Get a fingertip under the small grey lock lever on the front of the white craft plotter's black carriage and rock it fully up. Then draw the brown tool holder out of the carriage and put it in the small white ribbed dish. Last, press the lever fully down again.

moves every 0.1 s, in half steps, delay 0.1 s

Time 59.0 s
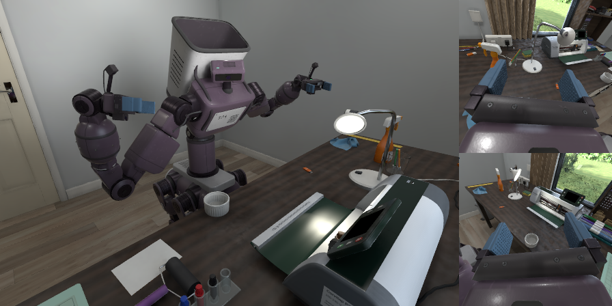C524 R435538431600506493495471404094e387621453 L615548564533507406406502467094e558597663

hold
R508494498503498497500
R519486492508496493500
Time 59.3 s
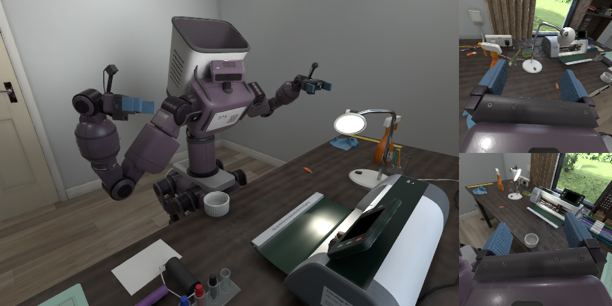C524 R435538431600506493495471404094e387621453 L615548564533507406406502467094e558597663

R531478486513494488500
R543470483518492482500
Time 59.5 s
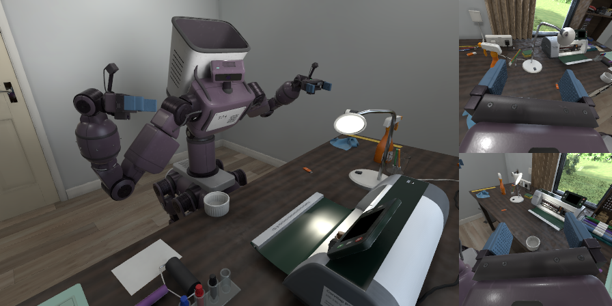C524 R438536430600503495496475403094e387620451 L615548564533507406406502467094e558597663

R552466478521490481500
R560464476525490480500
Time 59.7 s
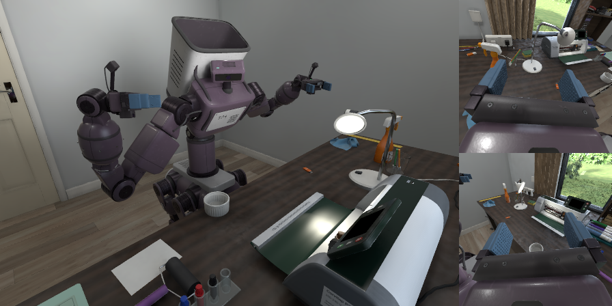C524 R443533428600496499498482402094e388619449 L615548564533507406406502467094e558597663

R563464475529488477500
R563466475529488479500
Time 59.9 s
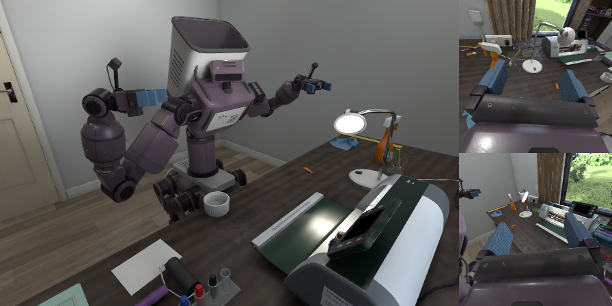C524 R449529425599489503502492400094e390618445 L615548564533507406406502467094e558597663

R565472472532488480500
R565476472532488480500
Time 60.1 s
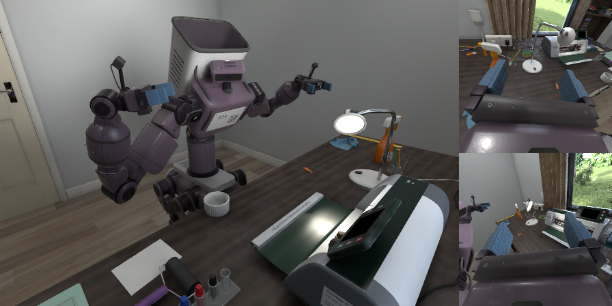C524 R456525423598481506507503400094e393617442 L615548564533507406406502467094e558597663

R567480472532488482500
R567484472533488484500
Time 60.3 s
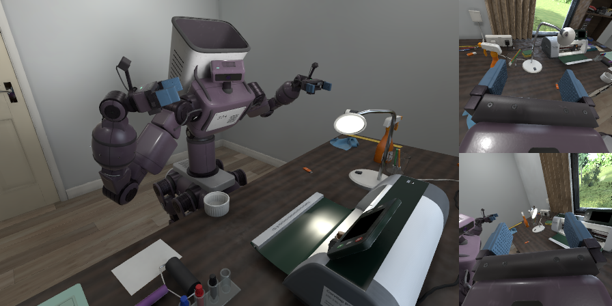C524 R465522419596472509514517402094e397616438 L615548564533507406406502467094e558597663

R567492472533490486500
R569496471534490488500
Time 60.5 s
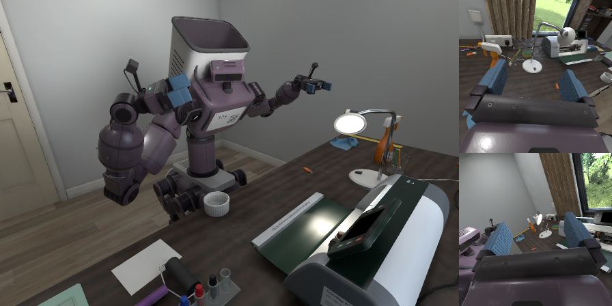C524 R471521417594467509518525405094e398615436 L615548564533507406406502467094e558596663

R570504469535490490500
R572510468535490492500
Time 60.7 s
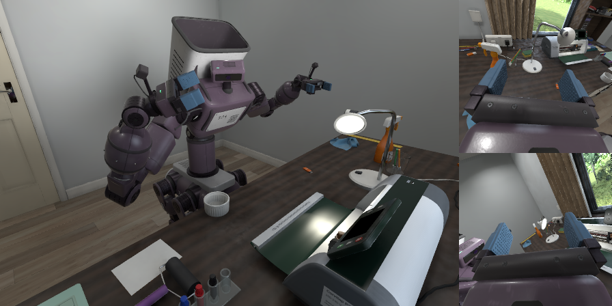C524 R478521413592462508523536410094e400615434 L615548564533507406406502467094e558596663

R572518470538490493500e520496484
R572522470538492495500e518494484
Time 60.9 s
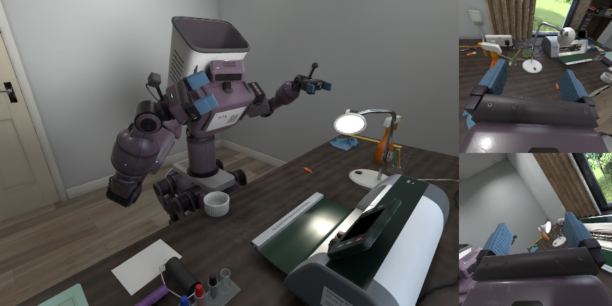C524 R486522410591459507528547416094e402614432 L615548564533507406406502467094e558596663

R574532468537492499500
R574540468538494501500
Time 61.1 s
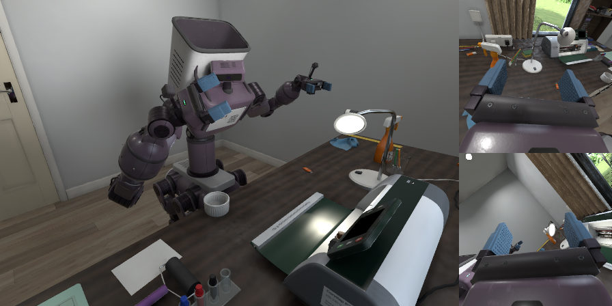C524 R494524407590456504531558425094e404614430 L615548564533507406406502467094e558597663

R574550468538496503500
R572558468537498506500
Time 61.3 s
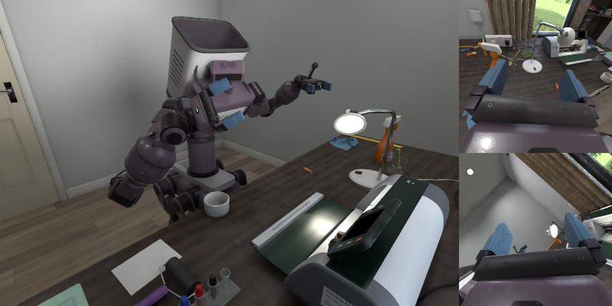C524 R502529403590457500533568435094e405612429 L615548564533507406406502467094e558597663

R566560470534500509500
R555558475530504510500
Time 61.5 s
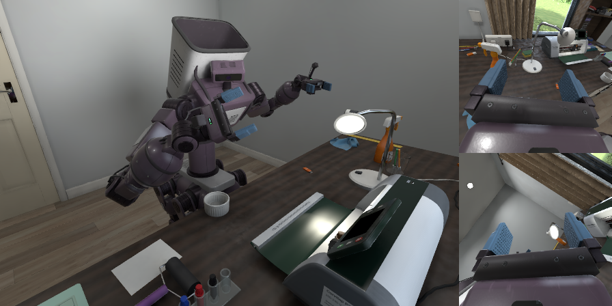C524 R510535400591459495532577445094e405609427 L615548564533507406406502467094e558597663

R548554477526504509500e454396470
R539546482521502508500e454366466
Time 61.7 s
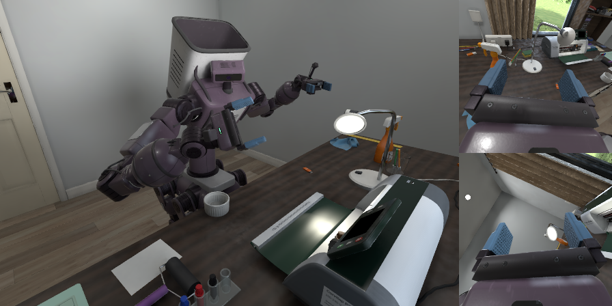C524 R517542397592464489528585455094e399596422 L615548564533507406406502467094e558597663

R529540485515504508500e463354467
R521534487512504507500e480378475
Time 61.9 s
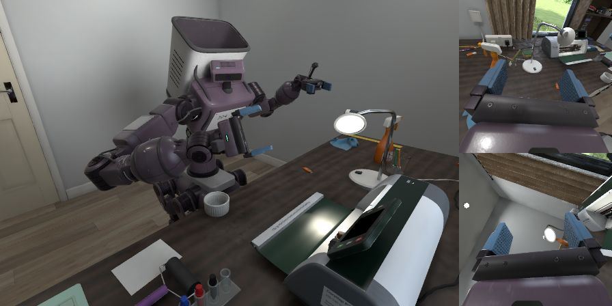C524 R520545396593466487526587459094e397589421 L615548564533507406406502467094e558597663

R519530486512506507500e499426484
R519530486512506505500
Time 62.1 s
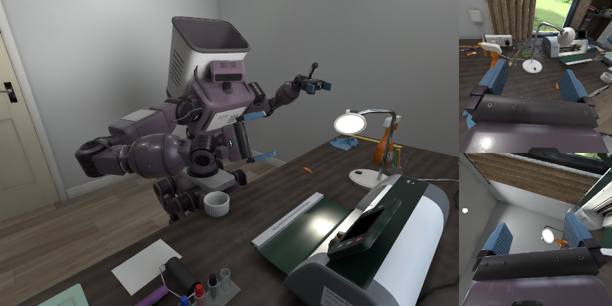C524 R523549394594469484523590463094e394576418 L615548564533507406406502467094e558597663

R523532487512506507500
R537552483520508511500e529476479
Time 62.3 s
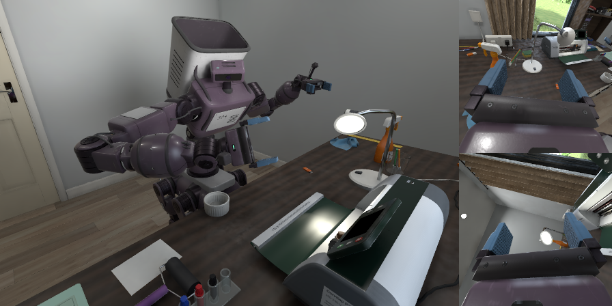C524 R525552393594471480521592467094e395572416 L615548564533507406406502467094e558597663

R549572475525514515500e544492474
R552586472528518517500e550496473
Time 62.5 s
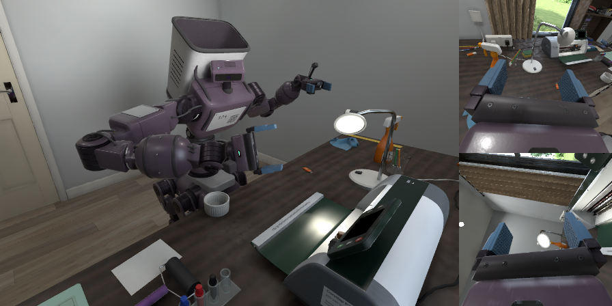C524 R529558391594477475516595474094e398569414 L615548564533507406406502467094e558597663

R548582473526520517500e555490473
R543578475524522518500e553494476
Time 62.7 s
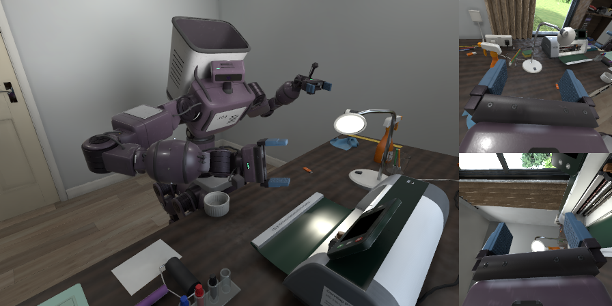C524 R535567387593486466509598483094e404569411 L615548564533507406406502467094e558597663

R541576471524526518500e556506479
R538574472522528518500
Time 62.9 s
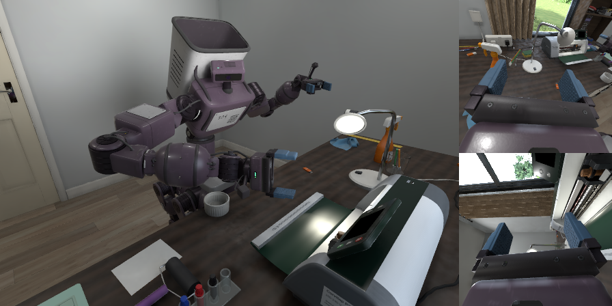C524 R541578383589498455499600494094e413569407 L615548564533507406406502467094e558596663

R536568473520528519500
R532564474520528517500
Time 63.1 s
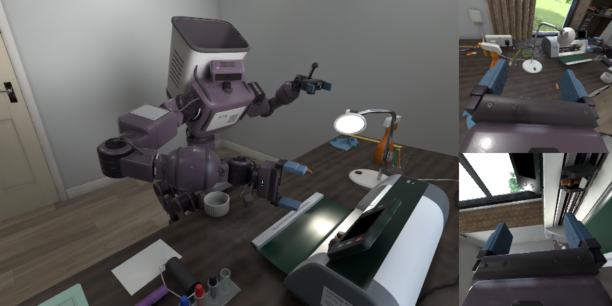C524 R544583381585505448494600499094e416570407 L615548564533507406406502467094e558596663

R531558472517530516500
R526546474514528512500
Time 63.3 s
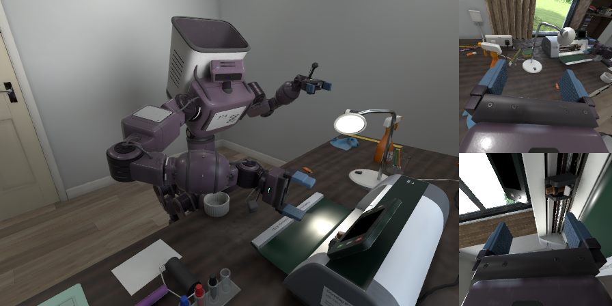C524 R547590378579514440488599508094e423573405 L615548564533507406406502467094e558596663

R522534477509524510500
R515524481506516507500
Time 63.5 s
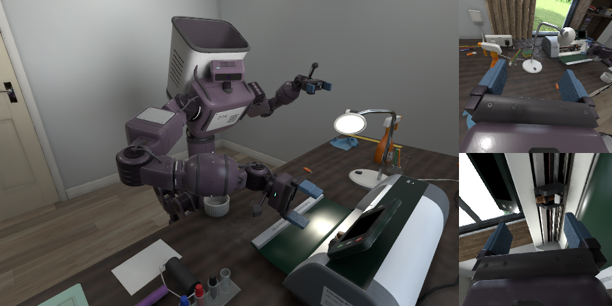C524 R550595375572520433485598514094e429576404 L615548564533507406406502467094e558596663

R511516486506510505500
R506506492503506503500
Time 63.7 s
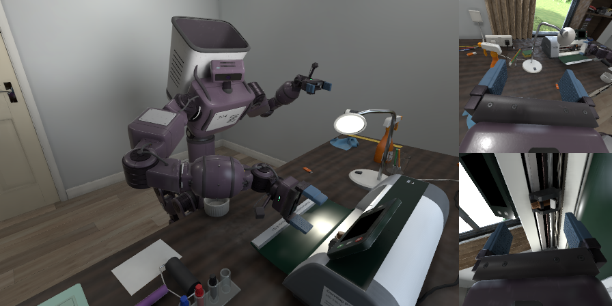C524 R551597373568523430484597517094e433578404 L615548564533507406406502467094e558596663

hold
hold
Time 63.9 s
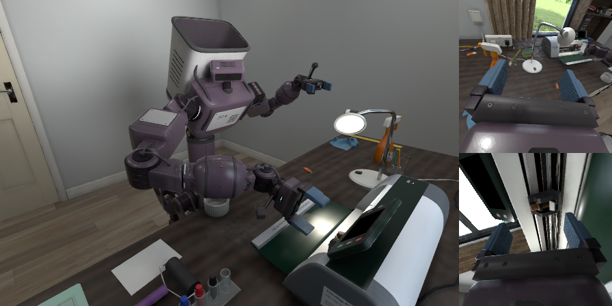C524 R552598372566525429483597518094e435578404 L615548564533507406406502467094e558596663

hold
hold
R509506489
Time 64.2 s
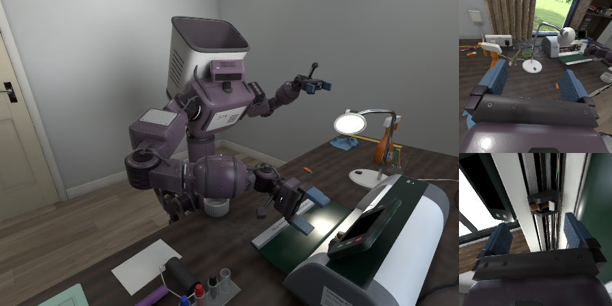C524 R552598372566525429483597518094e435578404 L615548564533507406406502467094e558596663

R518512476
R526516469500502500500
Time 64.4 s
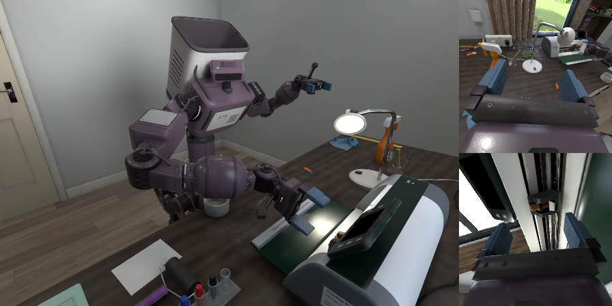C524 R553598372566525429483597518094e436579404 L615548564533507406406502467094e558596663

R528514469 L500500500
R526510474
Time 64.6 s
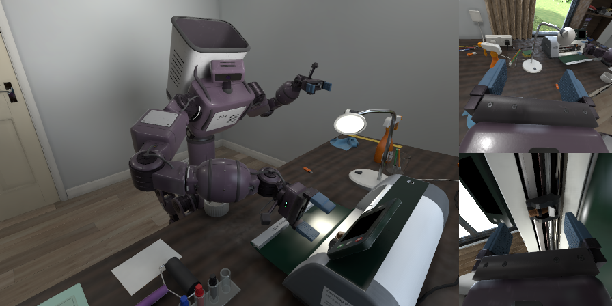C524 R555600368566525429483597518094e439580404 L615548564533507406406502467094e558596663

R518504478e522500498
R514500483e516496497
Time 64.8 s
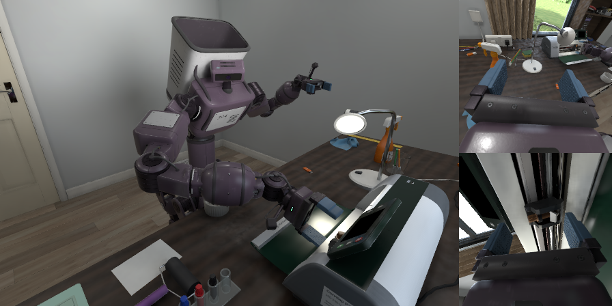C524 R558601365566525429483597518094e442582404 L615548564533507406406502467094e558596663

R511496488e514496498
R507492494
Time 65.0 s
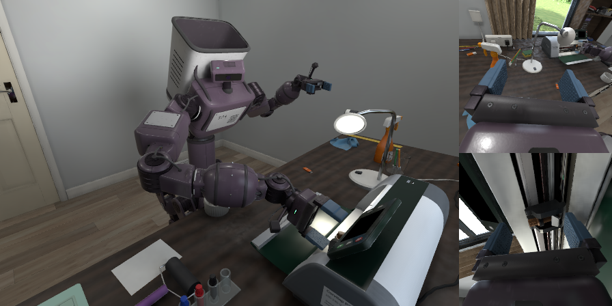C524 R560601363566525429483597518094e444581404 L615548564533507406406502467094e558597663

R503488497
R500486500
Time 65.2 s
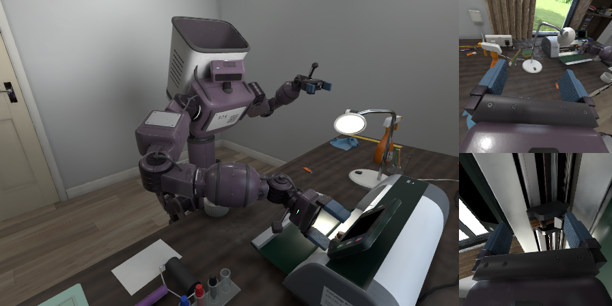C524 R561600362566525429483597518094e445581404 L615548564533507406406502467094e558597663

R500484500
R500480500
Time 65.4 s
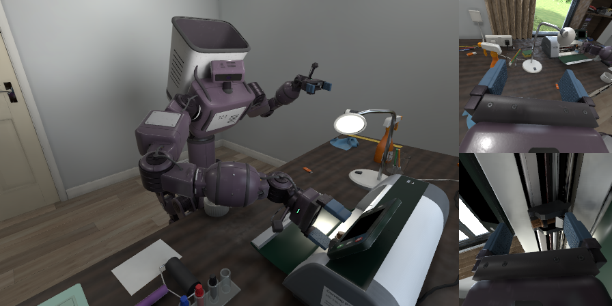C524 R561600362565525429483597519094e444580404 L615548564533507406406502467094e558597663

R501482498
R501492498
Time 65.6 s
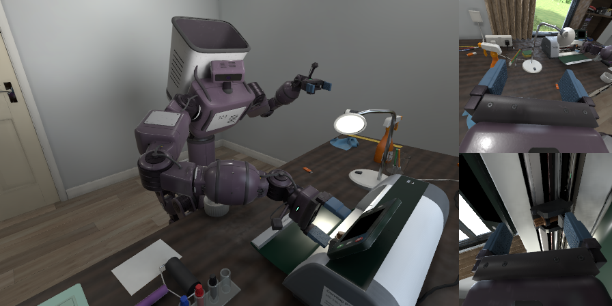C524 R560598363566525429483597519094e444579403 L615548564533507406406502467094e558597663

R498496501
R492492507
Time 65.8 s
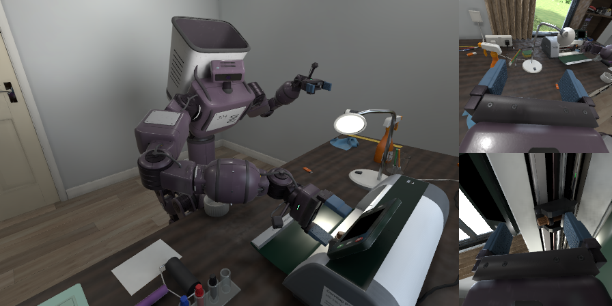C524 R561597362566525429483597519094e444579403 L615548564533507406406502467094e558597663

R489492512
R488496514
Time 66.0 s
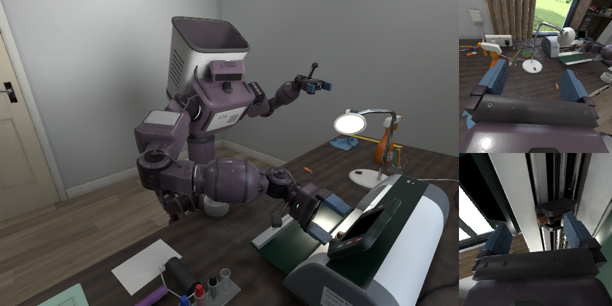C524 R560596363566525429483597518094e443579403 L615548564533507406406502467094e558597663

R489500514497500503500
R492498509484494517500
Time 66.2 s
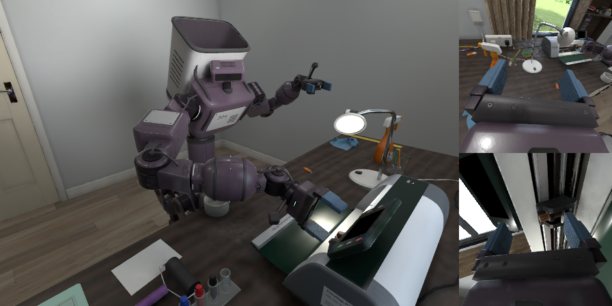C524 R558596365566525429483597518094e442578403 L615548564533507406406502467094e558597663

R497500503467488535500
R500498500449480555500
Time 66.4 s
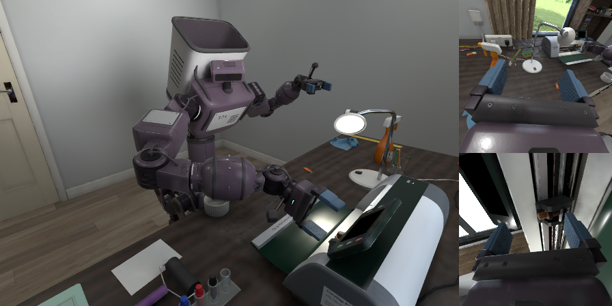C524 R557596366565525428478597513094e441577403 L615548564533507406406502467094e558597663

R500502500439476568500e508448491
R500498500432474574500
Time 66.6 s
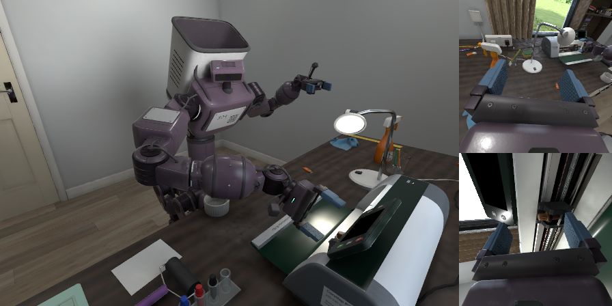C524 R557596366565524428459591494094e441574402 L615548564533507406406502467094e558597663

R500498500432474574500
R500502500434474574500
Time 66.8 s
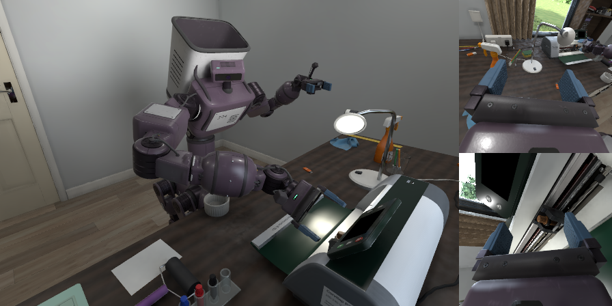C524 R558595366565524428438572468094e442567402 L615548564533507406406502467094e558596663

R499500498435476569500
R498498501448480557500e510462497
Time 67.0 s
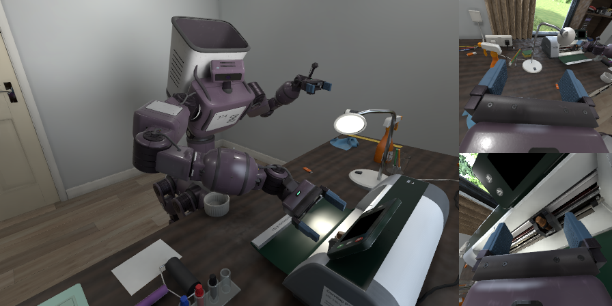C524 R558596366565524428426542447094e444563401 L615548564533507406406502467094e558596663

R500500500464486542500
R500500500482492522500
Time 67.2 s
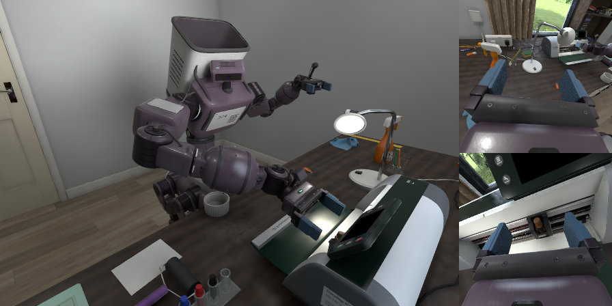C524 R557596366565524428425513436094e445559401 L615548564533507406406502467094e558597663

hold
hold
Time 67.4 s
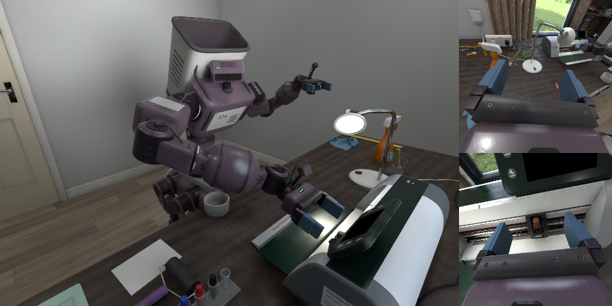C524 R557596366565525428426500432094e445557401 L615548564533507406406502467094e558597663

R500500500500500500500
R501500498500500500460
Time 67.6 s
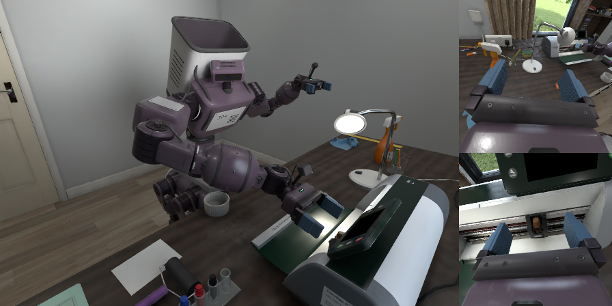C524 R557596366565525429426500432094e445557401 L615548564533507406406502467094e558597663

R508500491500500500460
R515500487500500500460
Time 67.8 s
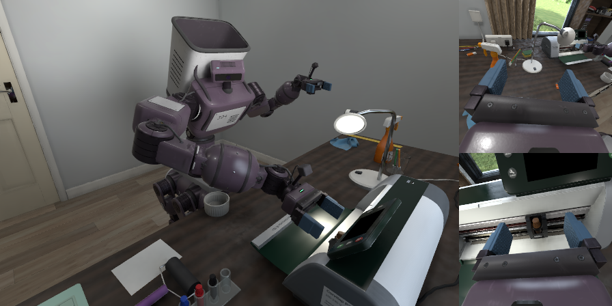C524 R558596365565525428426500432092e445557401 L615548564533507406406502467094e558597663

R518502484500500500460
R516502485500500500460
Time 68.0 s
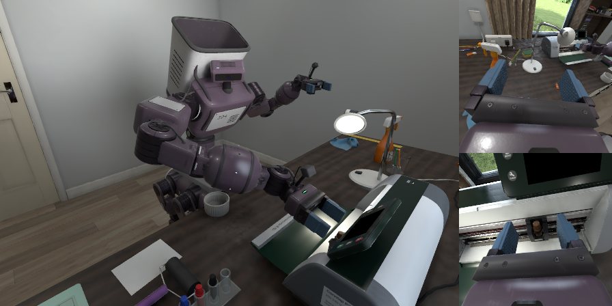C524 R560596364565525429426500432063e447558401 L615548564533507406406502467094e558597663

R514502485500500500470
R513502488
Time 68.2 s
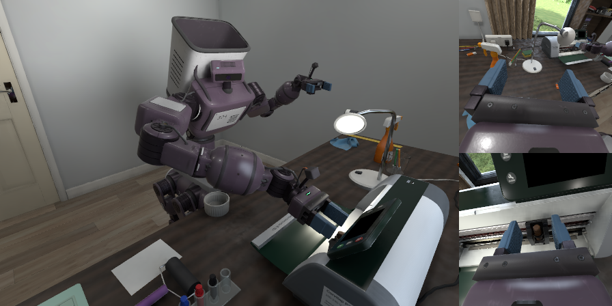C524 R561596362565525428426500432050e448558401 L615548564533507406406502467094e558597663

R509504489
R506504492
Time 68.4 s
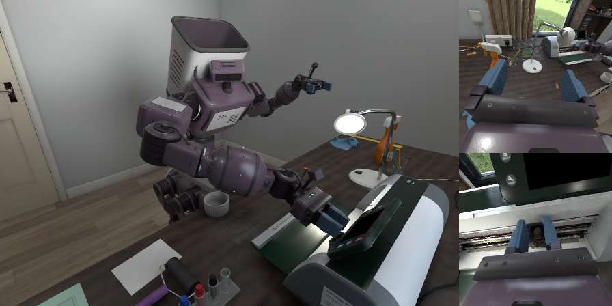C524 R563596361566525429426500432026e450559401 L615548564533507406406502467094e558597663

R503502495
hold
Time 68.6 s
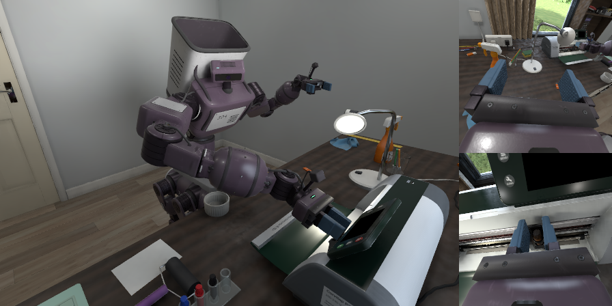C524 R563597360566525429426500432026e451559401 L615548564533507406406502467094e558597663

hold
R500500500500500500474
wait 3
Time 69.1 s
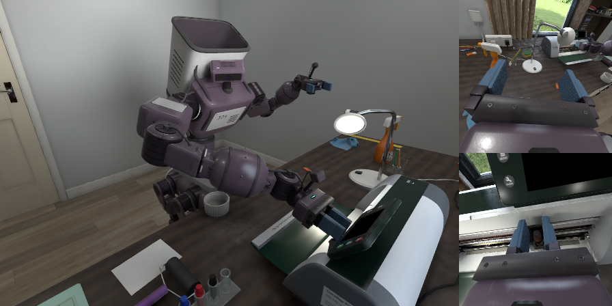C524 R563597360566525429426500432026e451559401 L615548564533507406406502467094e558597663

hold
hold
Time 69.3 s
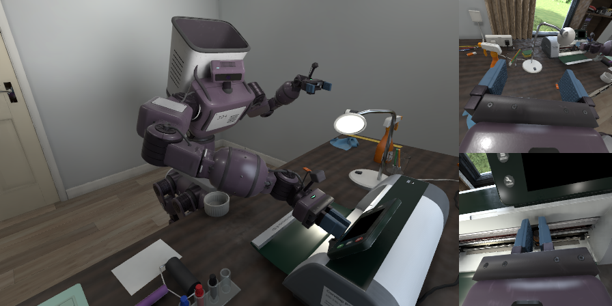C524 R563597360566525429426500432013e451559401 L615548564533507406406502467094e558597663

R500500500498500501500
R501494502492500509500
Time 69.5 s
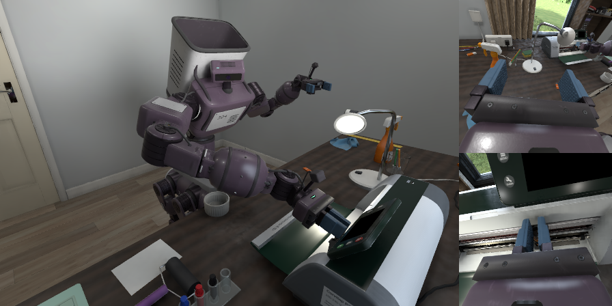C524 R563597360566524429426500432012e451559401 L615548564533507406406502467094e558597663

R502488501486500515500
R502488501487500512500
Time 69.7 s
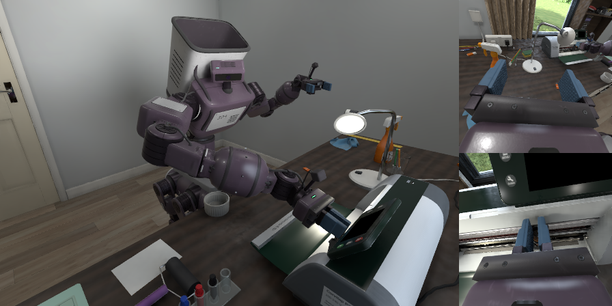C524 R563597360565525428426495433012e451559401 L615548564533507406406502467094e558597663

hold
R500488500
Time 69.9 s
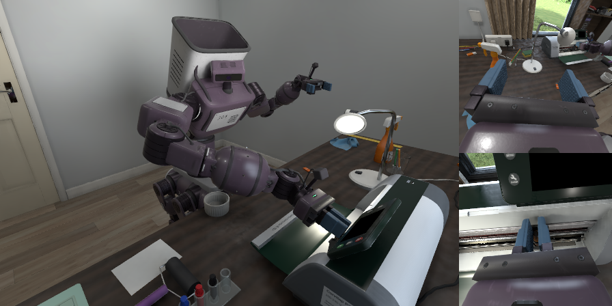C524 R563597360564525427427491433013e452558401 L615548564533507406406502467094e558597663

hold
hold
hold
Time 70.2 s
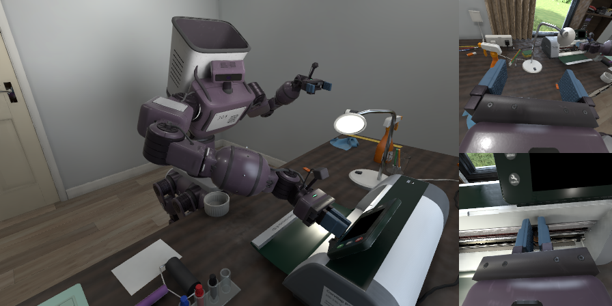C524 R564596360564525427427490433013e452558401 L615548564533507406406502467094e558597663

hold
hold
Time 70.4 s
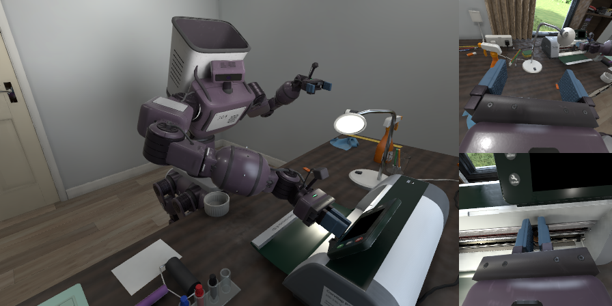C524 R564596360564525427427490433013e452558401 L615548564533507406406502467094e558597663

hold
hold
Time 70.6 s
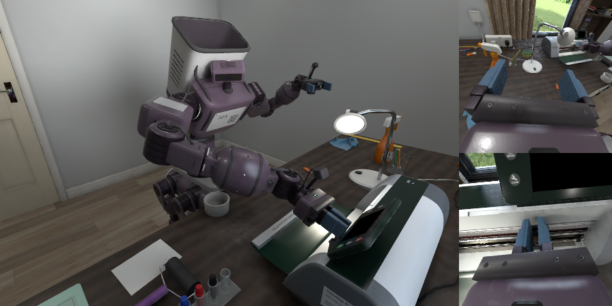C524 R564596360564525427427490433013e452558401 L615548564533507406406502467094e558597663

hold
hold
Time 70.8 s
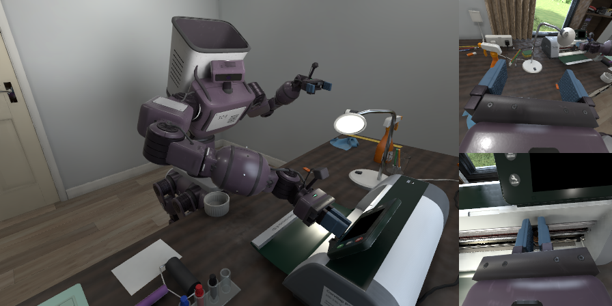C524 R564596360564525427427490433013e452558401 L615548564533507406406502467094e558597663

hold
hold
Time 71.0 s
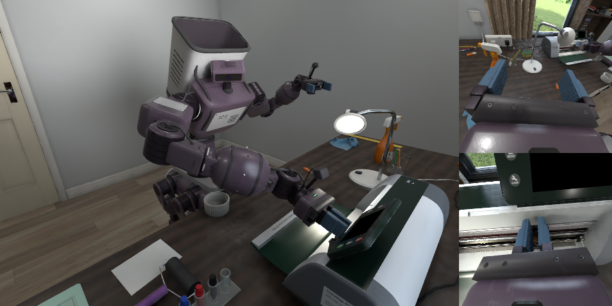C524 R564596360564525427427490433012e452558401 L615548564533507406406502467094e558597663

hold
R500488500
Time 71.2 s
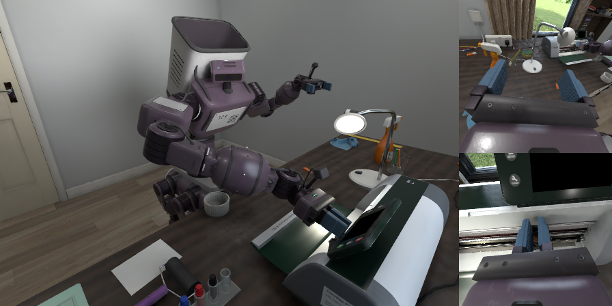C524 R564596360564525427427490433012e452558401 L615548564533507406406502467094e558597663

hold
hold
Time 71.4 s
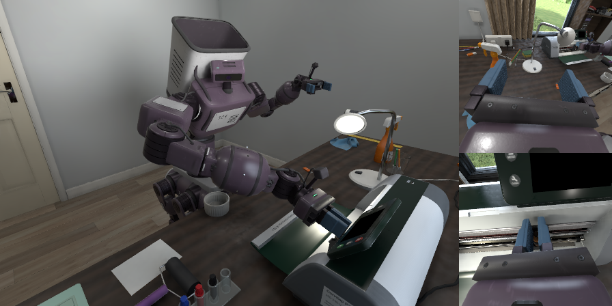C524 R564596360564525427427490433012e452558401 L615548564533507406406502467094e558597663

R500486500
hold
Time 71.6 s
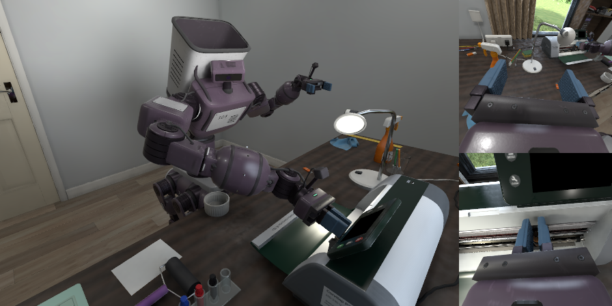C524 R564596360564525427427490433012e452558401 L615548564533507406406502467094e558597663

hold
hold
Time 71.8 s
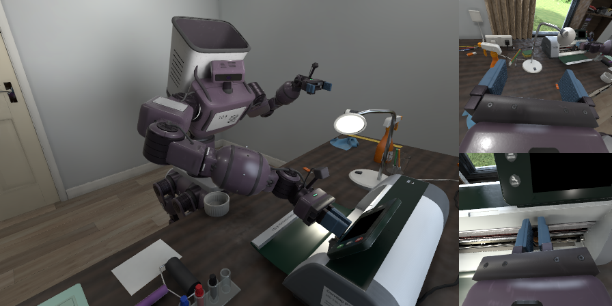C524 R564596360564525427427490433013e452558401 L615548564533507406406502467094e558597663

hold
hold
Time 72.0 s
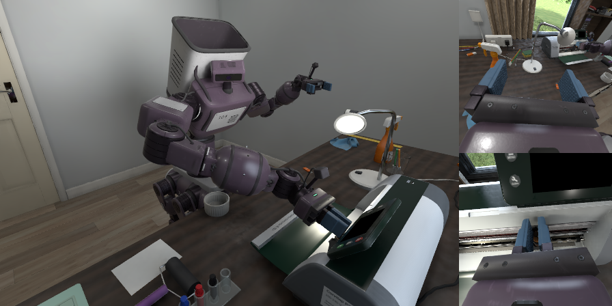C524 R564596360564525427427490433013e452558401 L615548564533507406406502467094e558597663

hold
hold
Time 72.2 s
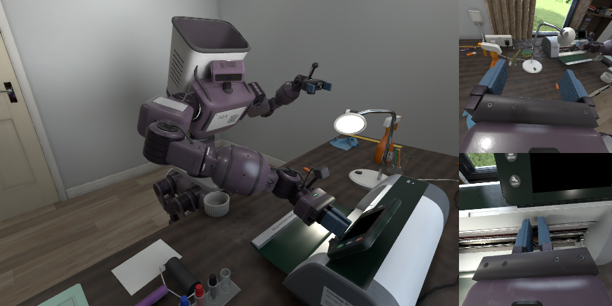C524 R564596360564525427427490433013e452558401 L615548564533507406406502467094e558597663

hold
hold
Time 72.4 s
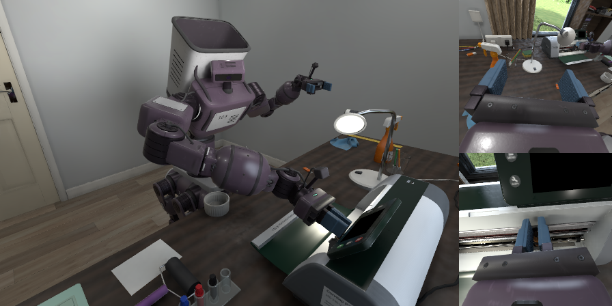C524 R564596360564525427427490433013e452558401 L615548564533507406406502467094e558597663

hold
hold
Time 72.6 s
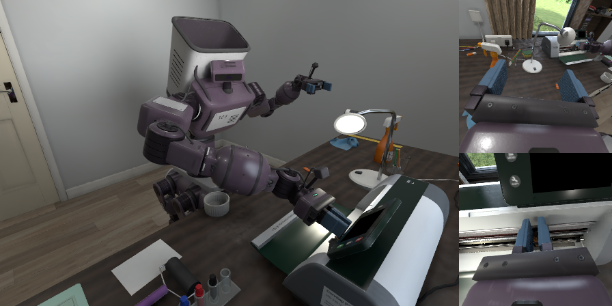C524 R564596360564525427427490433013e452558401 L615548564533507406406502467094e558597663

hold
hold
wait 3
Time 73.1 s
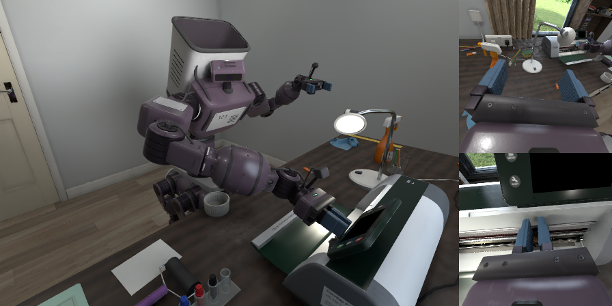C524 R564596360563525427427490433013e452558401 L615548564533507406406502467094e558597663

hold
hold
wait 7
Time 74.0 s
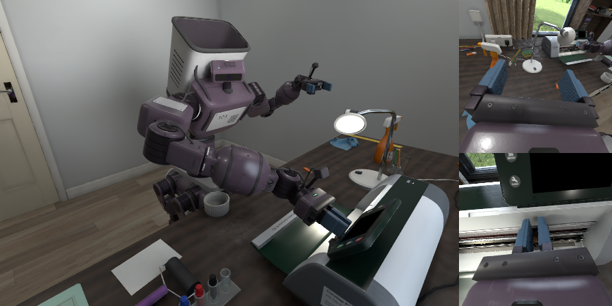C524 R564596360563525427427490433013e452558401 L615548564533507406406502467094e558597663

hold
hold
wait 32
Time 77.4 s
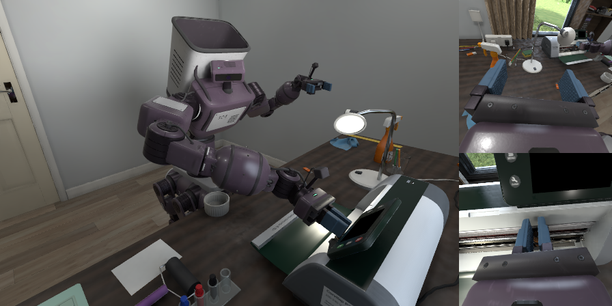C524 R564596360563525427427490433013e452558401 L615548564533507406406502467094e558597663

hold
hold
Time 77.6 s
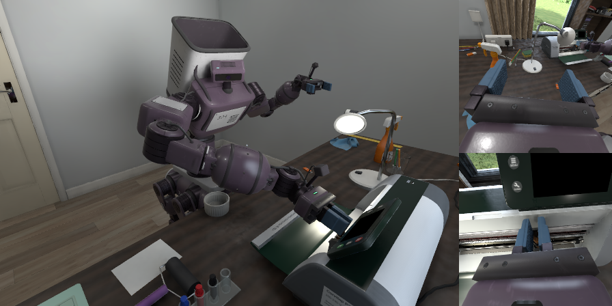C524 R564593360564523427427490433013e452557401 L615548564533507406406502467094e558596663

hold
hold
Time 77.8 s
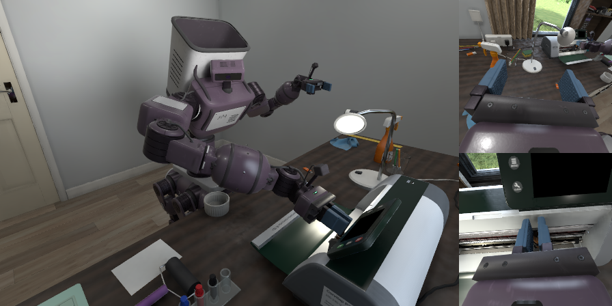C524 R564595360564524427427490433012e452557401 L615549564533507406406502467094e558596663

R496488501505500496500
R498484499508500491500
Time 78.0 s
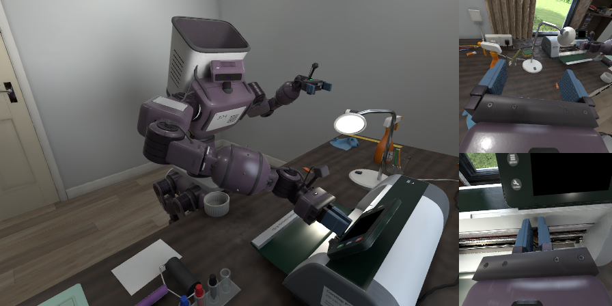C524 R564595360564524427427490433012e452558401 L615549564533507406406502467094e558597663

R499474498509500489500
R500462500508500491500
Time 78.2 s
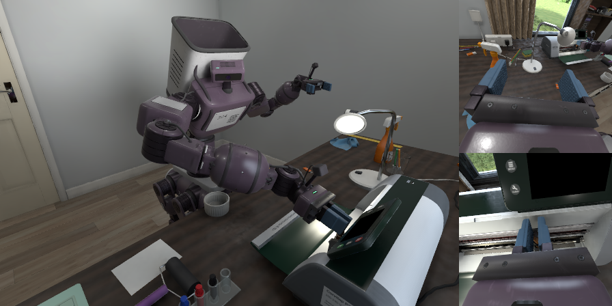C524 R563593360565524428426495433012e451557401 L615549564533507406406502467094e558597663

R498444501505500494500
R495440506
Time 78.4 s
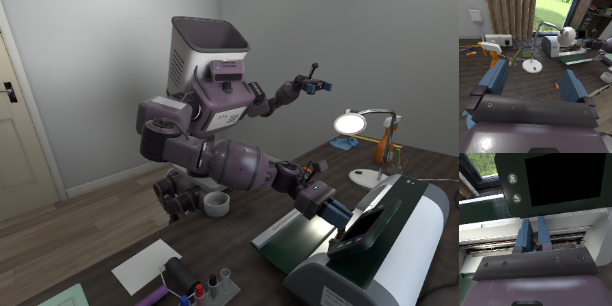C524 R563589360565525428426499433012e450556401 L615549564533507406406502467094e558597663

R476454526506500505500e475458501
R452476550511500509500e455456503
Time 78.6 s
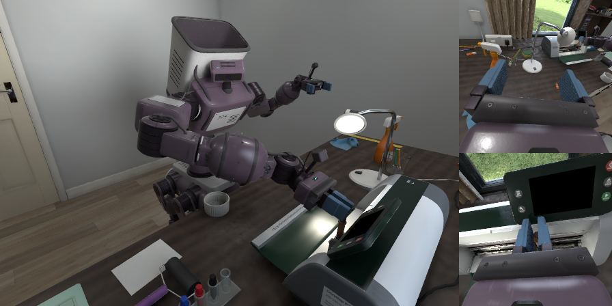C524 R562583361565525429426500432012e449553401 L615549564533507406406502467094e558597663

R435494567515496514500
R426508572516492520500
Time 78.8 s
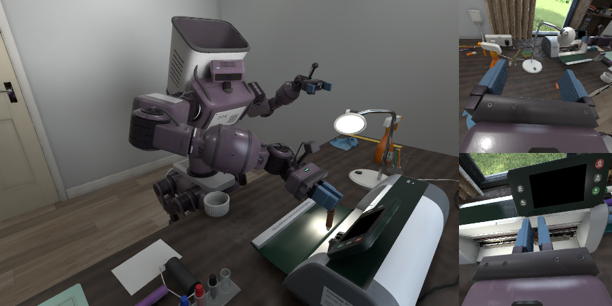C524 R556581367565531430427500432012e444548401 L615548564533507406406502467094e558597663

R421520571518486524500
R419524572518482524500
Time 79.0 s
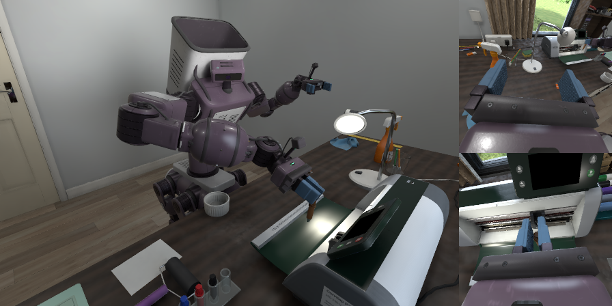C524 R548583375564540435429498429012e437545402 L615549564533507406406502467094e558597663

R419526572518480526500
R419528570516478526500
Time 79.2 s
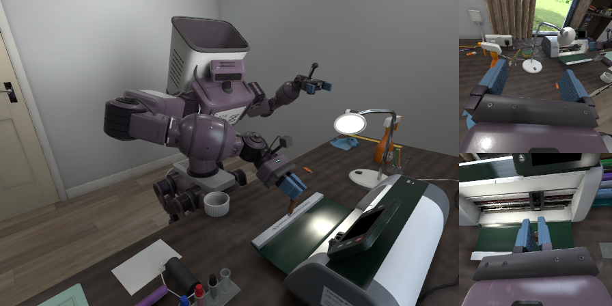C524 R539586383565550442435497424012e428542403 L615548564533507406406502467094e558597663

R417528571518478526500
R417528571518480526500
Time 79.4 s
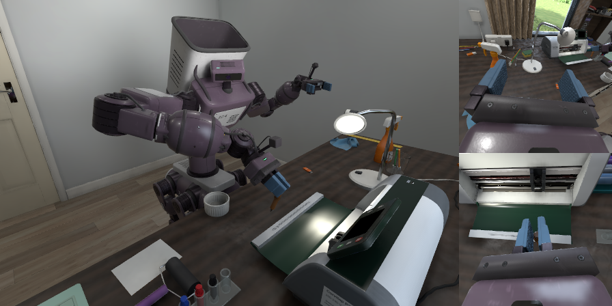C524 R531589390564559450441495419012e420539406 L615549564533507406406502467094e558597663

R417528571518480526500
R417528571518478526500
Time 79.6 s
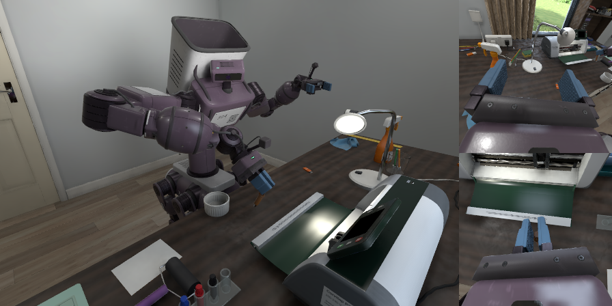C524 R522592398561568459448495415012e413537409 L615548564533507406406502467094e558597663

R417526571518478526500
R419526570516480525500
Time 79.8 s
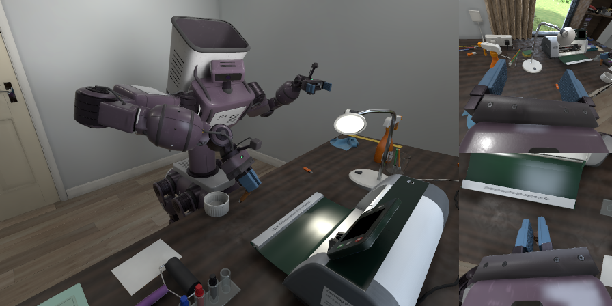C524 R513595405557575468455496411012e406535412 L615548564533507406406502467094e558597663

R428524561515482523500
R440518551512484519500
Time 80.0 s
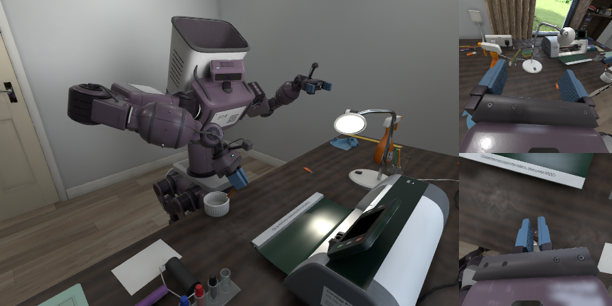C524 R505598413552582476462497408012e399534416 L615548564533507406406502467094e558597663

R456512536510490514500
R471510523507494508500
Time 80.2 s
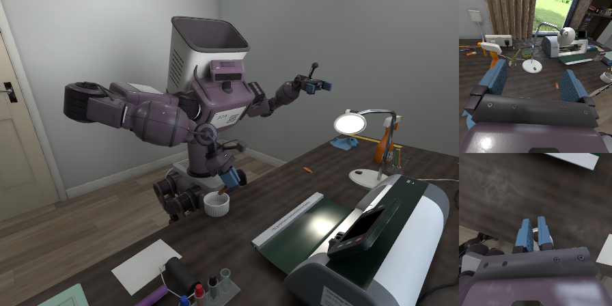C524 R499599418548586482467499406012e395533419 L615548564533507406406502467094e558597663

R486506510
R495502504501498502500
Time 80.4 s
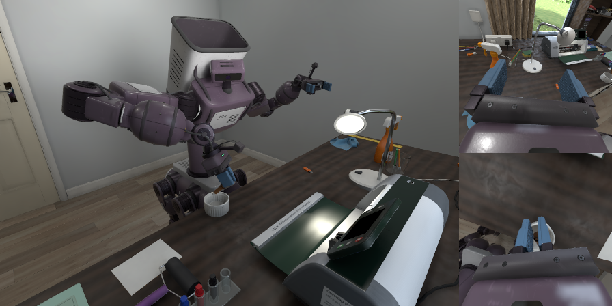C524 R496600420546587485469500405012e393533421 L615548564533507406406502467094e558596663

hold
hold
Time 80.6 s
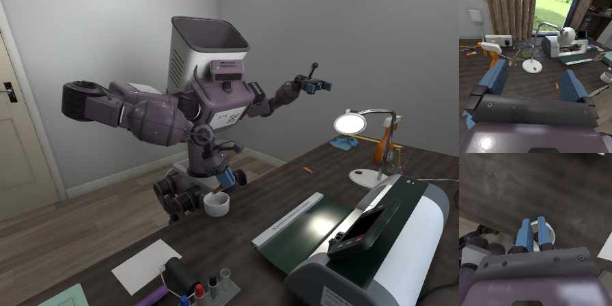C524 R496600420546588485469500405012e393533421 L615548564533507406406502467094e558596663

R499514504
R498530509
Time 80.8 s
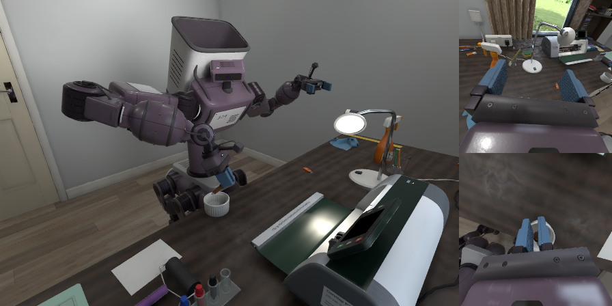C524 R496600420546587485469500405012e393533421 L615548564533507406406502467094e558596663

R498542509
R497546505
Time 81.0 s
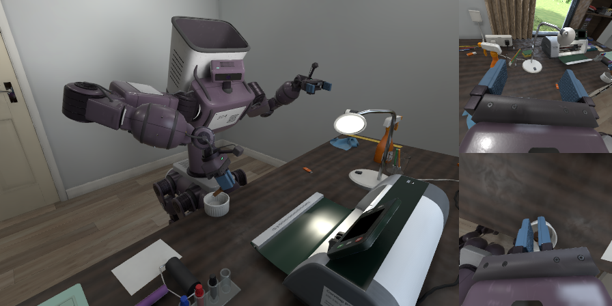C524 R496606421546588485469500405012e394534419 L615548564533507406406502467094e558596663

R499540502
R500532500
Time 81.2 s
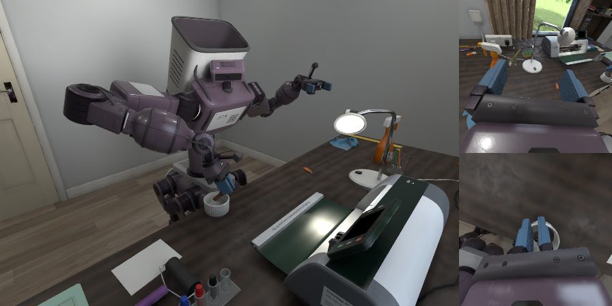C524 R496610421546588485469500405012e395535419 L615548564533507406406502467094e558596663

R500522500
R500516500500500500522
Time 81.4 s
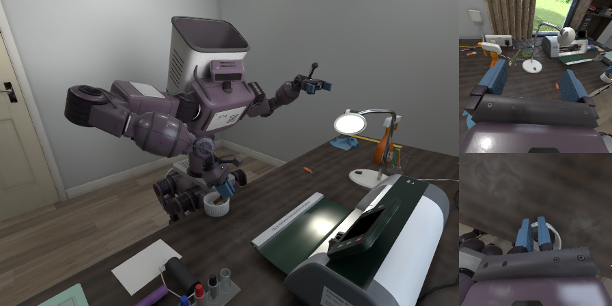C524 R496613421546587485469500405012e397536417 L615548564533507406406502467094e558596663

hold
R498504501
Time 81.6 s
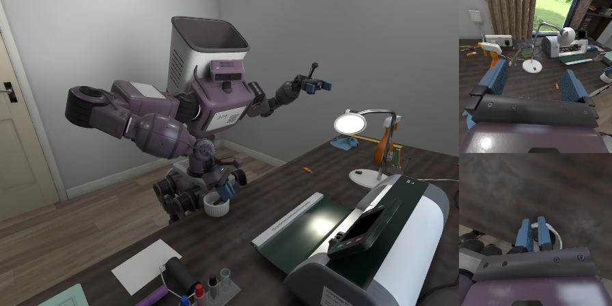C524 R496614421546587485469500405012e397536417 L615548564533507406406502467094e558596663

hold
hold
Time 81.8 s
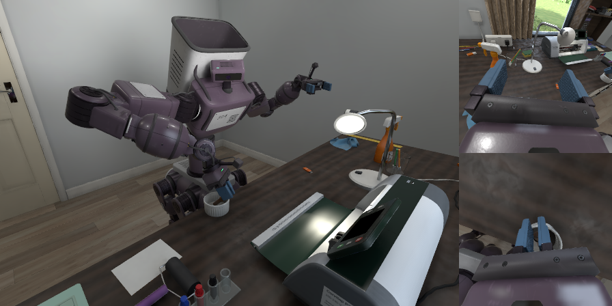C524 R496614421546587485469500405012e397536417 L615548564533507406406502467094e558596663

hold
hold
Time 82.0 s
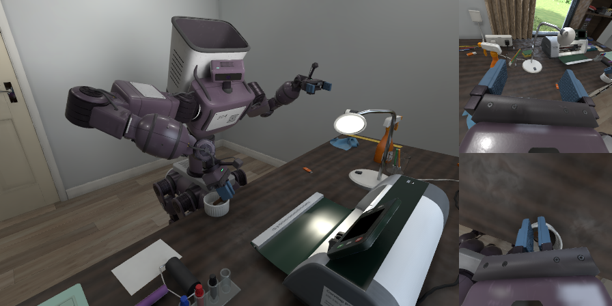C524 R496614421546588485469500405016e397536417 L615548564533507406406502467094e558596663

hold
hold
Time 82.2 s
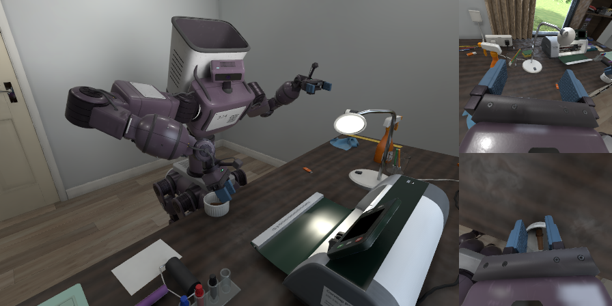C524 R496614421546588485469500405034e397536417 L615548564533507406406502467094e558596663

hold
hold
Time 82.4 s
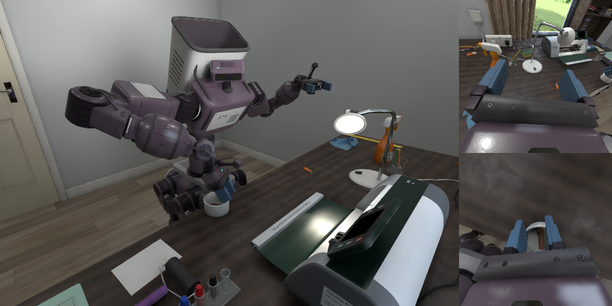C524 R496614421546587485469500405034e397536417 L615548564533507406406502467094e558596663

hold
R503484497
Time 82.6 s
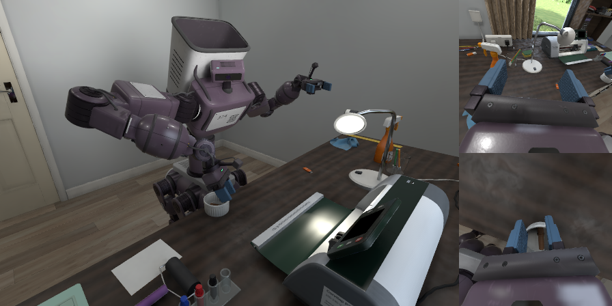C524 R496614421546587485469500405034e397536417 L615548564533507406406502467094e558596663

R510466491500500500497
R521452479499504498500
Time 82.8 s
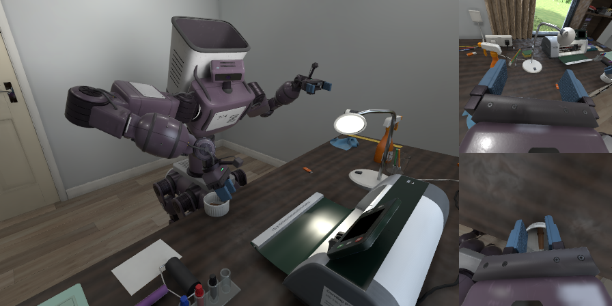C524 R496612421546587485469500405034e397536417 L615548564533507406406502467094e558596663

R536450466498508499500
R555464452497514497500
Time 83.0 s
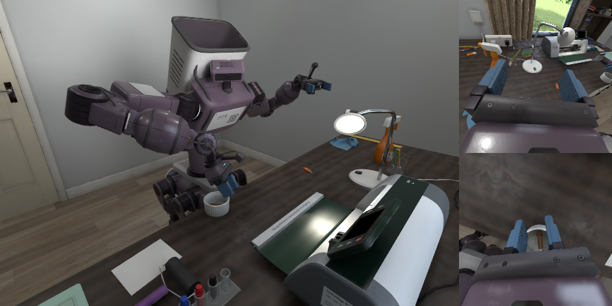C524 R499606418546587484467500406034e397535417 L615548564533507406406502467094e558596663

R572482441496520493489
R579492435495524491500
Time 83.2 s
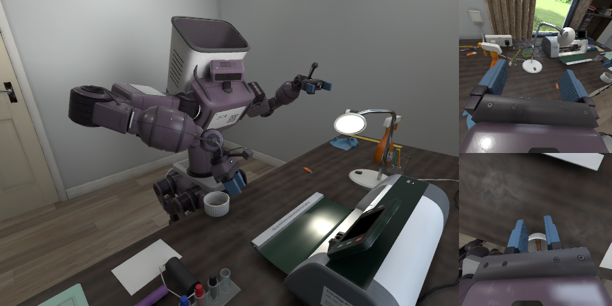C524 R507603411547586479460499408020e404537413 L615548564533507406406502467094e558596663

R578496433494524493495
R578496433494524493500e576514467
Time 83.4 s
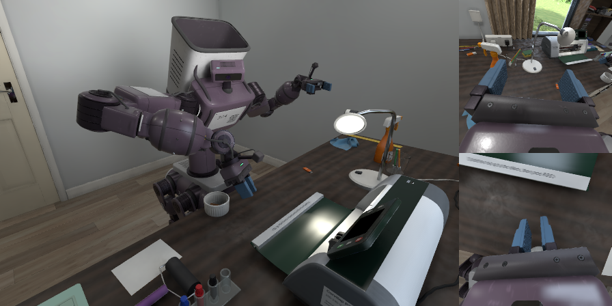C524 R514602406547584475454499411015e408538411 L615548564533507406406502467094e558596663

R580498432493524492494
R580496432493524492500
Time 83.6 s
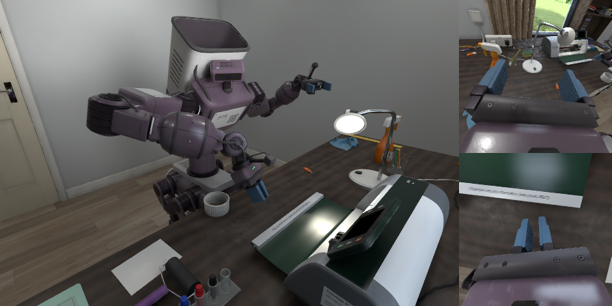C524 R522602398547583469446499416009e416540407 L615548564533507406406502467094e558596663

R579500435493524492500
R579500435493524492500
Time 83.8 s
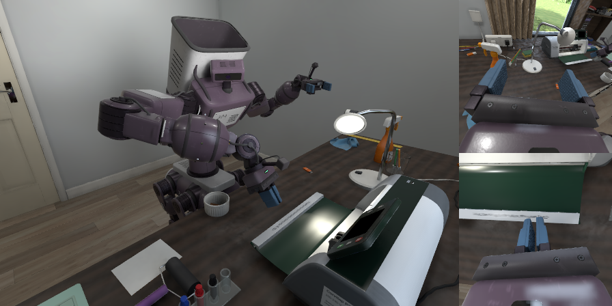C524 R531601391546581463439499421008e424542404 L615548564533507406406502467094e558596663

R575502436494522493492e575516486
R567506438494518495500
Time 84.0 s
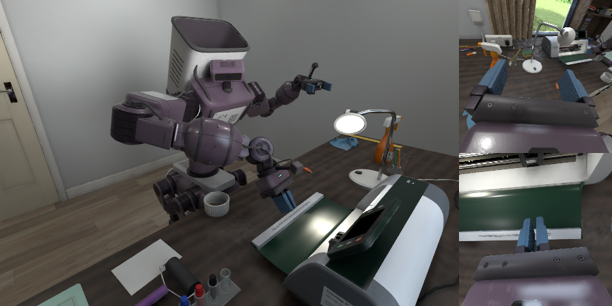C524 R539601384545579458432500427001e433544402 L615548564533507406406502467094e558596663

R560510442494512495500
R550516450497508497500
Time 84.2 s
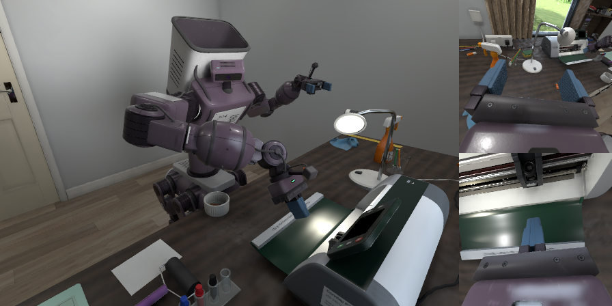C524 R546602378543578454428500431000e441546401 L615548564533507406406502467094e558596663

R539520457
R530518466
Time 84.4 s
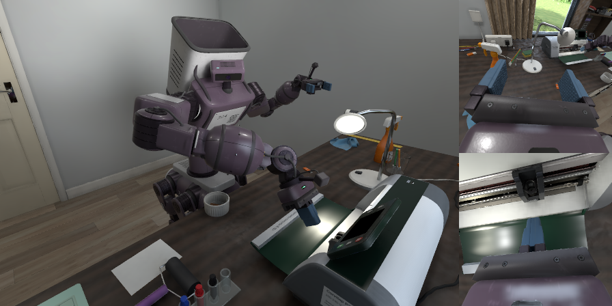C524 R552604373543577453426500433000e447548401 L615548564533507406406502467094e558596663

R518512478
R507506489
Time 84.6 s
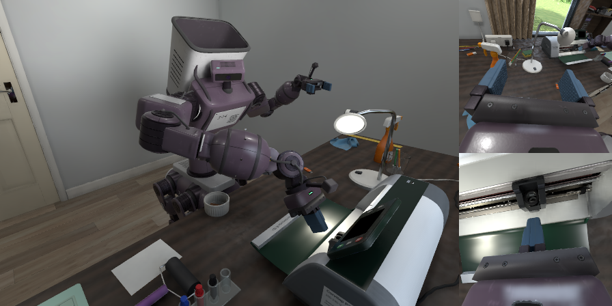C524 R555606369543577453426500433000e451550401 L615548564533507406406502467094e558596663

hold
R500502500
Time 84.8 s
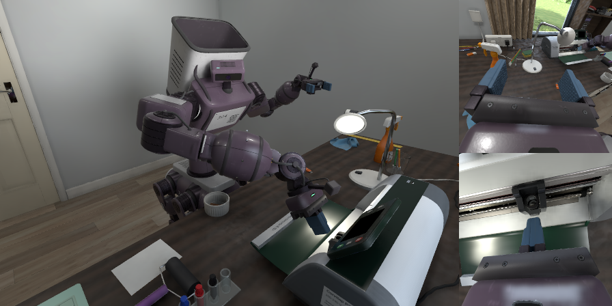C524 R555606369543577453426500433000e452550401 L615548564533507406406502467094e558596663

hold
R502502499
R505510494
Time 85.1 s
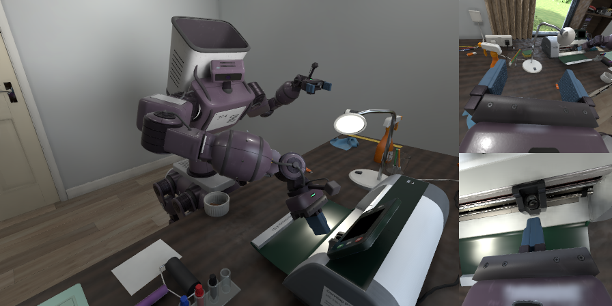C524 R555606369543577453426500433000e452551401 L615548564533507406406502467094e558596663

R507518489
R505522490
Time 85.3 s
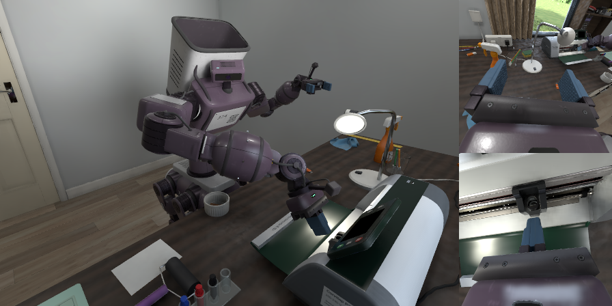C524 R556607368543577453426500433000e452551401 L615548564533507406406502467094e558596663

R505520494
R502516499
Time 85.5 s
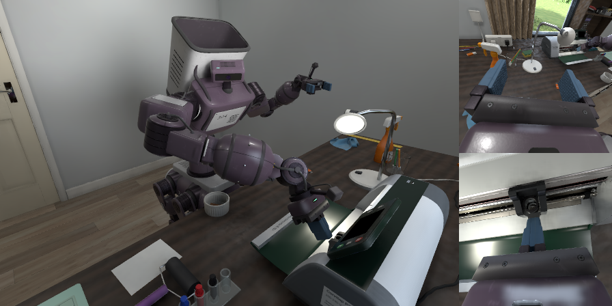C524 R556610367543577453426500433000e454553401 L615548564533507406406502467094e558596663

R502516499
R502518499
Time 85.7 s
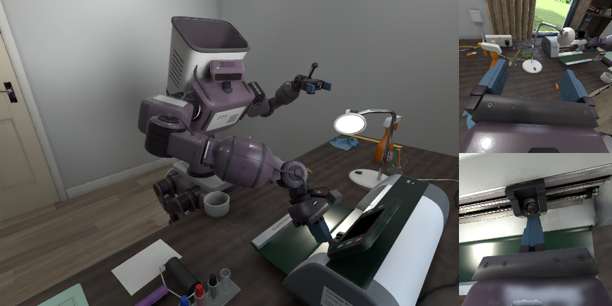C524 R556611367543577452426500433000e454553401 L615548564533507406406502467094e558596663

R502520499
R502520499
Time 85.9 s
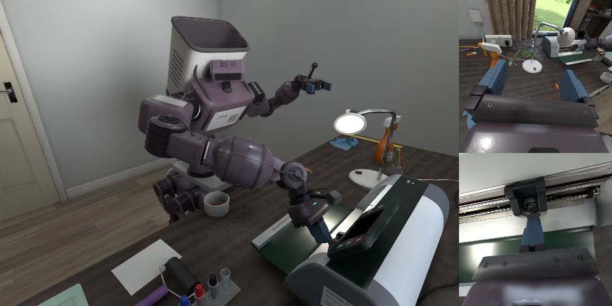C524 R556611367544576452426500433000e454554401 L614548564533507406406502467094e558596663

hold
hold
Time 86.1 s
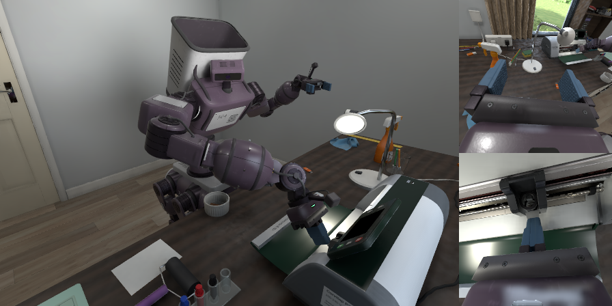C524 R556614367543577453426500433000e454555401 L615549564533507406406502467094e558597663

hold
hold
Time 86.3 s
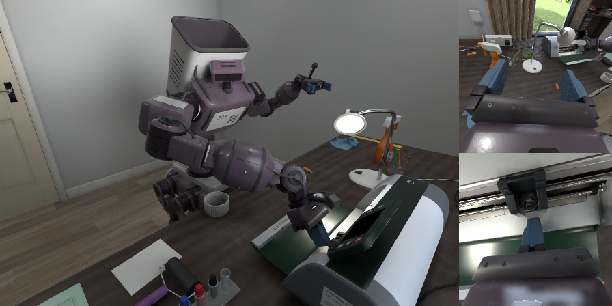C524 R556614367543577452426500433000e454555401 L615548564533507406406502467094e558597663

R493490506500500500510
R484472517500500500540e481476499
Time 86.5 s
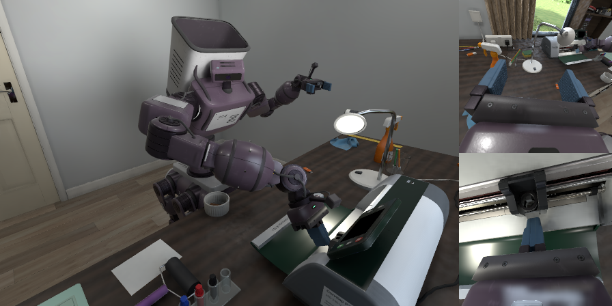C524 R556614367543577453426500433000e454555401 L615548564533507406406502467094e558596663

R472452531500500500540
R466442539500500500540
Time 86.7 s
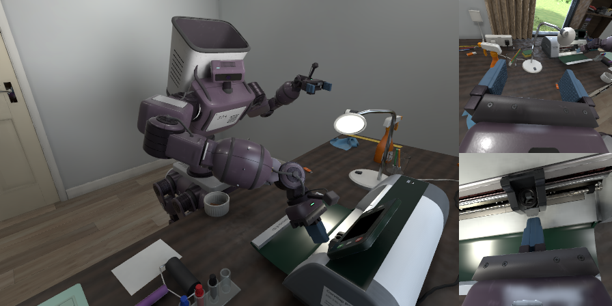C524 R555611369543577453426500433000e452553401 L615548564533507406406502467094e558597663

R464444540500500500540
R467450535500500500540
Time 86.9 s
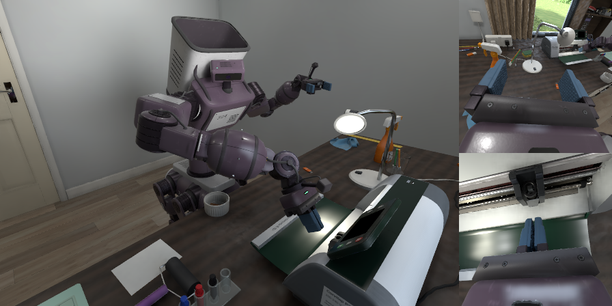C524 R551605373543576452426500433010e447549401 L615548564533507406406502467094e558596663

R474462526500500500540
R484474517501500502540
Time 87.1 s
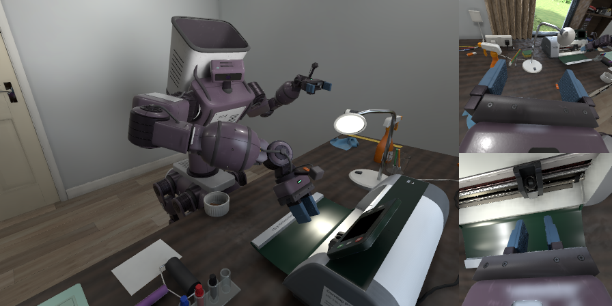C524 R547599377543576452426500433039e443546401 L615548564533507406406502467094e558597663

R492490509502500501540
R499496504
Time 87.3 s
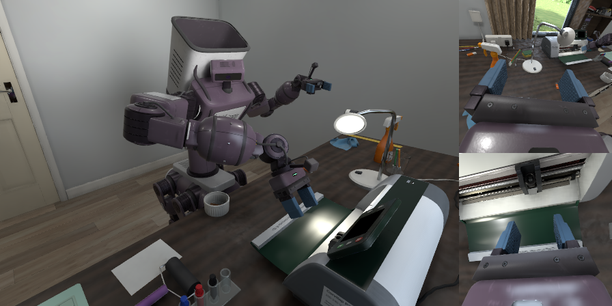C524 R545596379543576452426499433068e441544401 L615548564533507406406502467094e558596663

hold
hold
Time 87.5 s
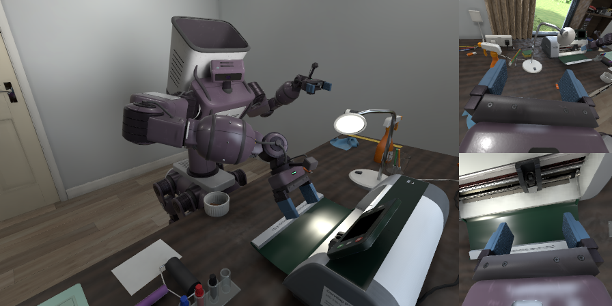C524 R545596380543577453426500433094e440544402 L615548564533507406406502467094e558596663

hold
hold
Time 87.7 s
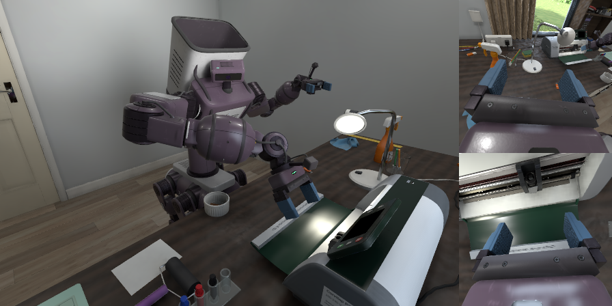C524 R545596380543577453426500433094e440544402 L615548564533507406406502467094e558596663

hold
hold
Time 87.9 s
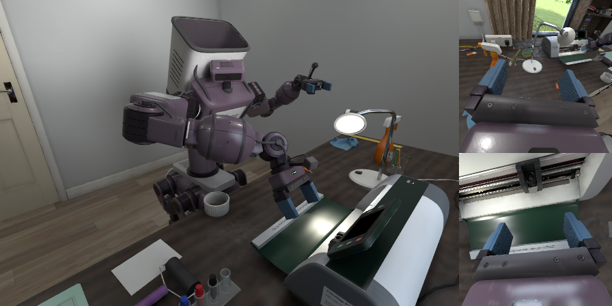C524 R545596380543577453426500433094e440544402 L615548564533507406406502467094e558596663

hold
hold
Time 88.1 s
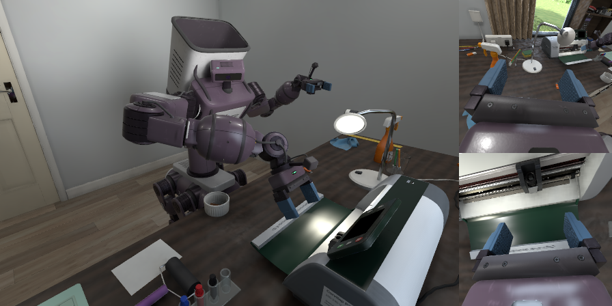C524 R545596380543577453426500433094e440544402 L615548564533507406406502467094e558596663

hold
hold
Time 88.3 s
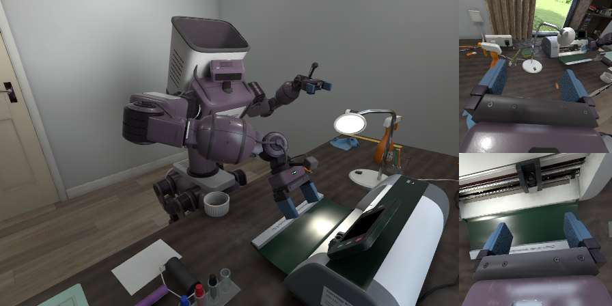C524 R545596380543577453426500433094e440544402 L615548564533507406406502467094e558596663

done
